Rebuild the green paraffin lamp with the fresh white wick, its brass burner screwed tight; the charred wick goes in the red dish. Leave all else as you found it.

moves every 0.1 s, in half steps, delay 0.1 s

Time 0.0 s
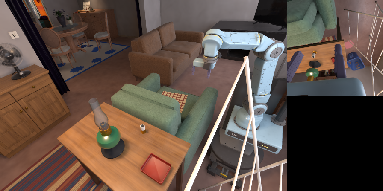C539 R577619425501600500582499442072e654591437

hold
R500496500
R500488500e500488500
R500478500e500474500
R500466500e502462500
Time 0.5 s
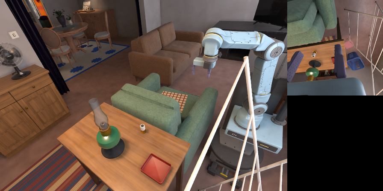C539 R577617425501600500582499442072e654591437

R500456500e500458500
R500446500e496456499
R500448500e496458499
R500456500e498460500
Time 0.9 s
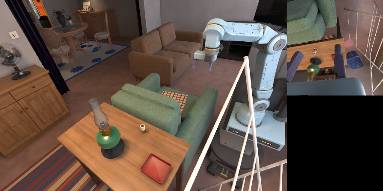C539 R577607425501600500582499442072e653582437

R500460500e500460500
R500458500e500458500
R500458500e500458500
R500460500e500458500
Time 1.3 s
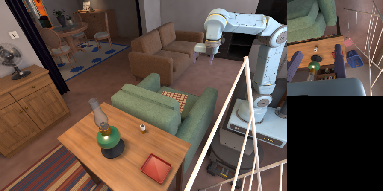C539 R577598425501600500582499442072e653573437

R500460500e500458500
R500460500e500458500
R500460500e500458500
R500458500e500458500
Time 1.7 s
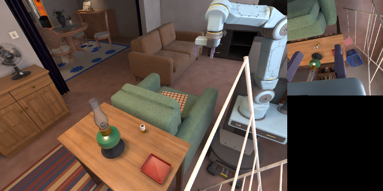C539 R577589425501600500582499442072e653564437

R500456500e500458500
R500460500e500458500
R500460500e500458500
R500460500e500458500
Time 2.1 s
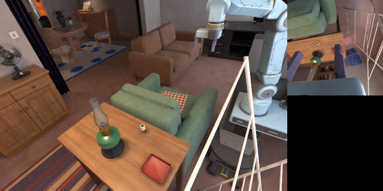C539 R577580425501600500582499442072e653555437

R500466500e502458500
R500478500e504464501
R500490500e502482500
hold
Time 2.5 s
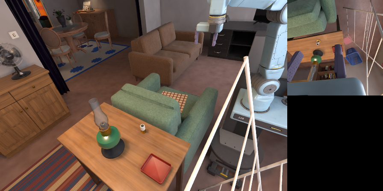C539 R577574425501600500582499442072e654546437

hold
hold
hold
B500500498
B502500490
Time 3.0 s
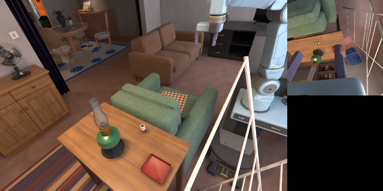C539 R577574425501600500582499442072e654546437

B505500477
B507500462
B509500450
B511500440
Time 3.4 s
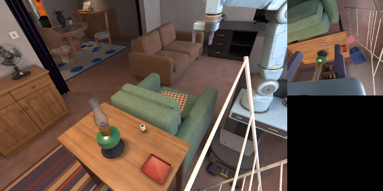C539 R574574432501600500577499436072e652546437

B513501433
B514503427
B515503425
B515503425
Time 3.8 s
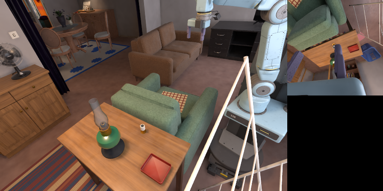C539 R569574449501600500562499421072e647546438

B513504430
B506503436
B501501444
B499499455
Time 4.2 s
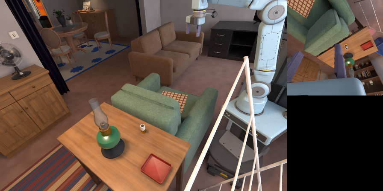C539 R570574466501600499544499410072e643546439

B499499468
B500500481
hold
hold
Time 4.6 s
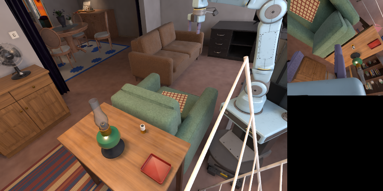C539 R573574476500600499536499407072e643546443

hold
hold
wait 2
R496502499
R490504500
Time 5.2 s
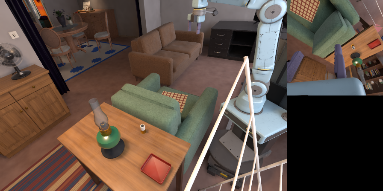C539 R572574475501600499537499407072e643546443

R482508501500500498500
R473514501502500498500
R461520501502498498500
R454522498502498498500
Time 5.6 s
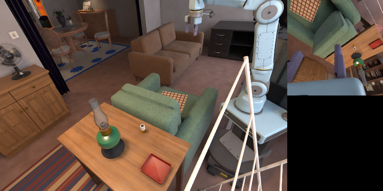C539 R568576475501600501537500407072e640547444

R446528496502500498500
R440534495504500499500
R434540492504498499500
R427546487502498498500
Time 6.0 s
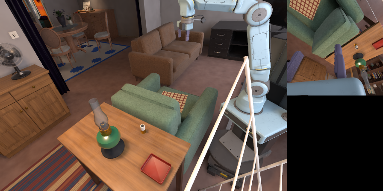C539 R556582474503600503537502407072e632549448

R420550482502498498500
R415556475504498499500
R412562468e428534516
R411566462502498500500e427538513
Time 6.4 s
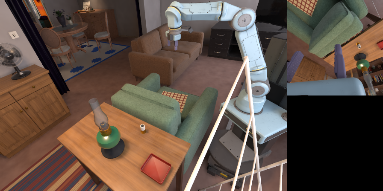C539 R538594469504600505539503408072e617554451

R410572457502500502500e426542505
R410578445502500502500e423546498
R415582440502500502500e424550492
R416586436e425556488
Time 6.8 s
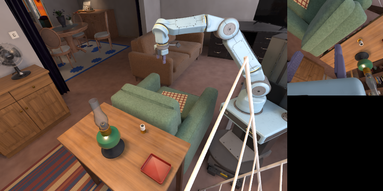C539 R517612457504600507540505408072e597566452

R421590429499500504500e428558483
R426592424e433560480
R433592419e435562476
R440594418497502504500e440562471
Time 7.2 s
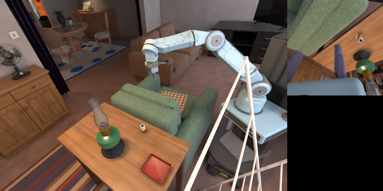C539 R503629443502600507540505408072e585576449

R449592420e447562468
R458588419495502503500e453560469
R462584420e457560468
R469582423496504501500
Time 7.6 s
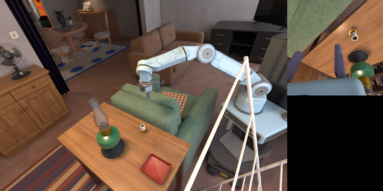C539 R493649426501600504538504408072e573590442

R476578429496504501500
R481570436
R486562443498502502500e478546476
R489556449498504502500
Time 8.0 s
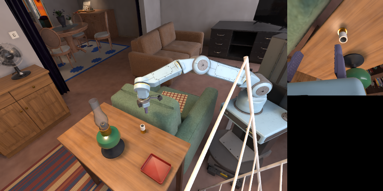C539 R488665410501600502536502407072e565602434

R493548458498504502500
R497540461498502502500
R497530471
R497520481498502500500
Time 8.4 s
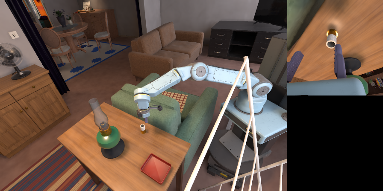C539 R487675401500600501534501406072e562610430

R497510491
R500502498
hold
R500500500
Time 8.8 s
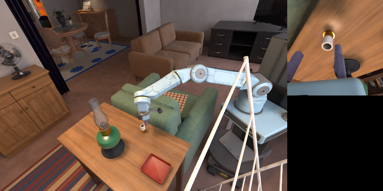C539 R486677400500600500534500406072e562612428

hold
R498504500500500500479
R494516499
R490532498
R484546497
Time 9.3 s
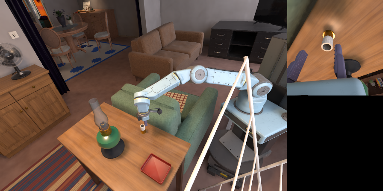C539 R485679400500600500534500406056e561613428

R480550498
R482550501
R487542504
R491532506
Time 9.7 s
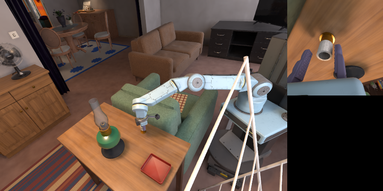C539 R482690400500600500534500406051e558623425

R494522509500500500460
R497510506500500500460
R500502502500500500460
R500500500500500500460
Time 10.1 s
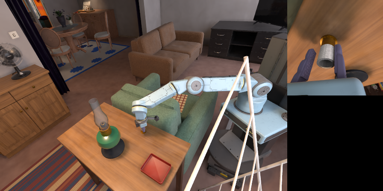C539 R481693401500600500533500406036e557628425

R500500500500500500490
R500500500500500500490
R500500500500500500490
hold
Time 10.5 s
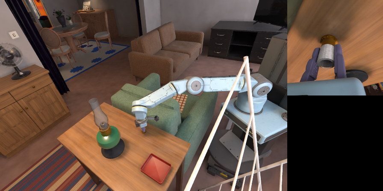C539 R481694401500600500534500406029e557628425

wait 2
R500484500
R505466497500502500500
R520458489500516502500
R538460478500534500500e518426522
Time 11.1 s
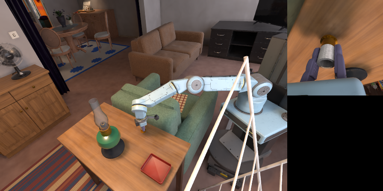C539 R482689400500600500532500405029e559622426

R554472471500548500500
R561490466500554500500
R568498463498558500500
R572498460498562500500
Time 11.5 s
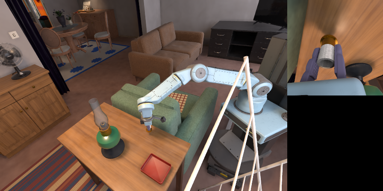C539 R492685395499600500501500400029e562609428

R574496461500564498500
R576498459500566498500
R577498457498570500500
R579496455498572500500e535450474
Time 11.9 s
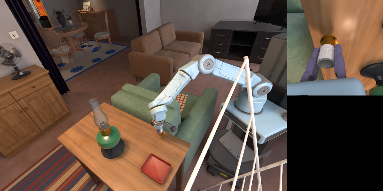C539 R508684386500600500455500410029e569596426

R581496456500572498500e536454470
R579502457500570498500
R568518463500558500500
R547534474498542500500
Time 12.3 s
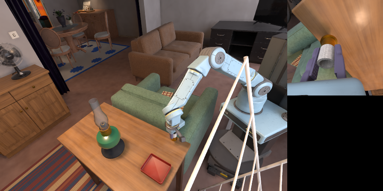C539 R527684376500600500413500451029e579584416

R525540486498522500500
R509536496500508500500
R500528498
R500518500
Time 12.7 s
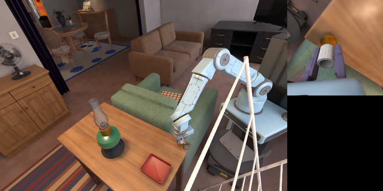C539 R532692374500600500407500464029e578586413

R500508500
hold
hold
R500506500500500500519
hold
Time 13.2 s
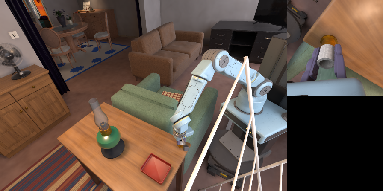C539 R532693373500600500407500464029e577587413

hold
hold
hold
hold
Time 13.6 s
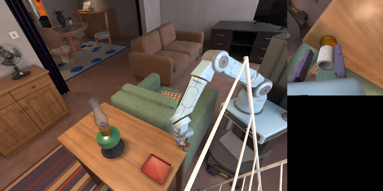C539 R532694373500600500407500464048e577587413

R496492499500500500524
R491480494
R488458490498502500500
R486432485494506499500
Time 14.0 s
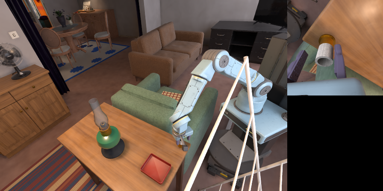C539 R531691373500600500407500464068e578587413

R469428492484520497500
R436444505467540492500e478510565
R412460517453554491500
R402466523446560496500
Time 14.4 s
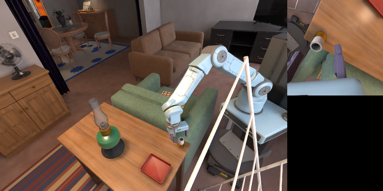C539 R521678372502598483401500485072e578585419

R401466519447560503500
R396466522446560508500
R396464524447560515500
R395462528450560519500
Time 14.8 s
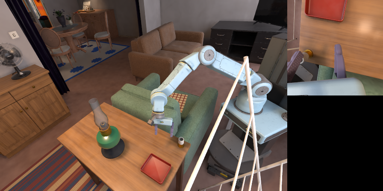C539 R499670376484584449404500529072e572591437

R395462528453560526500
R397464528458558531500
R401464531463556534500
R405466532467556535500
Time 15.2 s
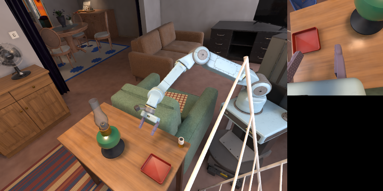C539 R477662381445558440426500567072e569597449

R409466532471554537500
R407466532474554540500e470574511
R407478530480548541500e466584488
R409492518485542540500e461602467
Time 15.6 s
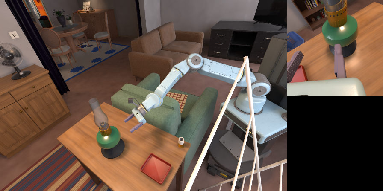C539 R454654388411525462461500592072e562614453

R423510512488530530500
R447518503495516517500
R470514499498508510500
hold
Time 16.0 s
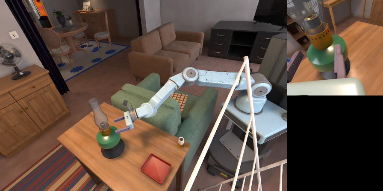C539 R442656390404510475475500597072e558628447

R498504498
hold
hold
hold
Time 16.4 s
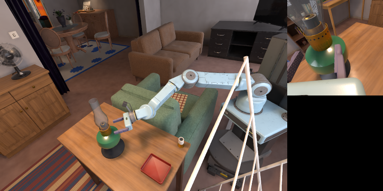C539 R441657390403509476476500597072e557631445

R499502494500512502500
R494504487499522504500
R484508479499524506500
R472508485499520506500
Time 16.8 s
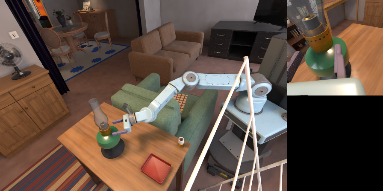C539 R440657388401507486486500599072e557631441

R468504486499512506500
R468500488
R471500491
R477500492502500502460
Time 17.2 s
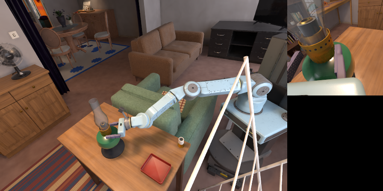C539 R433658385400503493493500600072e556640426

R489500496502500502460
R496500497500500500460
R500500500500500500460
R500500500500500500490
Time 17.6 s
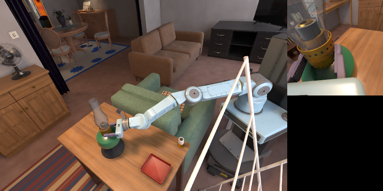C539 R431658384400503493493500600057e556644420

R500500500500500500490
R500500500500500500490
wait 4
R500492500
R500486500
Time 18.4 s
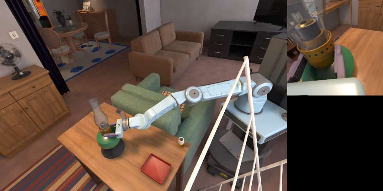C539 R431658384400503493493500600056e556644420

R500478500
R500468500
R500458500
R502448502
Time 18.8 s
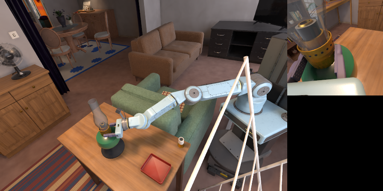C539 R431657384400505493493498600056e556643420

R501446506
R501450504
R502462500
R504468501493500507500
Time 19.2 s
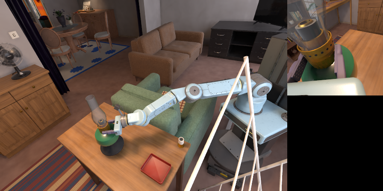C539 R431651384400505493493497600056e557639420

hold
hold
hold
R502482500493500505500
hold
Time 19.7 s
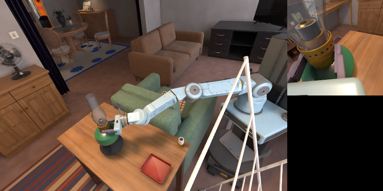C539 R431650384400504493493498600056e557638421

R508484501493498505500
R520482502493494505500
R534482504493488503500
R548480503495482503500
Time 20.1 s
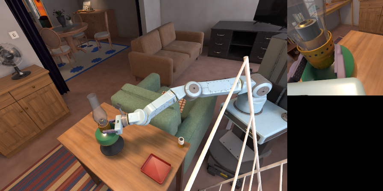C539 R432651384400503491491500600056e556636425

R558482502495480505500
R564484503495478505500
R569484502495476505500
R573484503493474503500
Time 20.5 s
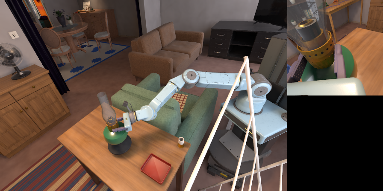C539 R444651385403503476476499597056e558627444

R573482501493474503500
R573482501493476505500
R573484501493476505500
R573484501493474503500
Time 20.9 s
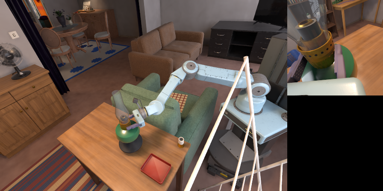C539 R459651386409503458458499591056e562624462

R573486501495474503500
R575486503493476503500
R577488504493476503500
R577486504494474501500
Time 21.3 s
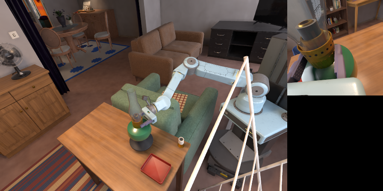C539 R475651387419503442442499581056e567625477

R571490503492476501500
R562496503491480503500
R546504502491486503500
R526512501494492501500
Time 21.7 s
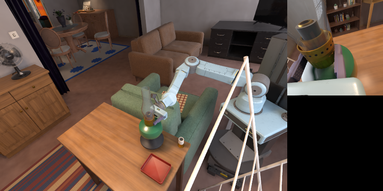C539 R489652389430503428428499570056e572631489

R511514498e499520504
R505512497e498514500
R505506497e498524502
R505510497e499528504
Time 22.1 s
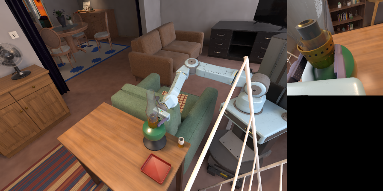C539 R492657389433502426426498567056e573635491

R507514495e500522502
Re500520502
hold
hold
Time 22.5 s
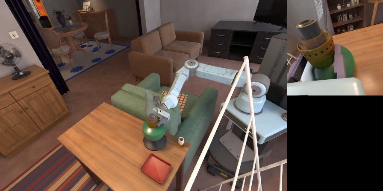C539 R492657390432501427427500568056e573638492

hold
R509520494503498496516
hold
hold
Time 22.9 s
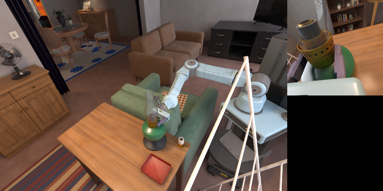C539 R492658390432501427427500568059e573638492

hold
hold
hold
R511510496503496496500
R513500506505496495500
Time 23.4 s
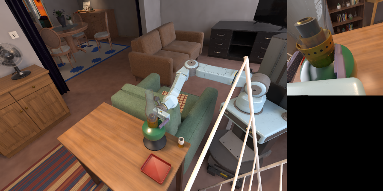C539 R492658390432501427427500568072e573638492

R524488523508498491500
R541478544510500488500
R544464547515500486500e548402529
R522442526517504483500e539380497
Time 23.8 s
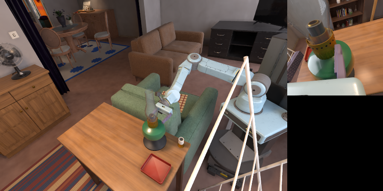C539 R498652397433512427427499568072e580622497

R504422501518506481500e531362463
R496412489518506481500e531356439
R492410488518508481500e538358424
R492406486517508483500
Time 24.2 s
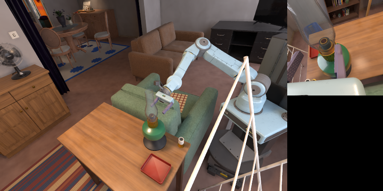C539 R498637397432528432429500571072e585600490

R492408488517506483500
R492406488518506481500
R492402486516508480500
R491398484518510481500
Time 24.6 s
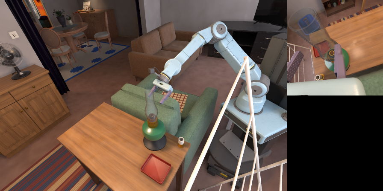C539 R496617394434546440433500574072e596573469

R488398486518510479500
R491416484516508480500
R488464488513506486500
R488502490508504491500
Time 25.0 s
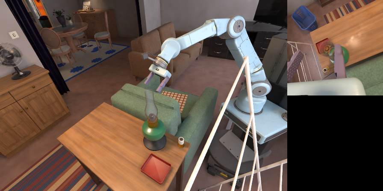C539 R494598391438561451438500578072e603561445

hold
R498504500502502498500
hold
R498500498500500500500
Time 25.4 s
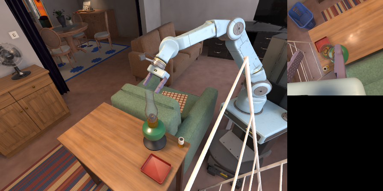C539 R493599390439565454439500579072e601562441

R498504502500500500490
R497514508
R493526507
R488540500
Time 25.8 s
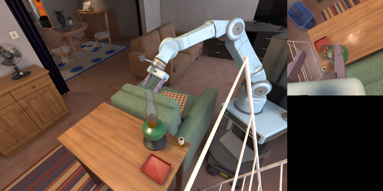C539 R492601391439565454439500579062e601562441

R486548489
R489548484
R494538487e485512505
R502528490e490508508
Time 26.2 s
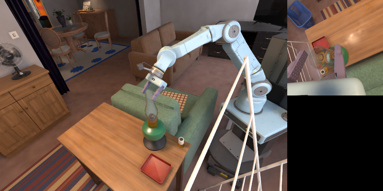C539 R490611388440565454439500579062e596565441

R505518493498500500460e497502504
R505508493498500502460
R500504498500500500460
R500500502500500500460
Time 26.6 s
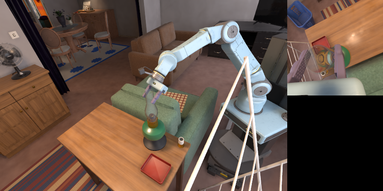C539 R491614387439564453439500579049e596566442

R500498500500498500460
R500498500500498500490
R500500500500500500490
R500500500500500500490
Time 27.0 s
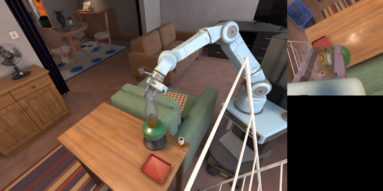C539 R491614387440564453438500579040e596566442

hold
hold
hold
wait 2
R500482500
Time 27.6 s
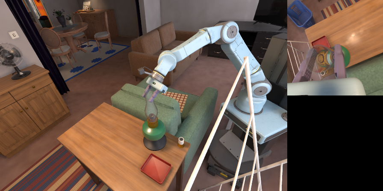C539 R491614387440564453438500579040e596566442

R500462500
R502442500
R498438500
R480464498500502500500
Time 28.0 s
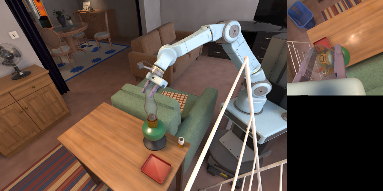C539 R491605387440564453438500579040e597565441

R458504498
R438550497500504500500
R427580497
R417616499504504503500
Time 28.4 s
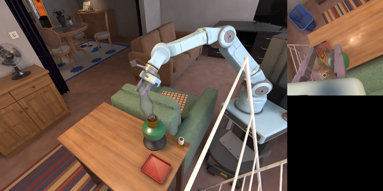C539 R482604386439563452440503580040e591569438

R415642499
R417624497511500506490
R420616504515500505490
R408644502514500502460
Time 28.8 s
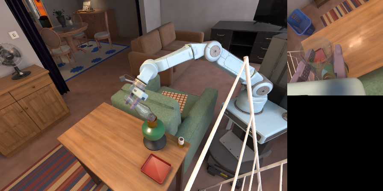C539 R466622385438562452443506582045e576585434

R412654502514500502490
R439640501515496507460
R502498498500500500490
R526468501496494499490
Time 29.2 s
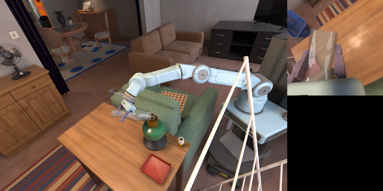C539 R451639384438566458449508586051e563610425

R520468502499490514490
R487512504507492516490
R493508505506492511490
R501496508503494509490
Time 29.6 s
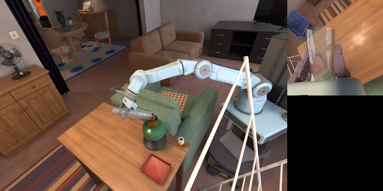C539 R455634383440566455450512586046e566603426

R499502506500500502500
R501502504496506497500
R506500501493514495500
R506498499489518492500
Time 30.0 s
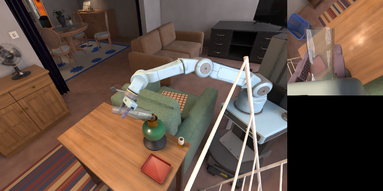C539 R456634384438565456454515587045e566601427

R507498497489516492500
R504496499491514496490
R508488499493506505490
R513476498493498515490
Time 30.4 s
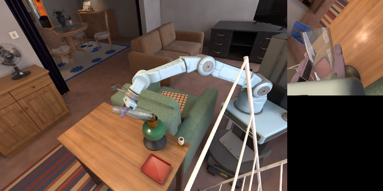C539 R457633384436564459465523591042e568598425

R520466500489494525490
R525462498489492528500
R531462499488492530500
R533466500490492531500
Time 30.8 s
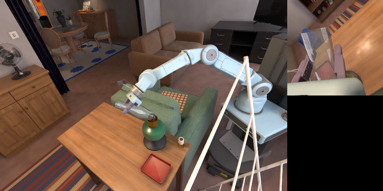C539 R461626383427548452457523588041e573588434

R530470501491492529500
R524480502492492521500
R512490502496496511500
R504496501499498504500
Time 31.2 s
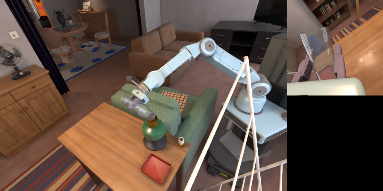C539 R467620383422531446450520584041e576587451

hold
hold
hold
R504498501502498500500
R512492502504498501500
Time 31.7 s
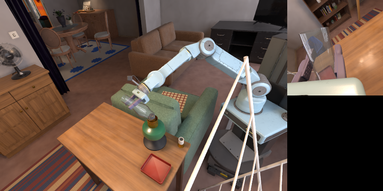C539 R467620383422530445449520584041e576587452

R524486504508496499500
R531480506511494498500
R537480507513492498500
R541480507513492498500
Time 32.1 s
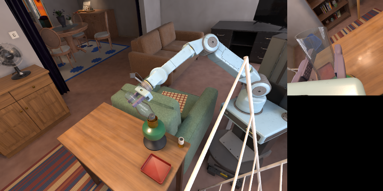C539 R473616384424534445446515583041e581581453

R546480506515492497500
R546484506515492497500
R546488506514492499500
R541496507513492498500
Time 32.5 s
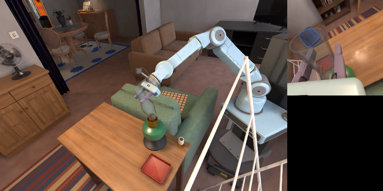C539 R482613385427539444442508581041e587575453

R536500504513492498500
R532500504511494498500
R524502502509496497500
R518500503506496499500
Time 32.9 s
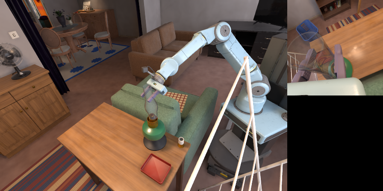C539 R489613387429544444439501579041e593570454

R508496501504498499500
R502486500
R498470500500500498500e505494495
R496458499
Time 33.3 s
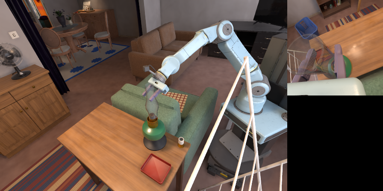C539 R490611387430546445438499578041e595568454

R496458501
R500464498
R500478500
hold
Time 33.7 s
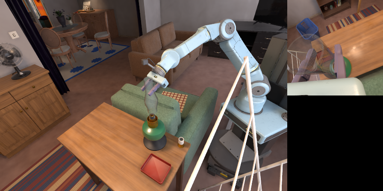C539 R490603387431546445438500578041e597566452

hold
hold
R482500499
R460500497
R436506497500502500500
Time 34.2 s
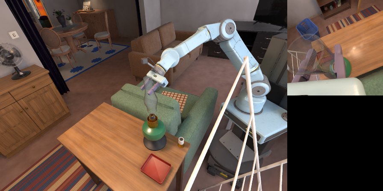C539 R489602387430546445438500578041e596567451

R421516496
R421548496500504502500
R429582497
R439602499500504500500
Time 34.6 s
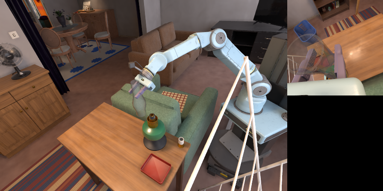C539 R473607386430546446439500579041e584576446

R443608500500504500500
R443610498500504500500
R443610498500504500500
R447610499500504500500e447594490
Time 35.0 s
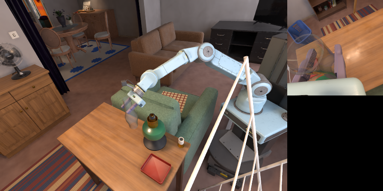C539 R460630385428546448441499581041e571592443

R449610499500504500500
R460600499
R474584497
R487564502
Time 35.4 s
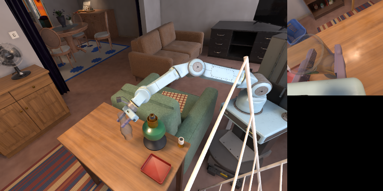C539 R450653384427546449443499582041e561612440

R496548501
R500528500
R500520502
hold
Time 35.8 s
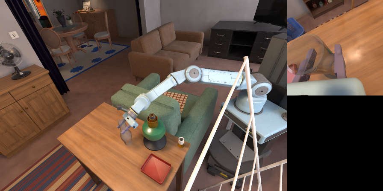C539 R448664384427546449443499582041e559621440

hold
R500504500500502500500
hold
hold
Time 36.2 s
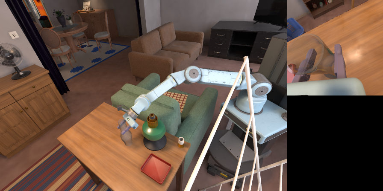C539 R448665385426545450443500582041e559621441

R500504498500500500518
hold
hold
hold
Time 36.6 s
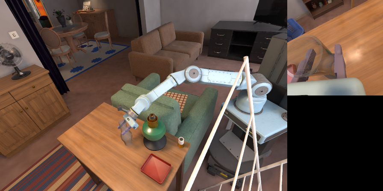C539 R448665385426545450444500583047e559621441

hold
hold
R500498502500500500513
R498490510
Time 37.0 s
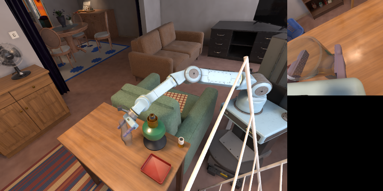C539 R448665384426545450444500583061e559621440

R499474518
R507448519
R515428517502500498500
R526422515505502493500
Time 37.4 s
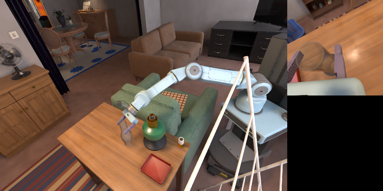C539 R449657388426545450444500583072e560617443

R536434515509504483500
R549456509517508471500
R560480507523512462500e538422438
R566490504527516454500e534442433
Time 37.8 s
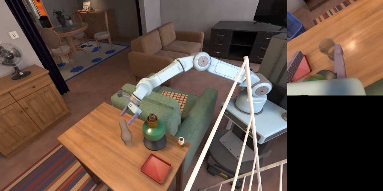C539 R458645390433561458447500585072e567599438

R570492508527516450500
R568492504525516452500
R566492504523516451500
R564492503523514453500
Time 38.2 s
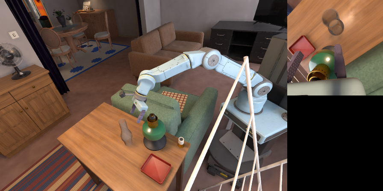C539 R472644392455586478457500590072e573589425

R563492501520514455500
R560492503518512457500
R557492502516512458500
R549494501512510466500
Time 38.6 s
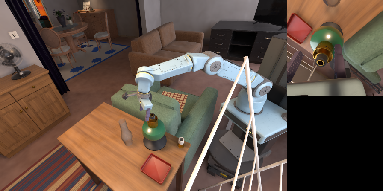C539 R485641393484599494466500594072e573592417

R539496499509508473500
R520500500505504483500
hold
hold
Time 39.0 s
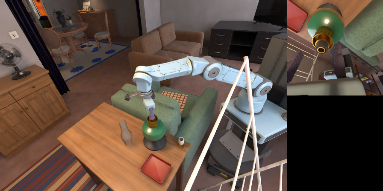C539 R492640393500600500470500595072e571597413

hold
R504516501
R508534501
R510546502
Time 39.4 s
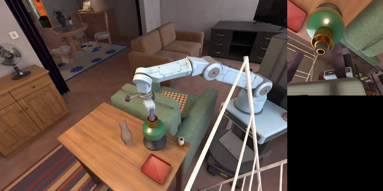C539 R492642393500600500470500595072e571597413

R510554500
R510556500
R510550500
R507540497
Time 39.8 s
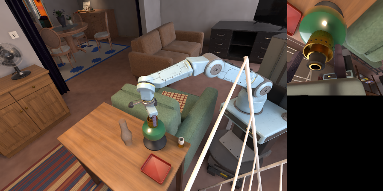C539 R495654394500600501470499595072e573593414

R503528492500500500460
R501514494500500500460
R500504498500500500460
hold
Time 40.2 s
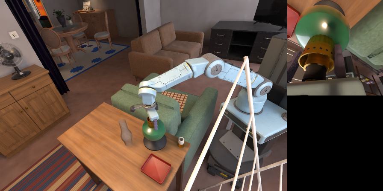C539 R495659393500600501470499595072e573593413

hold
hold
hold
R500500500500500500460
R500500500500500500490
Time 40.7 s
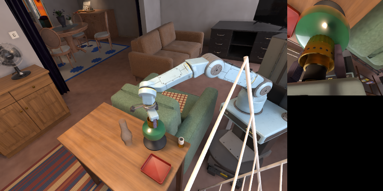C539 R495659393500600501470499595058e573593413

R500500500500500500490
R500500500500500500490
hold
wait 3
R496500499500482500500
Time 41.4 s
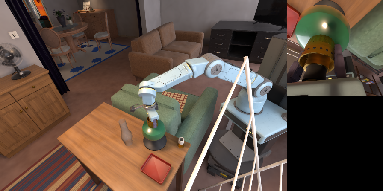C539 R495659393500600501470499595057e573593413

R491500496500462500500e490512512
R485500493500438500500
R484500489500422500500
R484500485500414500500
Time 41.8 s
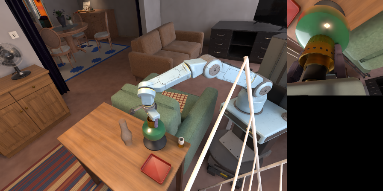C539 R494659392500600500446500584057e571596415

R487500483502410500500
R489500480502410500500
R492500478502410500500
R496500477502410500500
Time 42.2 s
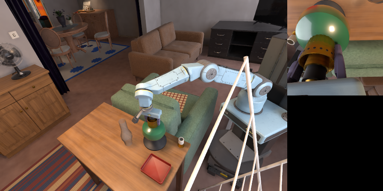C539 R491659388500600500406500534057e568601414

R500500478502410500500
R504500478502410500500
R508500479502408500500
R512500480502408500500
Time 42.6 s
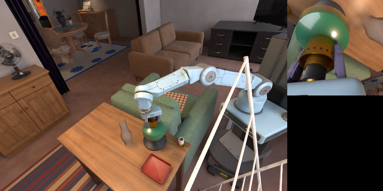C539 R491659383500600500406500467057e567604412

R513500482502410500500e503490507
R517500487502410500500e504486511
R518500489502412500500e508480512
R520500491502410500500e508478514
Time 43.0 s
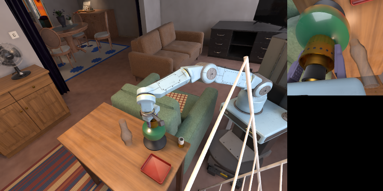C539 R494659379500600500455500411057e568601414

R521500496502410500500e509478518
R522500500502410500500e509478520
R522502504504410501500e508478522
R521502508504408501500
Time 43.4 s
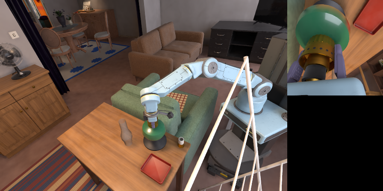C539 R499658379500600499521499402057e570596419

R520502512504410501500
R518502513504410501500
R515502517504412503500
R511502518504412503500
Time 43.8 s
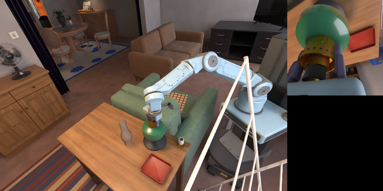C539 R503658381501600499572499431057e571593424

R508502522504410503500
R506502523504410503500e501496531
R502502523504410503500e499502530
R498502524502410502500
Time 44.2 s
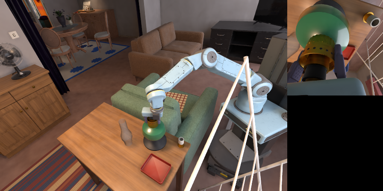C539 R505658385501600500600499492057e571592430

R494502523502410502500
R490500521502412502500
R487500518502410502500
R485502516500412502500
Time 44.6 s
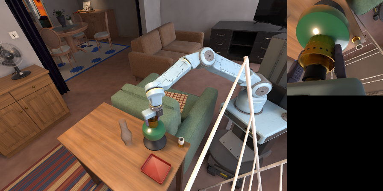C539 R503658390501600500578499563057e570594435

R483502513500418502500
R486502510500434500500
R489502506500452500515e491514506
R493502503500472502500
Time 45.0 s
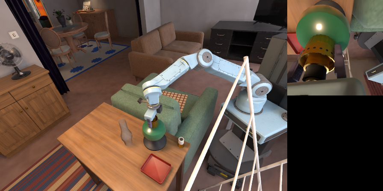C539 R500658392500600500538500593057e569596435

hold
hold
R500498500500504500500
R506498501500520500500
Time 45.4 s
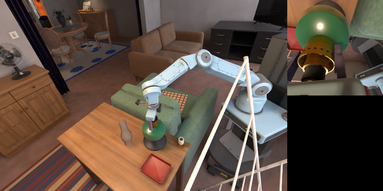C539 R500658393500600500526500597072e568597437

R512500500500538500500
R517500497500560500500
R519500493500578500500
R521498485500588500500
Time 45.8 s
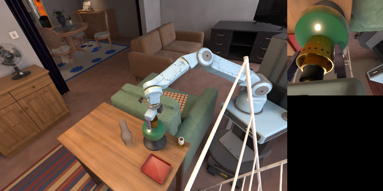C539 R502658393500600500551500586072e569594437

R518500479498592500500e508488491
R512500476498592500500e504492487
R509500475500594500500e506494479
R505500470500594500500
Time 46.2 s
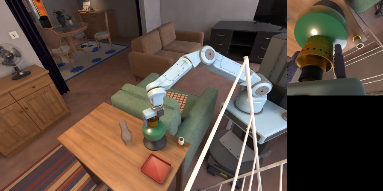C539 R505658389500600500594500535072e571591434

R499502471500596502500
R493500472500596502500
R489500474500596500500
R484500477498598500500
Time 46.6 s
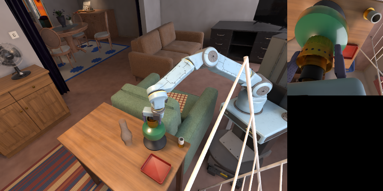C539 R505658383499600500594501465072e572591427

R481500480498596500500e492520468
R479500484500596500500e489524470
R474502487500598500500
R471500491500598500500
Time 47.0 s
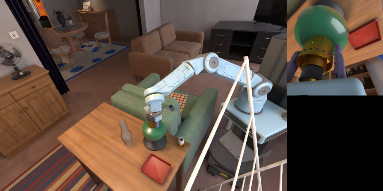C539 R502658378500600500546500411072e571595420

R472500497500596500500
R473500503500596502500
R472500509500598502500
R473500513498598500500
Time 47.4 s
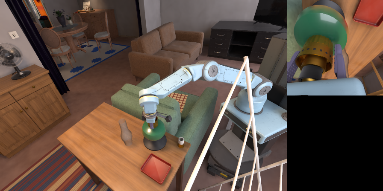C539 R496658377500600501475501403072e569601413

R477502516498596500500
R482500523500596502500
R486500524500596500500
R489500526498596500500
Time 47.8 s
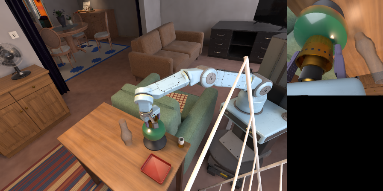C539 R490658381500600501417500444072e567606411

R495500528500596502500e497492518
R503498529500594502500e502476521
R508500524498588500500
R511500516498570500500
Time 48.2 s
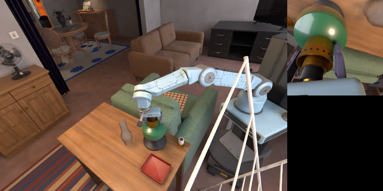C539 R489658387500600501401500513072e566605413

R510500512500550500460
R507498505500526502460
R502500500500508500460
R500500500500500500460
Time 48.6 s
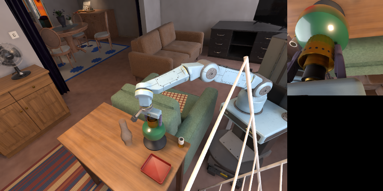C539 R491658390500600500414499551059e569600415

R500500500500500500490
R500500500500500500490
R498500500500498500490
hold
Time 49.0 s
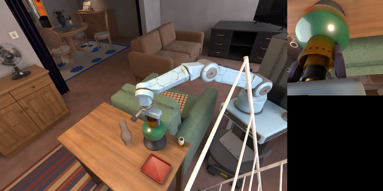C539 R491658390500600500414500551057e569600415

hold
hold
hold
R497500495500484500500
R496498491500462500500
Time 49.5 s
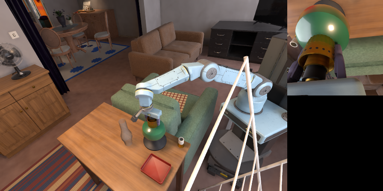C539 R491658389500600500413500549057e569600415

R495498485500440500500
R495498481502424500500
R498498477502414500500
R500498478502410500500
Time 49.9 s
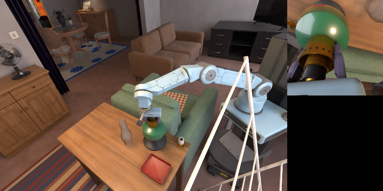C539 R490658386500600500400500504057e567603414

R504498476502410500500
R508500479502410500500
R512500480502410500500
R515500482502412500500e503488509
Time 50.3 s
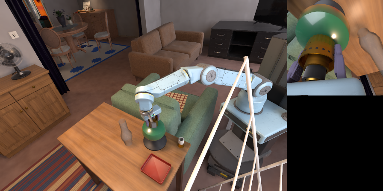C539 R492658382500600500420500440057e567604412

R517500485502412500500
R520500489502410500500
R522500492502410500500
R523500496502412500500
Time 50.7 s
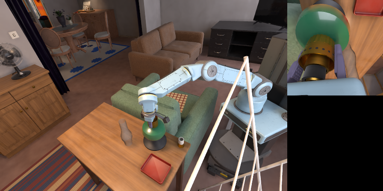C539 R496658379500600499475499403057e568601415

R522500500504412501500
R522500504504412501500
R523500508504410501500e507480528
R520500512504410501500e505484531
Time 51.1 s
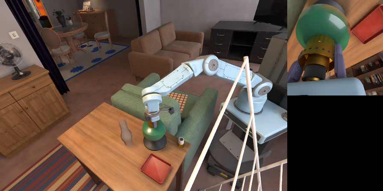C539 R500658379500600499540499408057e570596419

R518500513504412501500
R515500517504412501500
R513500521504410501500
R508500522504410501500
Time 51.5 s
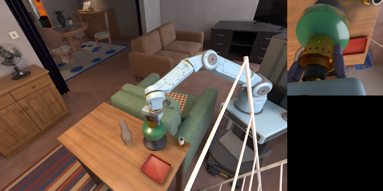C539 R504658382500600499588499453057e571593426

R506500523504412503500
R502500523502412502500
R498500524502412502500e497504528
R494500523502410502500e495508526
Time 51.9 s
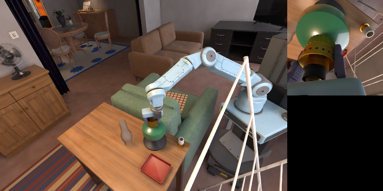C539 R505658387501600500598499518057e571592431

R490500521502412502500e494508519
R486500520502412502500e493510515
R485500518502414502500e492512511
R483500513502420502500e493514507
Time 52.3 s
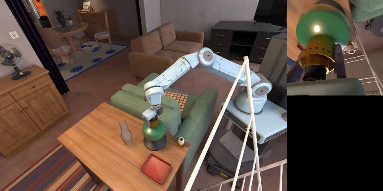C539 R502658391501600500566500575057e570594435

R484500509502434502500e493512503
R489500506502452502515e494508501
R493500505502476502500
R498500502502492502500
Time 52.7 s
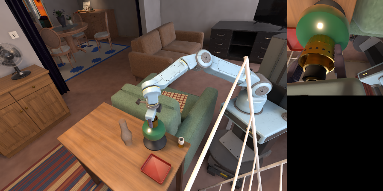C539 R500658393501600500528500596062e568597436

hold
R500498500500502500500
R504498501500518500500
R510500500500536500500
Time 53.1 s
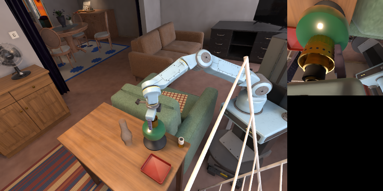C539 R500658393500600501528499596072e568597436

R519500497500558500500
R521502494498576502500
R521500487498586502500
R516500480500588500500e508488489
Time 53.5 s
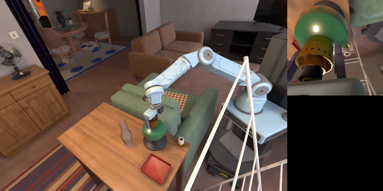C539 R503658392500600500569500572072e570593437

R512500476500590500500e505492483
R509500473500594500500e506494479
R505498472500594500500
R501500472500594500500
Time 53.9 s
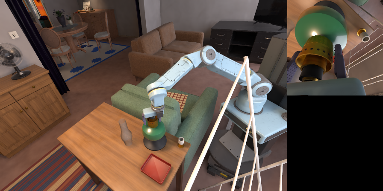C539 R506658387500600501599500513072e572591433

R495500473498594502500
R490500474498596502500
R484500477500594500500
R481500482500588500500
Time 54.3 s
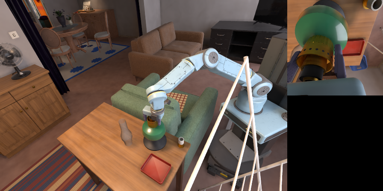C539 R505658381500600500583500445072e572591426

R481502491500570500500
R486500498500550500460e492516490
R492500499500524500460e494510497
R498500502500508500460
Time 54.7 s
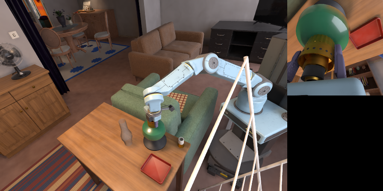C539 R501658379500600501549501413060e570595421

R500500500500500500460
R500500500500500500490
R500500500500500500490
R502500500500496500490
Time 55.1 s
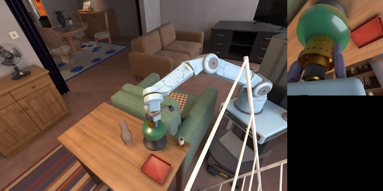C539 R501658379500600501548500412057e570595421

R506500501500482500500
R509500506500464500500
R512500510500440500500
R514500515500422500500
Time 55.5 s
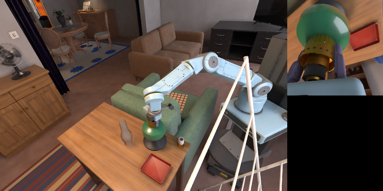C539 R502658380500600500564500423057e571594422

R513500519500414500500
R511500520502410500500e500494535
R508500524502408500500
R504500523502410500500
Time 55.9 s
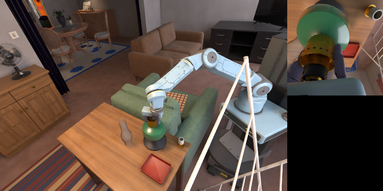C539 R505658384500600500598500478057e571592428

R500500524502410500500
R496500524502410500500
R492500523502410500500
R488500520504412501500
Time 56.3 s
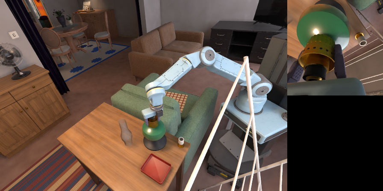C539 R504658389500600499590500544057e571592434

R485500518504412501500e490518512
R483500515502416500500
R484500511502428500500
R486500508502446500500
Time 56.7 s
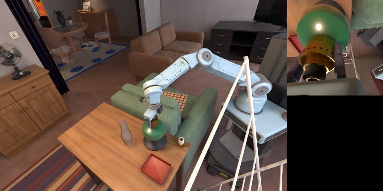C539 R501658392500600500545500589057e569595437

R493496505502468500500
R498492502
R500492502500498500500
hold
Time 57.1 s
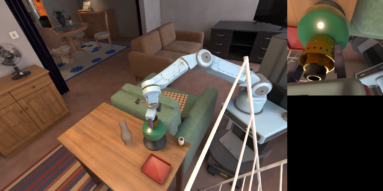C539 R500657393500600501526500596057e568596436

hold
R500482500
R500462500
R500442498
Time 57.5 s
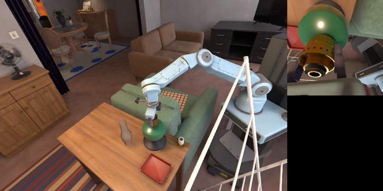C539 R499654393500600500526500597057e569596436

R500434498
R500430500
R497434506500502500500
R485450528500514500500
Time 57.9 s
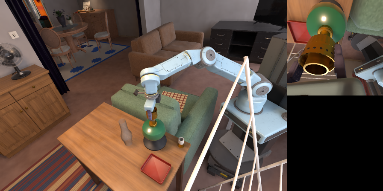C539 R499640393500600500526500596057e571592432

R471476550500526500500
R462516564500538500500
R462552562500546500500
R471588550500550500500e479540539
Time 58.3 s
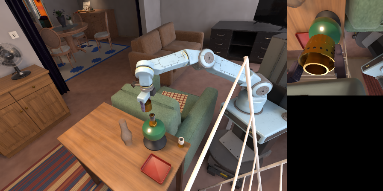C539 R492640405500600500551500586057e568596433

R479610535500548500500e480540543
R483620529500546502500e481542539
R483618525500546502500e480546531
R485618526500548502500
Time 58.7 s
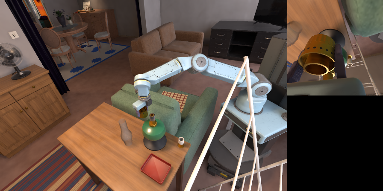C539 R488662411500600500575500566057e565603440

R485616526500546502500
R488606520500534500500
R492594513500524500500
R495570505
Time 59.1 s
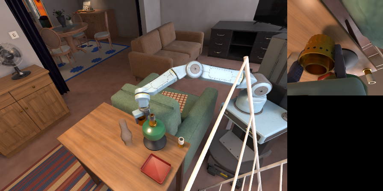C539 R485686416501600501591499540057e561615443

R500548502500504502500
R500530502
R500520502
hold
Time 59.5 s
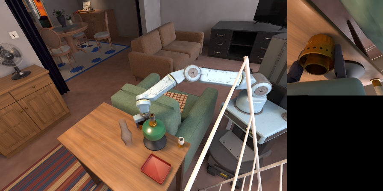C539 R485696417500600500593500537057e559621444

R500504500
hold
hold
R500504500500500500515
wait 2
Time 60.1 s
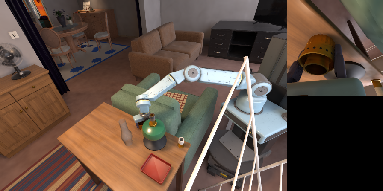C539 R485697417500600500593500537061e559622444

hold
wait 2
R502492500
R505478505
R506454509e508472512
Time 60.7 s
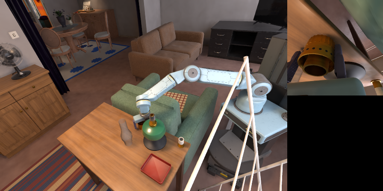C539 R485696417500600500593500537072e559621444

R506432509e510462510
R509414496500506500500e516448499
R519406473500514500500e521438487
R529408452500518498500e522440480
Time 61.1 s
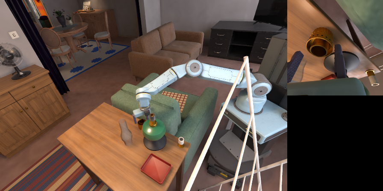C539 R487680417499600500594501534072e563609445

R533408443500522498500
R531408443500522500500
R533408443500522500500
R533408443500522500500
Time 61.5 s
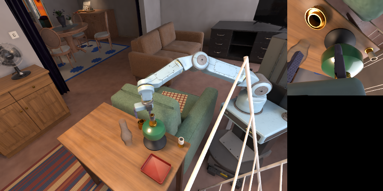C539 R493662407500600500598500521072e567599441

R533408443500522500500
R530416444500520500500
R530430444500520500500
R525460454500518500500
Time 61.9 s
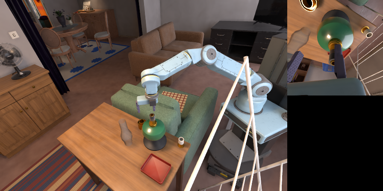C539 R500643395499600501600501504072e573589432

R515500472500510498500
R506520489498504498500e495506505
Re496506509
hold
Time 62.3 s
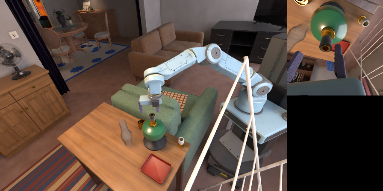C539 R504640388500600500600500495072e574587429

hold
hold
R499516496500500500479
R496534491
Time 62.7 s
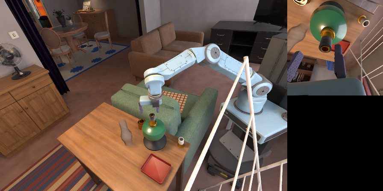C539 R504640388500600500600500495072e574587429

R494546489
R492546490
R491538494
R488528498500500500460
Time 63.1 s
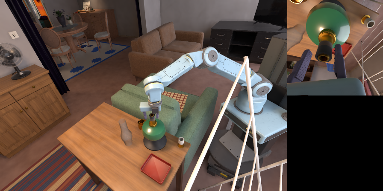C539 R503650386500600500600500495051e572591429

R492514501500500500460
R496504501500500500460
R500498502500500502468
hold
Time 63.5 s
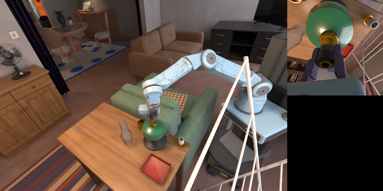C539 R501652385500600500600500495029e570593428

hold
hold
hold
R502482500
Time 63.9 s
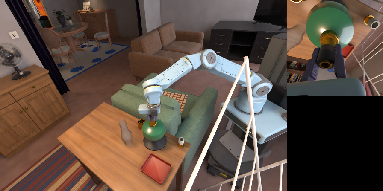C539 R501652386500600500600500496029e571593428

R502464500
R502446500
R502438500
R502432500
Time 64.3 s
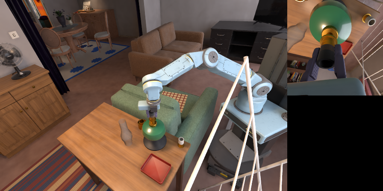C539 R501644385499600500600501495029e572591427

R501434494
R506454467
R511480437
R515508419
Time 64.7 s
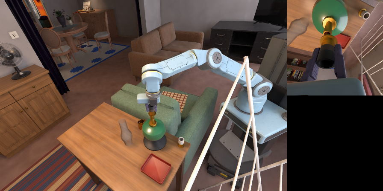C539 R502632381499600500600500495029e574589421

R513534417e492530452
R512566423e486532465
R510592433e486534477
R511600439500502500500e484536477
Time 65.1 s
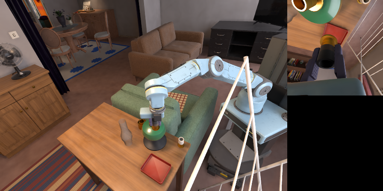C539 R505642364500600500600500495029e572595411

R509602437e485544473
R509600439
R511602439
R510600443
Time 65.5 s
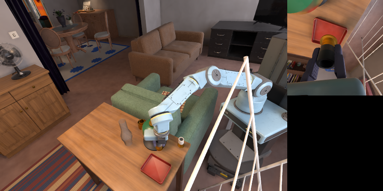C539 R507665351500600501600500495029e569605405

R509596449
R504584468
R501572484
R501556496
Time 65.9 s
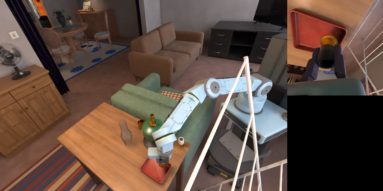C539 R509684342500600501600500495029e567616398

R500542498
R500526500
R500520500
R500510500
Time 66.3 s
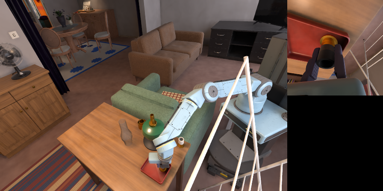C539 R509693341500600500600500495029e566622397

hold
hold
R500504502500500500519
hold
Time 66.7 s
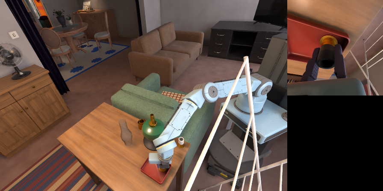C539 R509693341500600500600500494029e566622397

hold
hold
hold
R500500500
R504494501500500500524
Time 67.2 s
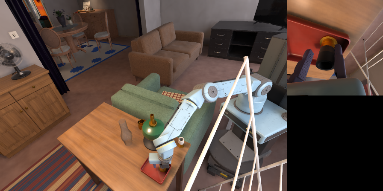C539 R509693342500600500600500494048e566622397

R510482500e500484512
R515460507
R515438517
R525436531500498500500
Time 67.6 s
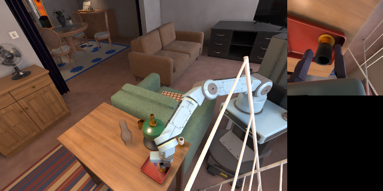C539 R511689342500600500600500495048e566618399

R542454548500494500500
R553470564500490500500
R563478576500490498500e519426589
R571482582500490498500e524430592
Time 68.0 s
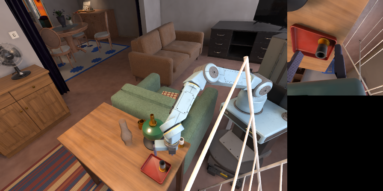C539 R519679352499600500600501499072e569601412

R572482586500488498500
R569488581500488500500
R562508572500490500500
R551524558500492498500
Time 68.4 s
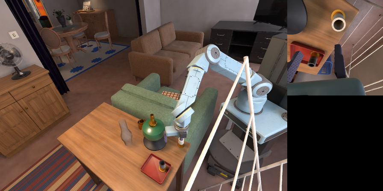C539 R534675370499600500600501507072e575587430

R530532534
R512530514500498498500
hold
R500504500
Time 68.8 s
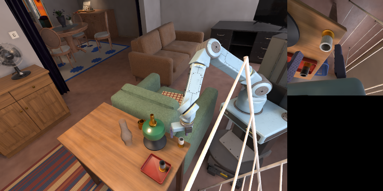C539 R541681378500600500599500511072e576584436

hold
hold
R499516496500500500480
R497534491e481524493
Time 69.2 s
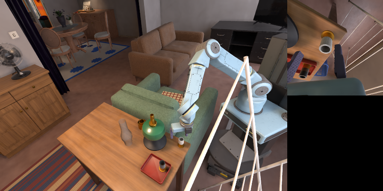C539 R541682378500600500599500511072e576584436

R496546489e477530490
R494546489e478532486
R492538490e482528489
R489528496500500502460
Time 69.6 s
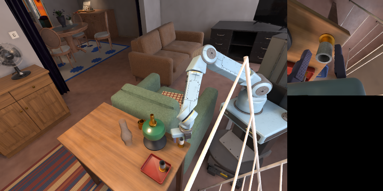C539 R540692376500600500599500511052e571592433

R492514501500500502460
R498504500500500500460
R500500500500500500467
hold
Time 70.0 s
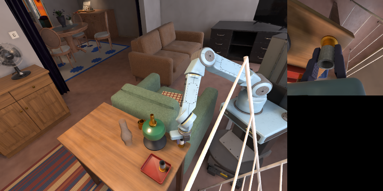C539 R539694376500600500599500511028e570593433

hold
hold
hold
R500484500
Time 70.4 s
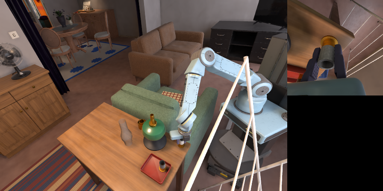C539 R539694376500600500599500511028e570593433

R500464500
R496438499
R489420502
R479406502500498500500
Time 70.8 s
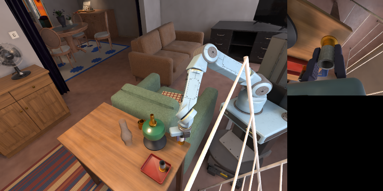C539 R538684376499600500599500511028e573589434

R471398505e525468511
R462396505500496498500e521474508
R458398507500496498500e516480501
R454400506500496500500
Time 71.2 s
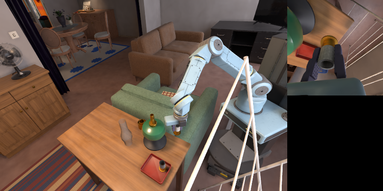C539 R531662377500600500599500513028e579581436

R448404509500496500500
R437412511500494500500
R427422511502494500500
R423444512502494500500
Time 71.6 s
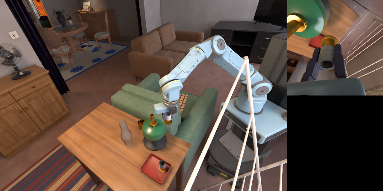C539 R519642379500600500599500517028e580579433

R423462512500494500500
R435480513500494500500
R454494508
R477500504
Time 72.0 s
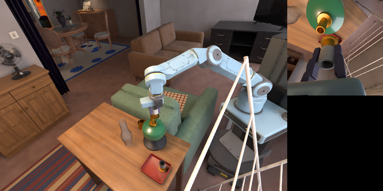C539 R504634381500600500598500521028e574588424

hold
R500500500
hold
R498500502
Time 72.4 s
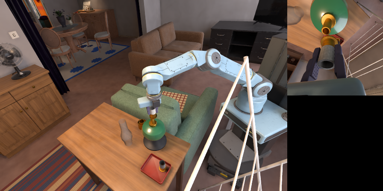C539 R502634381500600500598500521028e573591422

R495502515
R493506527
R495510530
R496512522
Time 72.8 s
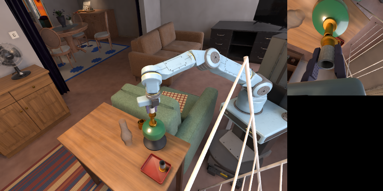C539 R501635385500600500598500521028e573591424

R498518512
R497522504
R500532500e493508515
R500540502e491512517
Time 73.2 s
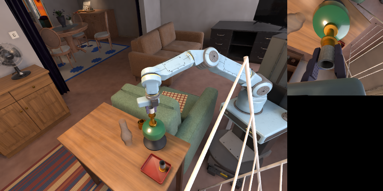C539 R501639387500600500598500521028e572591427

R500544502
R500544500
R500538502
R500530502
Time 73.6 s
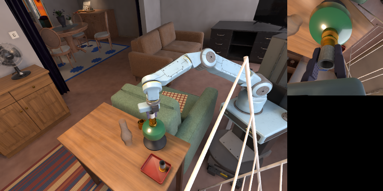C539 R501649387500600500598500521028e570593430

R500522502
R500518502
R500510502
hold
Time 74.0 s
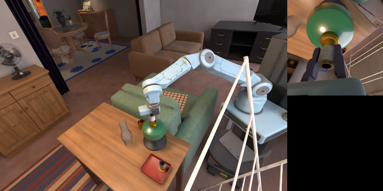C539 R501652387500600500598500521028e570594431

hold
R500508502500500500519
hold
hold
hold
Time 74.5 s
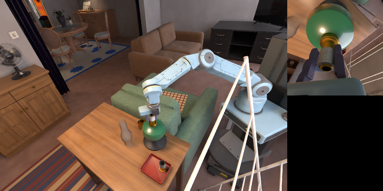C539 R501654387500600500598500521041e570595431

hold
hold
R504492499502500500525
R510482500
R513464504
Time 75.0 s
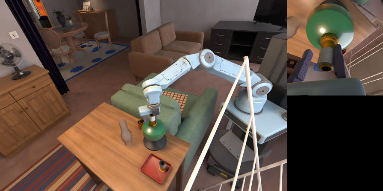C539 R501653387500600501598500521054e570594431

R508444514498498500500
R492456531500486500500
R472504552500464500500
R457548568500450498500
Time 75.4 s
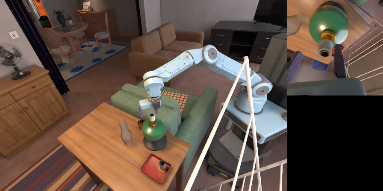C539 R502644391499600501597500525072e573590432

R452566573500444498500
R451570570500444500500e467560535
R451572570500444500500e468566533
R451574570500444500500
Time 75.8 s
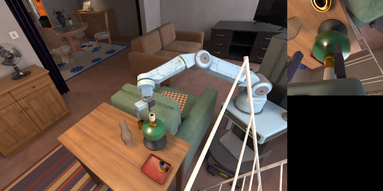C539 R492656405500600500579500561072e567600439

R454574565502446500500
R461574558502452500500
R469576545500464500500
R480566531500476502500
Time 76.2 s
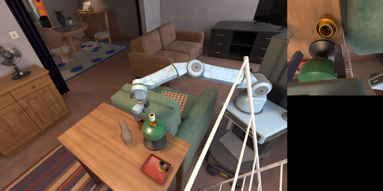C539 R483672419500600501550499587072e561615442

R489552514500488502500
R497530506500496500500
hold
R500502500
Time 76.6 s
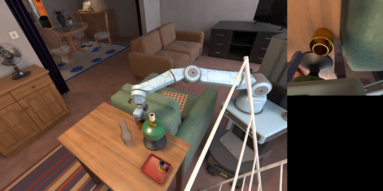C539 R480684423500600500539500592072e558623443

hold
hold
R502514498
R505530495
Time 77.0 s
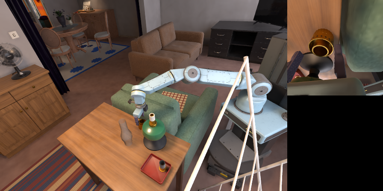C539 R480684423500600500540500592072e558623443

R507544493
R507546493
R503540492
R499528492500500500460
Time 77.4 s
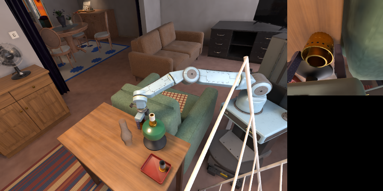C539 R481694422500600500540500592072e558626445

R499514494500500500460
R500504500500498500460
R500498502500498500460
R500498500500500500490
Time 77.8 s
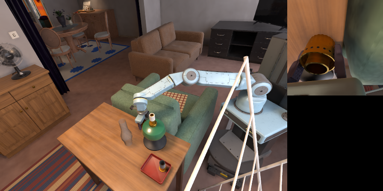C539 R481696421500600500539500592058e557627444

R500500498500500500490
R500500500500500502490
hold
hold
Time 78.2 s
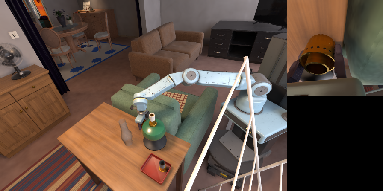C539 R481696421500600500539500592057e557627445

hold
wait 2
R500480500
R500458498e504484503
R503430494
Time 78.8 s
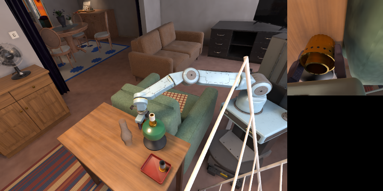C539 R481694421500600500539500592057e558626445

R508410491
R516392480
R521388473
R526386470
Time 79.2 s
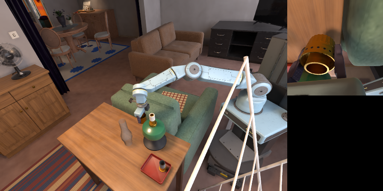C539 R483676419499600500539500592057e560616444

R528386467
R529388465
R532390457e523448474
R542406449
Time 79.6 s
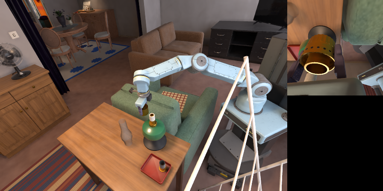C539 R489651412499600500539500592057e566601439

R552422438
R560454425
R561484424
R547506443500502498500
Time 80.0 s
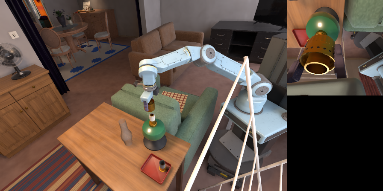C539 R500635399499600500539500592057e573589435

R533512461
R516510480
hold
hold
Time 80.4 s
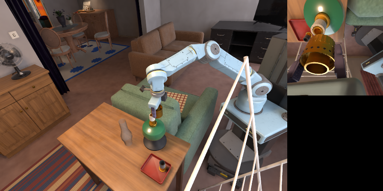C539 R507636390500600501540499592057e576585434

hold
R487500506
R471500513
R467506514
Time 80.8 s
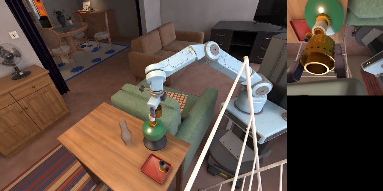C539 R505637390500600501540499592057e575586434

R473508513
R482514509
R493518503
R498524500
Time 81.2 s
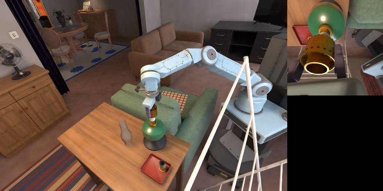C539 R500639393500600501540499592057e572591432

R500530500
R500538500e493514519
R500544500
R500546502
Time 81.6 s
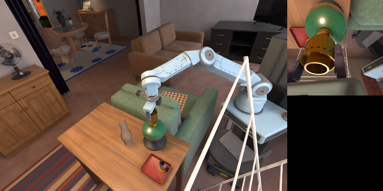C539 R500646393500600501540499592057e570593434

R500542500
R500532500
R500526500
R500520500
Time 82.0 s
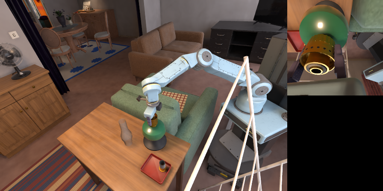C539 R500655393500600501540499592057e569596436

R500518500
R500510500
hold
hold
R502504500500518500500
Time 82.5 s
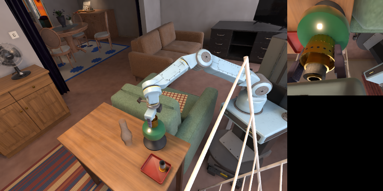C539 R500657392500600501540499592057e568597437

R507504497498538500500
R511504494498558502500
R514504490498574502500
R513504486498584502500e505490497
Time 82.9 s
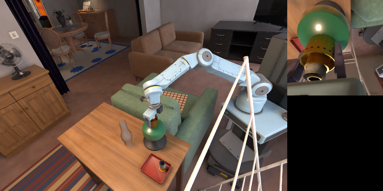C539 R502657392500600501561499579057e569595436

R511504482498590502500e503494494
R507504481498592502500
R504504480498590502500
R500504480498590502500
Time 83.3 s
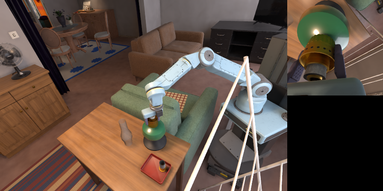C539 R504657388501600501596499527057e570593434

R496504479497592504500
R492504478499592504500
R487504479499590504500e496508477
R485504483499590504500e494512479
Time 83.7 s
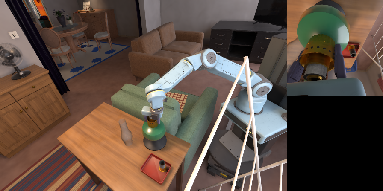C539 R504657383501600501592499461057e571593428

R482504485499590504500e494512475
R480504488499590504500e494512475
R477504490499592504500
R475504493500592502500
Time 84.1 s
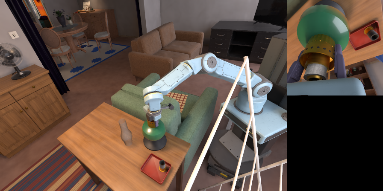C539 R501657380501600500549500413057e570596422

R476504498500590502500
R475504502500590502500
R475504506500590502500
R476504510500590502500
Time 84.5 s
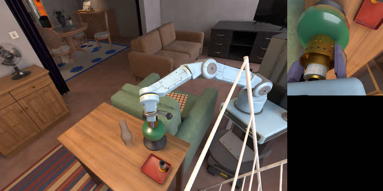C539 R497658379501600500484500401057e568600417

R479504513500588502500
R481504517502590502500
R482504519500590502500e493514503
R486504522500590502500e495508507
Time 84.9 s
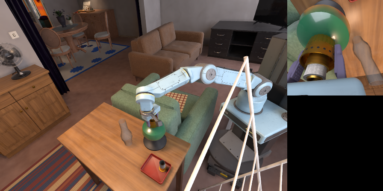C539 R492658381501600500426500433057e567604413

R489504525502590502500e499500508
R493504525500590502500
R497504526500590502500
R502504525500588502500
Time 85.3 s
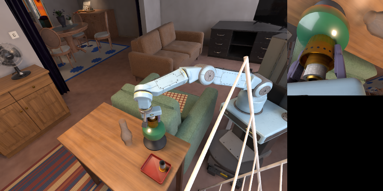C539 R490658386501600500400501502057e567604415

R506504523500588502500
R508504524500590502500
R513504521500590502500
R515502519502586502500e516466511
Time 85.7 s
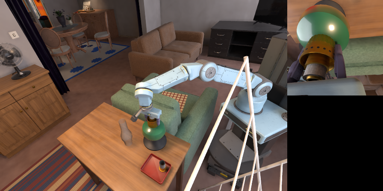C539 R492658390501600500418501557057e568600416

R516502515502582502500
R514504511500568502500
R511504508502548502515
R505504505502526500500
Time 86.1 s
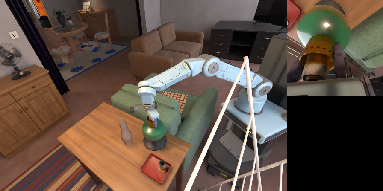C539 R495658392500600500463500593057e571594418

hold
hold
R500498500500496502500
R496498501500482502500
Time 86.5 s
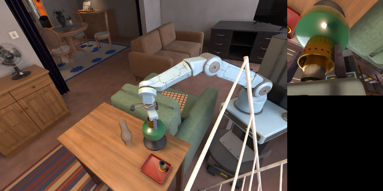C539 R495658393500600501474500597072e572593417

R489498502500464500500
R482498497500440498500
R477498492502420498500
R478498486502410500500
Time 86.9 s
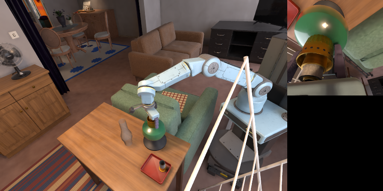C539 R493658393500600500449500586072e570596418

R482500478500406500500
R486502475500406500500
R491502472500406500500
R497500471502404500500
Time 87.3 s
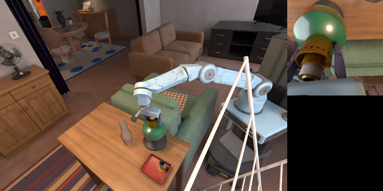C539 R489658389500600500406500534072e567604415

R501502472502404498500
R507500473502404498500
R511500474500404500500e502494500
R516500477500402500500e504486509
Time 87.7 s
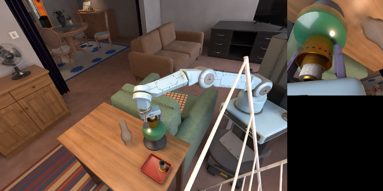C539 R489658383500600501407500464072e566608412

R518502481502404500500e506480509
R521500484502406500500
R526498489500404500500
R528500493500404498500
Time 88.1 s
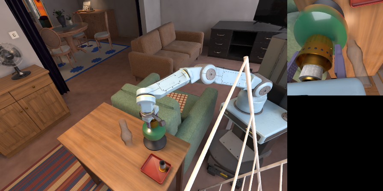C539 R493658378499600501455500411072e567603414

R529500497502404498500
R528500503502404500500
R527500509500404500500e508474536
R526500513500404498500e505480540
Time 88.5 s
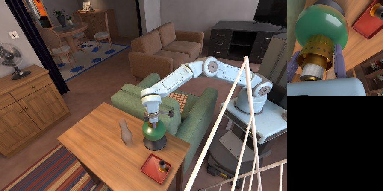C539 R500658378500600501525501403072e570597419

R523500516500404500500e505482538
R519498520500402500500e508484536
R516500525502402500500e504488535
R510500526500406500500
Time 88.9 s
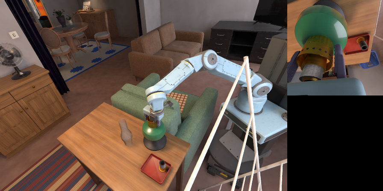C539 R505658381500600500584500445072e571593427

R505500527500406498500
R499500526502406498500
R494500523502412500500
R489500518500430500500
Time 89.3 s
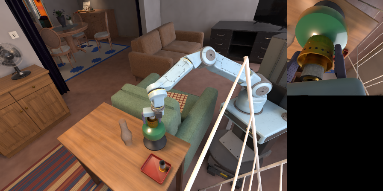C539 R506658387500600501599500513072e571592433

R488500512500452500460
R493500505500474500460
R500500502500492500460
R500500500500500500460
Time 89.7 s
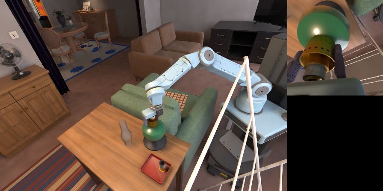C539 R504658390500600501586500551058e570593435

R502500500500502500490
R502500500500502500490
R502500500500500500490
hold
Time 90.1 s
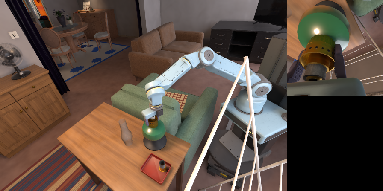C539 R504658390500600501586500550057e570593435

hold
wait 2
R503500496500518500500e497502504
R506500491500538500500
R506502487498560500500
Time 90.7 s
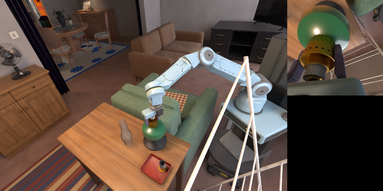C539 R504658389500600501589500546057e570593435

R506502481498578500500
R502500478498586500500
R498502477498588502500
R494502477498590502500
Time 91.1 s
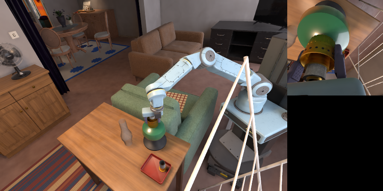C539 R505658386500600501600500495057e571592431

R490502478498590502500e496510477
R487500481498588502500e494514479
R483500483498590502500e494514475
R480500486497590504500e494512475
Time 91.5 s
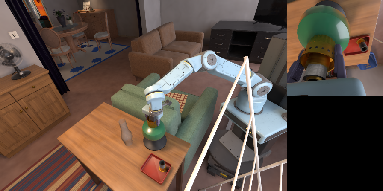C539 R503658381501600501575500434057e570594425

R477502490499588504500e494516475
R477500494499588504500
R474500497499590504500
R473500501499590504500
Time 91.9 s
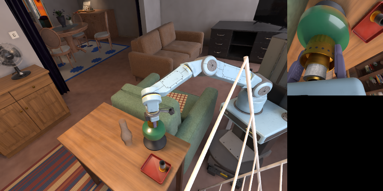C539 R499658379501600501518501402057e569598419

R475500506499588504500
R476500510499586504500
R477500512499588504500
R479500516499590504500
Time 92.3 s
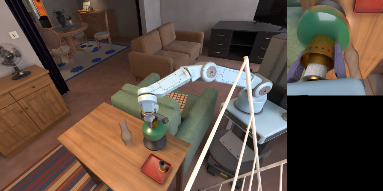C539 R494658379501600500453501412057e568603414

R482500519499590504500
R486500522499588504500e494502509
R489500525501588504500
R493500525501590504500
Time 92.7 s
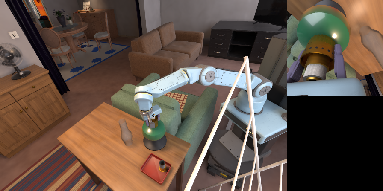C539 R491658383501600500408501460057e566606413

R497500526501588504500
R501500527501588504500
R506500525501588504500
R510500524502588502500
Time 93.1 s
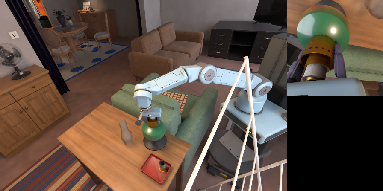C539 R491658387501600500404501527057e567603415

R512500523502588502500e516466515
R515500519502586502500
R518500515502580502500
R516500511502566502500
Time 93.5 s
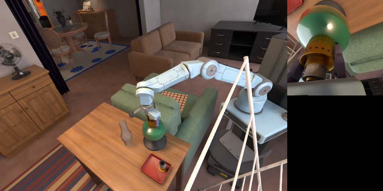C539 R493658391501600500440501580057e569597417

R513500508502548502515
R507500505502526502500
hold
hold
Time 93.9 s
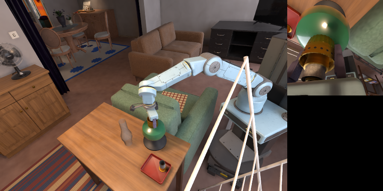C539 R495658393500600500474500597065e572593417

R498500500502494500500
R494498501502480500500
R490500500500462500500
R482500499500438500500
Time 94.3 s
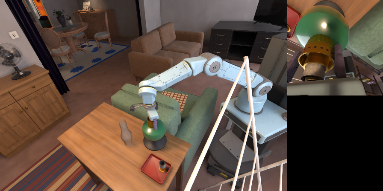C539 R495658393500600501468499595072e572593417

R477500494500418498500
R479500484502406498500
R484502479502404500500
R489500474500402500500
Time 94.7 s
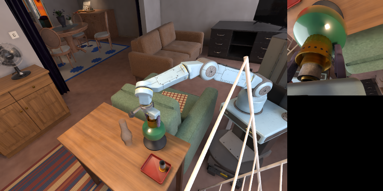C539 R491658392500600500423500563072e568600417

R491500472500402498500
R495500471502404500500
R501502470502402500500e496516491
R509500471500400500500e497504495
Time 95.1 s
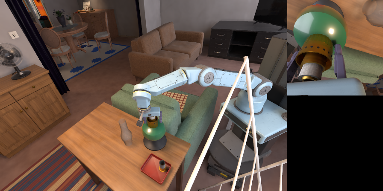C539 R489658386500600500400500496072e566607413

R512502476500402498500e502496498
R518500479502404500500e506482503
R521500485502410500500
R519500493500426500500
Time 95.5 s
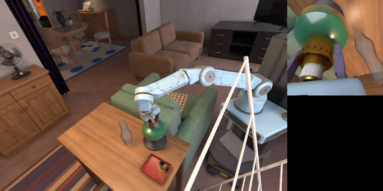C539 R491658380500600500429500429072e566606413

R514498499500448500460
R508500499500474500460
R504500499500492500460
R502500500500500498460
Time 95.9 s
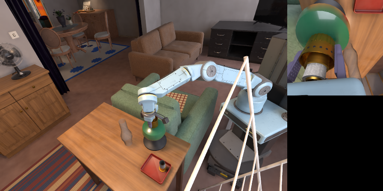C539 R495658379499600500463500407060e568601416

R500500500500500498490
R500500500500500500490
R500500500500504500490
R496500501500518500500
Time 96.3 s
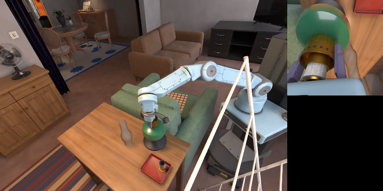C539 R495658379500600500464500407057e568601416

R493500505500534500500
R488500508500556500500
R486500512500572500500
R485500514500580500500
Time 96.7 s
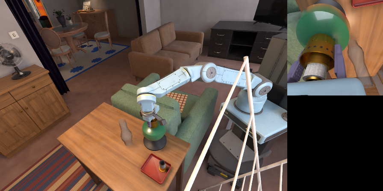C539 R493658380500600500442500419057e567603414

R487500518500584502500
R491500519500584502500
R492500521500584502500
R496500522500586502500e501492514
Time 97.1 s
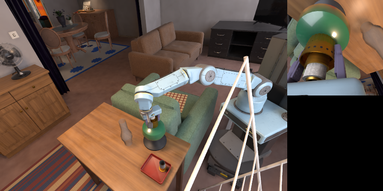C539 R491658384500600501405501468057e567605413

R498500522500584502500
R502500523500586502500
R504500521500584502500
R509500520499584504500
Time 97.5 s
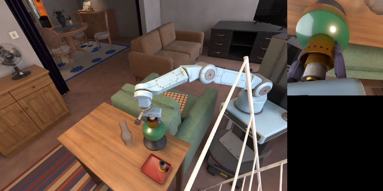C539 R491658388501600501405501531057e567603416

R511500518499586504500
R513500517499584504500
R514500513500578502500
R512500510500566502500e515474505
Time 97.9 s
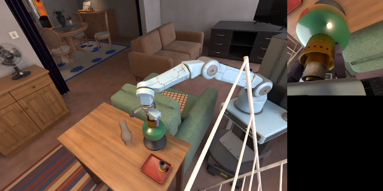C539 R493658392501600500441500581057e570597417

R509498506502552502500e511482504
R506498503502532502500e506488501
hold
R500498502
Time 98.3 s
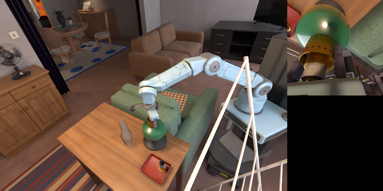C539 R496658393500600500472500596057e572593418

hold
R500498502502504500515
hold
hold
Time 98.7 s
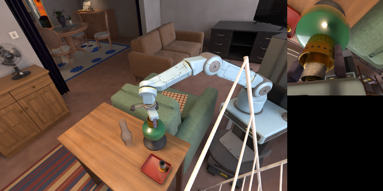C539 R496658393500600500473500596062e572593418

hold
R498498500
R497482504
R493462507
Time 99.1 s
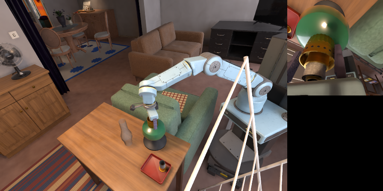C539 R495657393500600501474499596072e572593417

R489434506500500502500
R480418500497500506500
R456432496494496521500
R427460497489492539500
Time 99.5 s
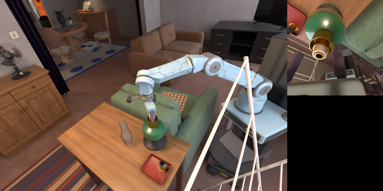C539 R492643394496600499473500596072e572593417

R413480497485490550500
R409488496482488554500
R410492494482488556500
R405494495480488557500
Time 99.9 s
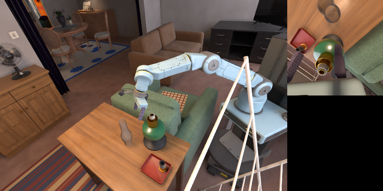C539 R474639393462592487466500594072e572593420

R408504494478488557500
R414518493479490551500
R436528493486494534500
R465532494493496519500
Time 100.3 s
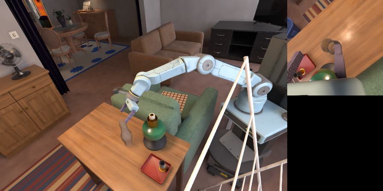C539 R455641392434569471460500592072e568597427

R485522495
hold
hold
hold
R498512500500500500490
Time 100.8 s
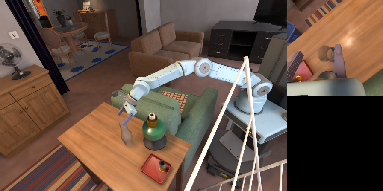C539 R452644391430565469459499591072e566602428

R494526497
R491542494
R489546492e486532501
R492546490
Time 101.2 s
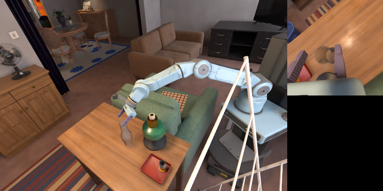C539 R451649390430565469459499591062e564605428

R495538493
R500528490
R504522491500500500460
R503512494500500500460e501498492
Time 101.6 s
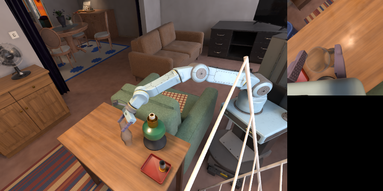C539 R450657388430565469459499591062e562610427

R500504498500500500460e501500492
R500500500500500500460
R500500498500500500460
R500500500500500500490
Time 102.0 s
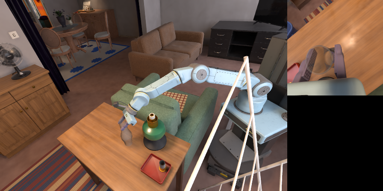C539 R450659387430564469459499591040e563610426

R500500500500500500490
R500500500498500500490
hold
R500500500500500500500
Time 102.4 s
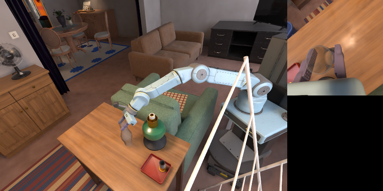C539 R450659387430564469459499591039e562610426

hold
hold
hold
R500482500
R500460500
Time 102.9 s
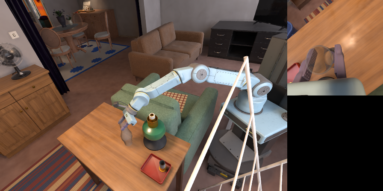C539 R450658387430565469459499591039e563609426

R504430499500498500500
R506408499
R512390502500496500500
R516384503500494500500
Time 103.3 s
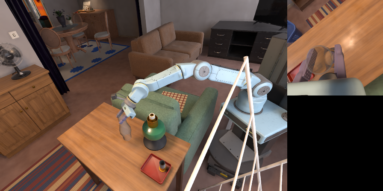C539 R451643387431565468457499590039e565605425

R522380504500492500500
R528384501500490500500
R542388504498490502500
R557400508500490500500
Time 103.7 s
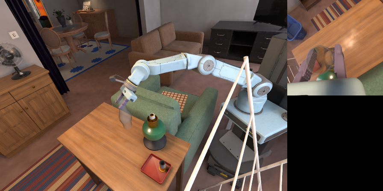C539 R456617388433565463451499587039e569597425

R573418511500490500500
R581438511500490500500e571408547
R589456514500490500500e580412553
R597472515500490498500e585420548
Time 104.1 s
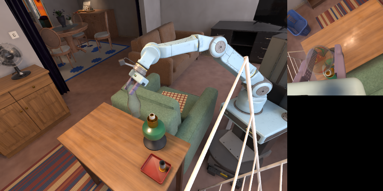C539 R472601390435564458445499584039e581578433

R603486514500492498500e592426543
R603494514498492498500
R589500514498492498500
R565502512500494500500
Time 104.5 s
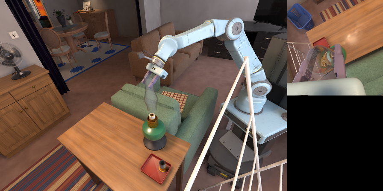C539 R494598394438564454440500580039e601562443

R538502505
R516502503
hold
hold
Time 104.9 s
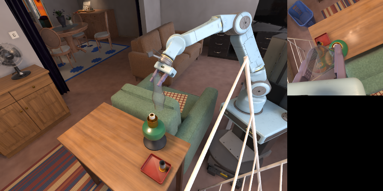C539 R501598395439564453438499579039e609557445

R498500500
R493500493
R481502482
R470504472
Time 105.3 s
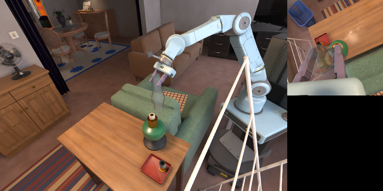C539 R500598394439564453438499579039e609558445

R463504467
R467508468
R478512478
R490516490
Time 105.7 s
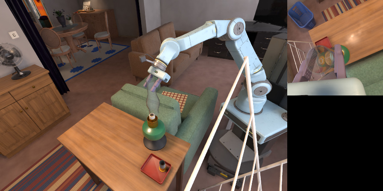C539 R493601387439564453438499579039e600562440

R496520497
R500530500
R500538500
R500538500
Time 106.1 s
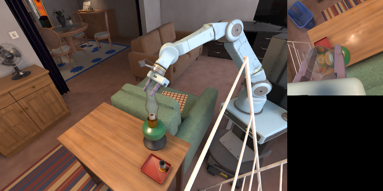C539 R492606387439564453439499579039e599563440

R502534500
R500540502
R496548501501500494500e484512511
R491552503e482514509
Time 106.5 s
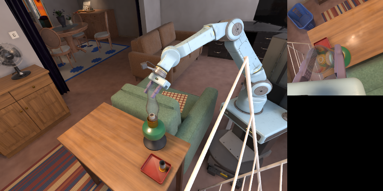C539 R493608386438562452439499579040e599563442

hold
hold
R489548502
hold
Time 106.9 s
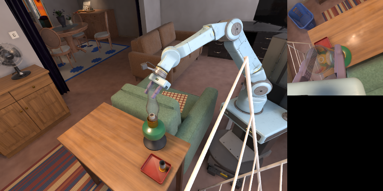C539 R494608386438562452439500579040e599563442

R489538502
R489520502
R489500502
R491476503
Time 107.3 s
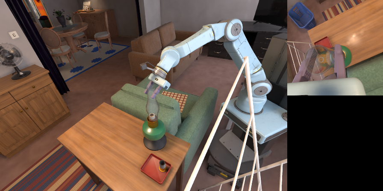C539 R493608386439564452439501579040e599563442

R499454504
R509444506
R517460517
R529482530
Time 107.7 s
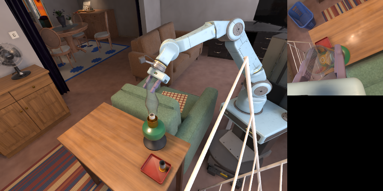C539 R493600387440564453439500579039e600562440

R536494535
R535498533
R524500523
hold
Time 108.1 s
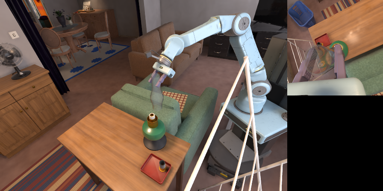C539 R500598394439564453439500579039e608558444

R502502502
hold
hold
R490502490
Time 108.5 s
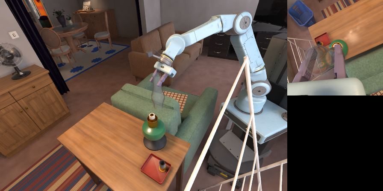C539 R501598395439564453439500579039e609557445

R480504478e474514495
R469508470
R469508468
R471510470
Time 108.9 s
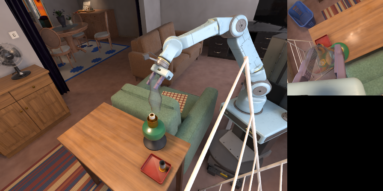C539 R495600389440564453439500579039e603561442

R478510478
R488512490
R497518495
R500524500
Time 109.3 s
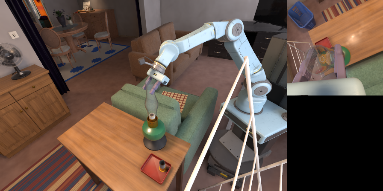C539 R492602386439564453439499579039e599563440

R500528500
R500532500
R500536502
R500532502
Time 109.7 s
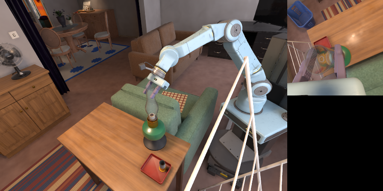C539 R492609386439564453439499579039e598564440

R500526500
R500530498
R498536498
hold
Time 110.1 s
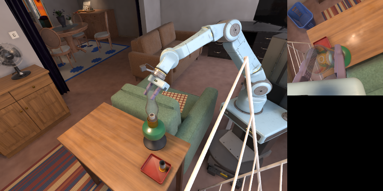C539 R492610387439563452439500579039e598564442

R497538495
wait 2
R497524495
R497510495
R499490494
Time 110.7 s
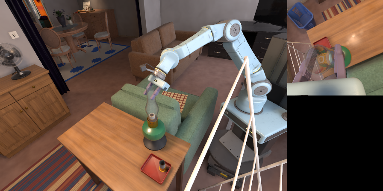C539 R492610387439563452439500579039e598564442

R501468496
R502450498
R504450503
R510462510e513490508
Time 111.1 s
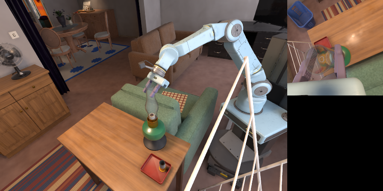C539 R492605386440565453439500579039e599563439

R521476520
R527488529
R531494530
R529496530
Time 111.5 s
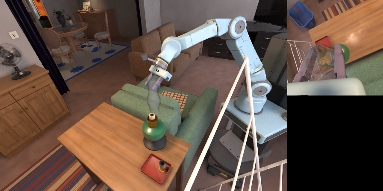C539 R496599390439564453439499579039e604560442

R524496525
R514498513
hold
hold
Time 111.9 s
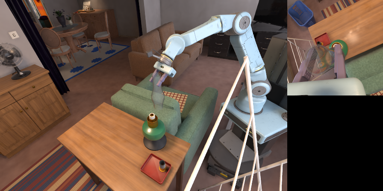C539 R501598395439564453439500579039e609557445

hold
R489502492
R479504480
R469508470
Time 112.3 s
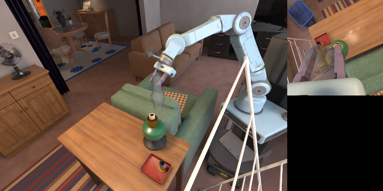C539 R500598394439564453439499579039e608558445

R469508468
R471510470
R476510477
R486512487
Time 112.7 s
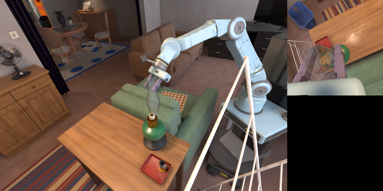C539 R494600388440565453439500579039e601562440

R495518495
R500522500
R500526500
R502534500
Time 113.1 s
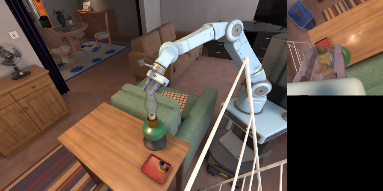C539 R492604386439564453439499579039e599563439

R502538500
R500532500
R500524500e492508511
R500528500
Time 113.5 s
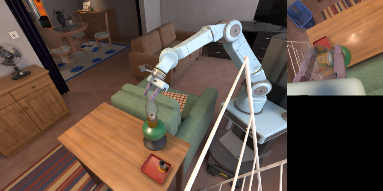C539 R492610386439564453439499579039e598564440

R498534500
R498536498
hold
hold
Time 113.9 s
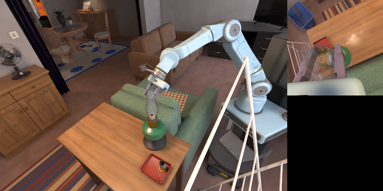C539 R492610387438563452439500579039e598564442

hold
R497526495
R497514495
R497502495
R498490498
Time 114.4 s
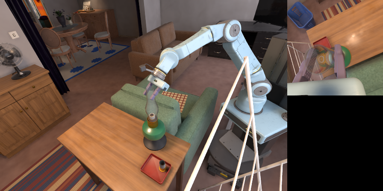C539 R492610386439564453439500579039e598564442

R498484500
R497486504
R497498504
R499506504
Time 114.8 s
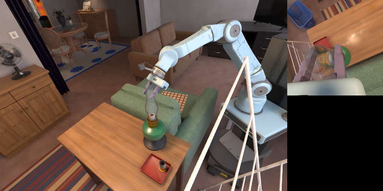C539 R492608386440564453438500579039e598564441

R502512500
R500514500
R500514500
R500512500
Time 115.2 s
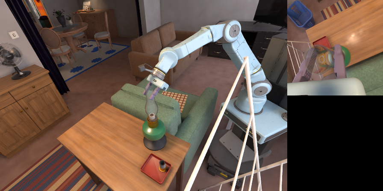C539 R491610386439564453439500579039e597565441

R500508500
R500504500
hold
hold
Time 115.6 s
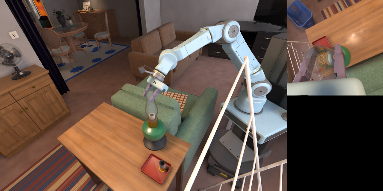C539 R491612386439564453439500579039e597565441

R502506500
R502514500
R500516500
R500514500
hold
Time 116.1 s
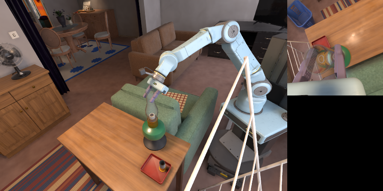C539 R491614386439564453439500579039e596565442

R500510500
hold
hold
R500510500502500498519
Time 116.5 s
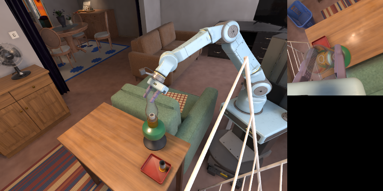C539 R491614387439564453439500579039e596565442

hold
hold
hold
hold
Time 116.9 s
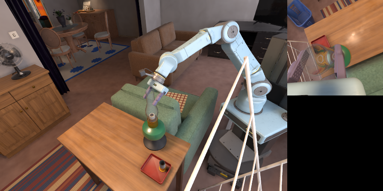C539 R491616387440565453439500579059e596566442

hold
R498494502500500500514
R495484507
R498468514
R505444519
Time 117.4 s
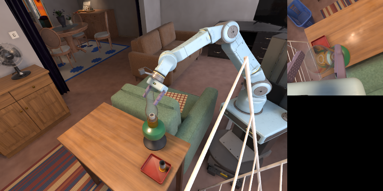C539 R491614388440565453439500579072e596565442

R513438521500494502500
R519454520497484504500
R523488518493472505500e500508567
R530522516490458508500e483530594
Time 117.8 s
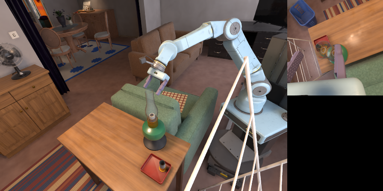C539 R494603392442563448432499574072e600563445

R532554516486448510500e467556616
R535572519482442511500e455586628
R535582522477444512500e448608629
R532592526474452511500e453620613
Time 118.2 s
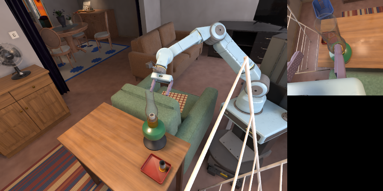C539 R501614395463552423410500543072e594574468

R522596526470468511500e463620595
R510604526468490510500
R495602526468510508500e481626582
R484592523472528509500e491626574
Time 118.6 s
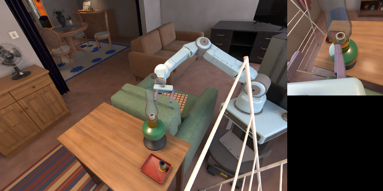C539 R505635401473530408404499528072e586599490

R475578514478536508500
R470572499482536507500
R466564484486528508500
R472548475491516506500
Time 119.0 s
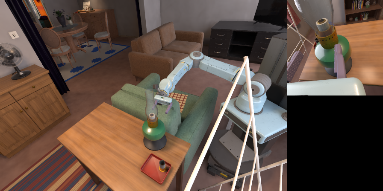C539 R499651403450513414413500550072e583628502

R482530476495506503500
R492514488
hold
hold
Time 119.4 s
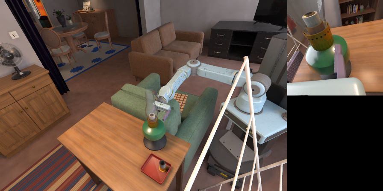C539 R496657399446509416416499554072e579642501

R491500492498488502500
R482500485495476503500
R479504472493474503500
R478502464494478501500
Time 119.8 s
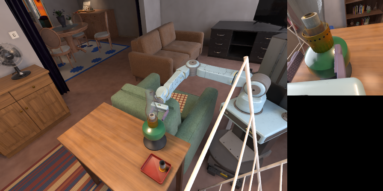C539 R493657397455507411411499545072e577642498

R483502460496486501500
R488502463
R494502468498500502500
R497500473498500500460
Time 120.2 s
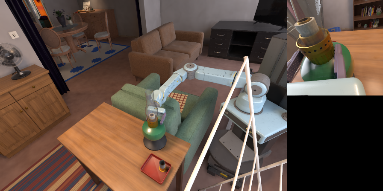C539 R490658389463504407407500537072e571643489

R499500486498500500460
R501500496500500500460
R500500500500500500460
R498500500500502500460
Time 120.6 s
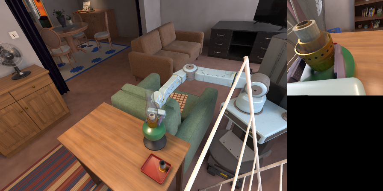C539 R490657386463503407407500537057e570644487

R498500500500502500490
R498500500500500500490
R498500500500500500490
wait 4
R498494500
R498488500
R498478500
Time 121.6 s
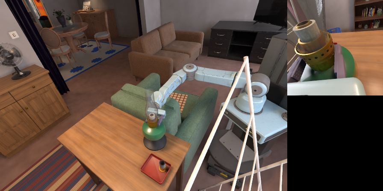C539 R490657386464503407407500536057e570643487

R498468500
R500458500498502502500
R504450501
R504458501
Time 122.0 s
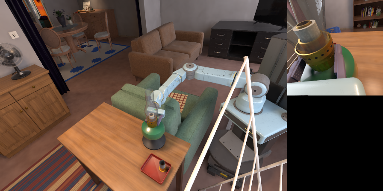C539 R489655386463505407407497537057e570640487

R502458500
R502466500
R504478501495500495500
R502490500495500495500
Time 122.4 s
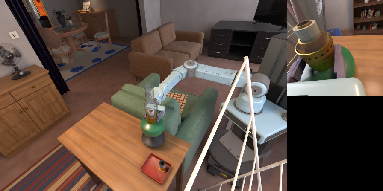C539 R490649386463504407407497537057e570636487

hold
R504486501494500497500
R504486501493500495500
R492488501493502495500
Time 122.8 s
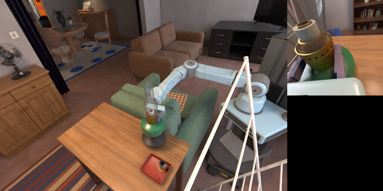C539 R490649386463504407407499537057e570636487

R474488499494508497500
R456490498496514497500
R442488498494520497500
R432488496494522497500
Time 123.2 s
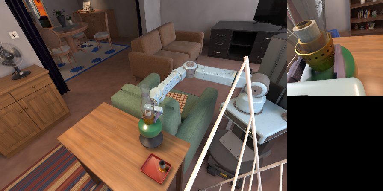C539 R484649386458504409409499542057e568637484

R429488497494522497500
R429486499496522497500
R433486500496520497500
R431486498496522497500
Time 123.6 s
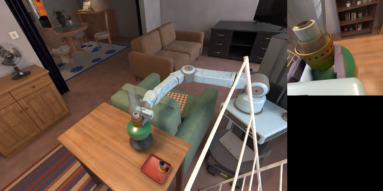C539 R468650385443504418418500557057e564640475

R431488498494522499500
R431486498494522499500
R431486500494522497500
R433484500496522499500
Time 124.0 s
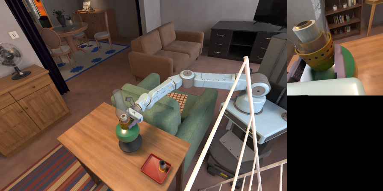C539 R452651384431504428428500569057e559642462

R435484498496520499500
R441490500494518499500
R455492500494516499500
R471496501496512499500
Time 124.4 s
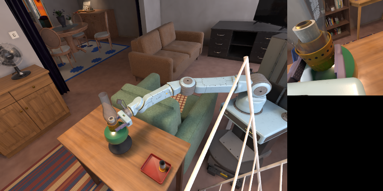C539 R438652383421504439439500579057e555644442

R487502502
R497506504
R501508504
R502506502
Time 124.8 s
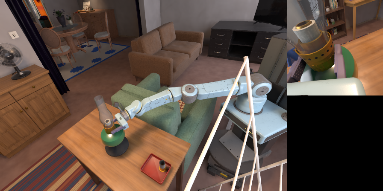C539 R433656383418504443443500582057e555648430

R502502498492500501500
R503502496
R503504496
hold
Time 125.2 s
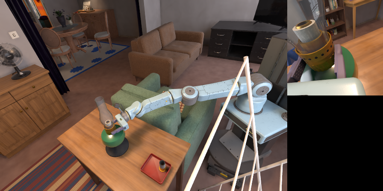C539 R433658384418503443443500582057e555650428

hold
R503512496500500502515
hold
hold
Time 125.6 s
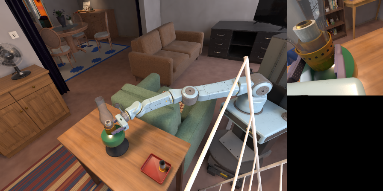C539 R433658384418503444443499582063e555650428

hold
R504510499
R509502508503500496500
R515498517505498495500
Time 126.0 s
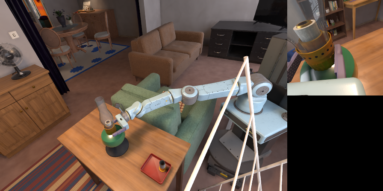C539 R434658384417502444444500583072e555650430

R528496527505498493500
R535496531505500493500
R549486535508500489500
R556476537511500486500
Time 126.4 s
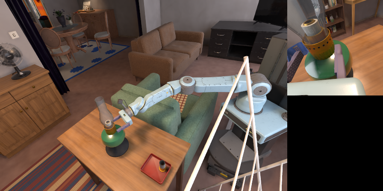C539 R440655390418508444443500582072e556645448

R563466544511500484500
R569456547511500482500
R561458544511500484500
R545468532509500485500
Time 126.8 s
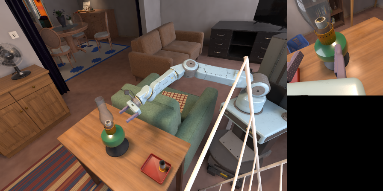C539 R454647399420522445443499582072e563625467

R525484519506500491500
hold
R501500504500500498500
hold
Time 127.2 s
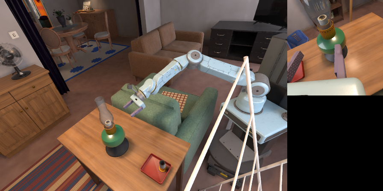C539 R459644403421528446443499582072e568611470

hold
hold
hold
hold
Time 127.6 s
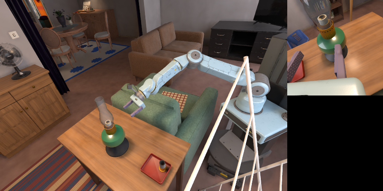C539 R459643403421528446443500582072e568611470

hold
hold
hold
hold
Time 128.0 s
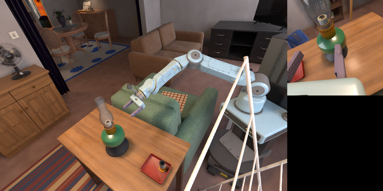C539 R459643403421528446443500582072e568611470

done
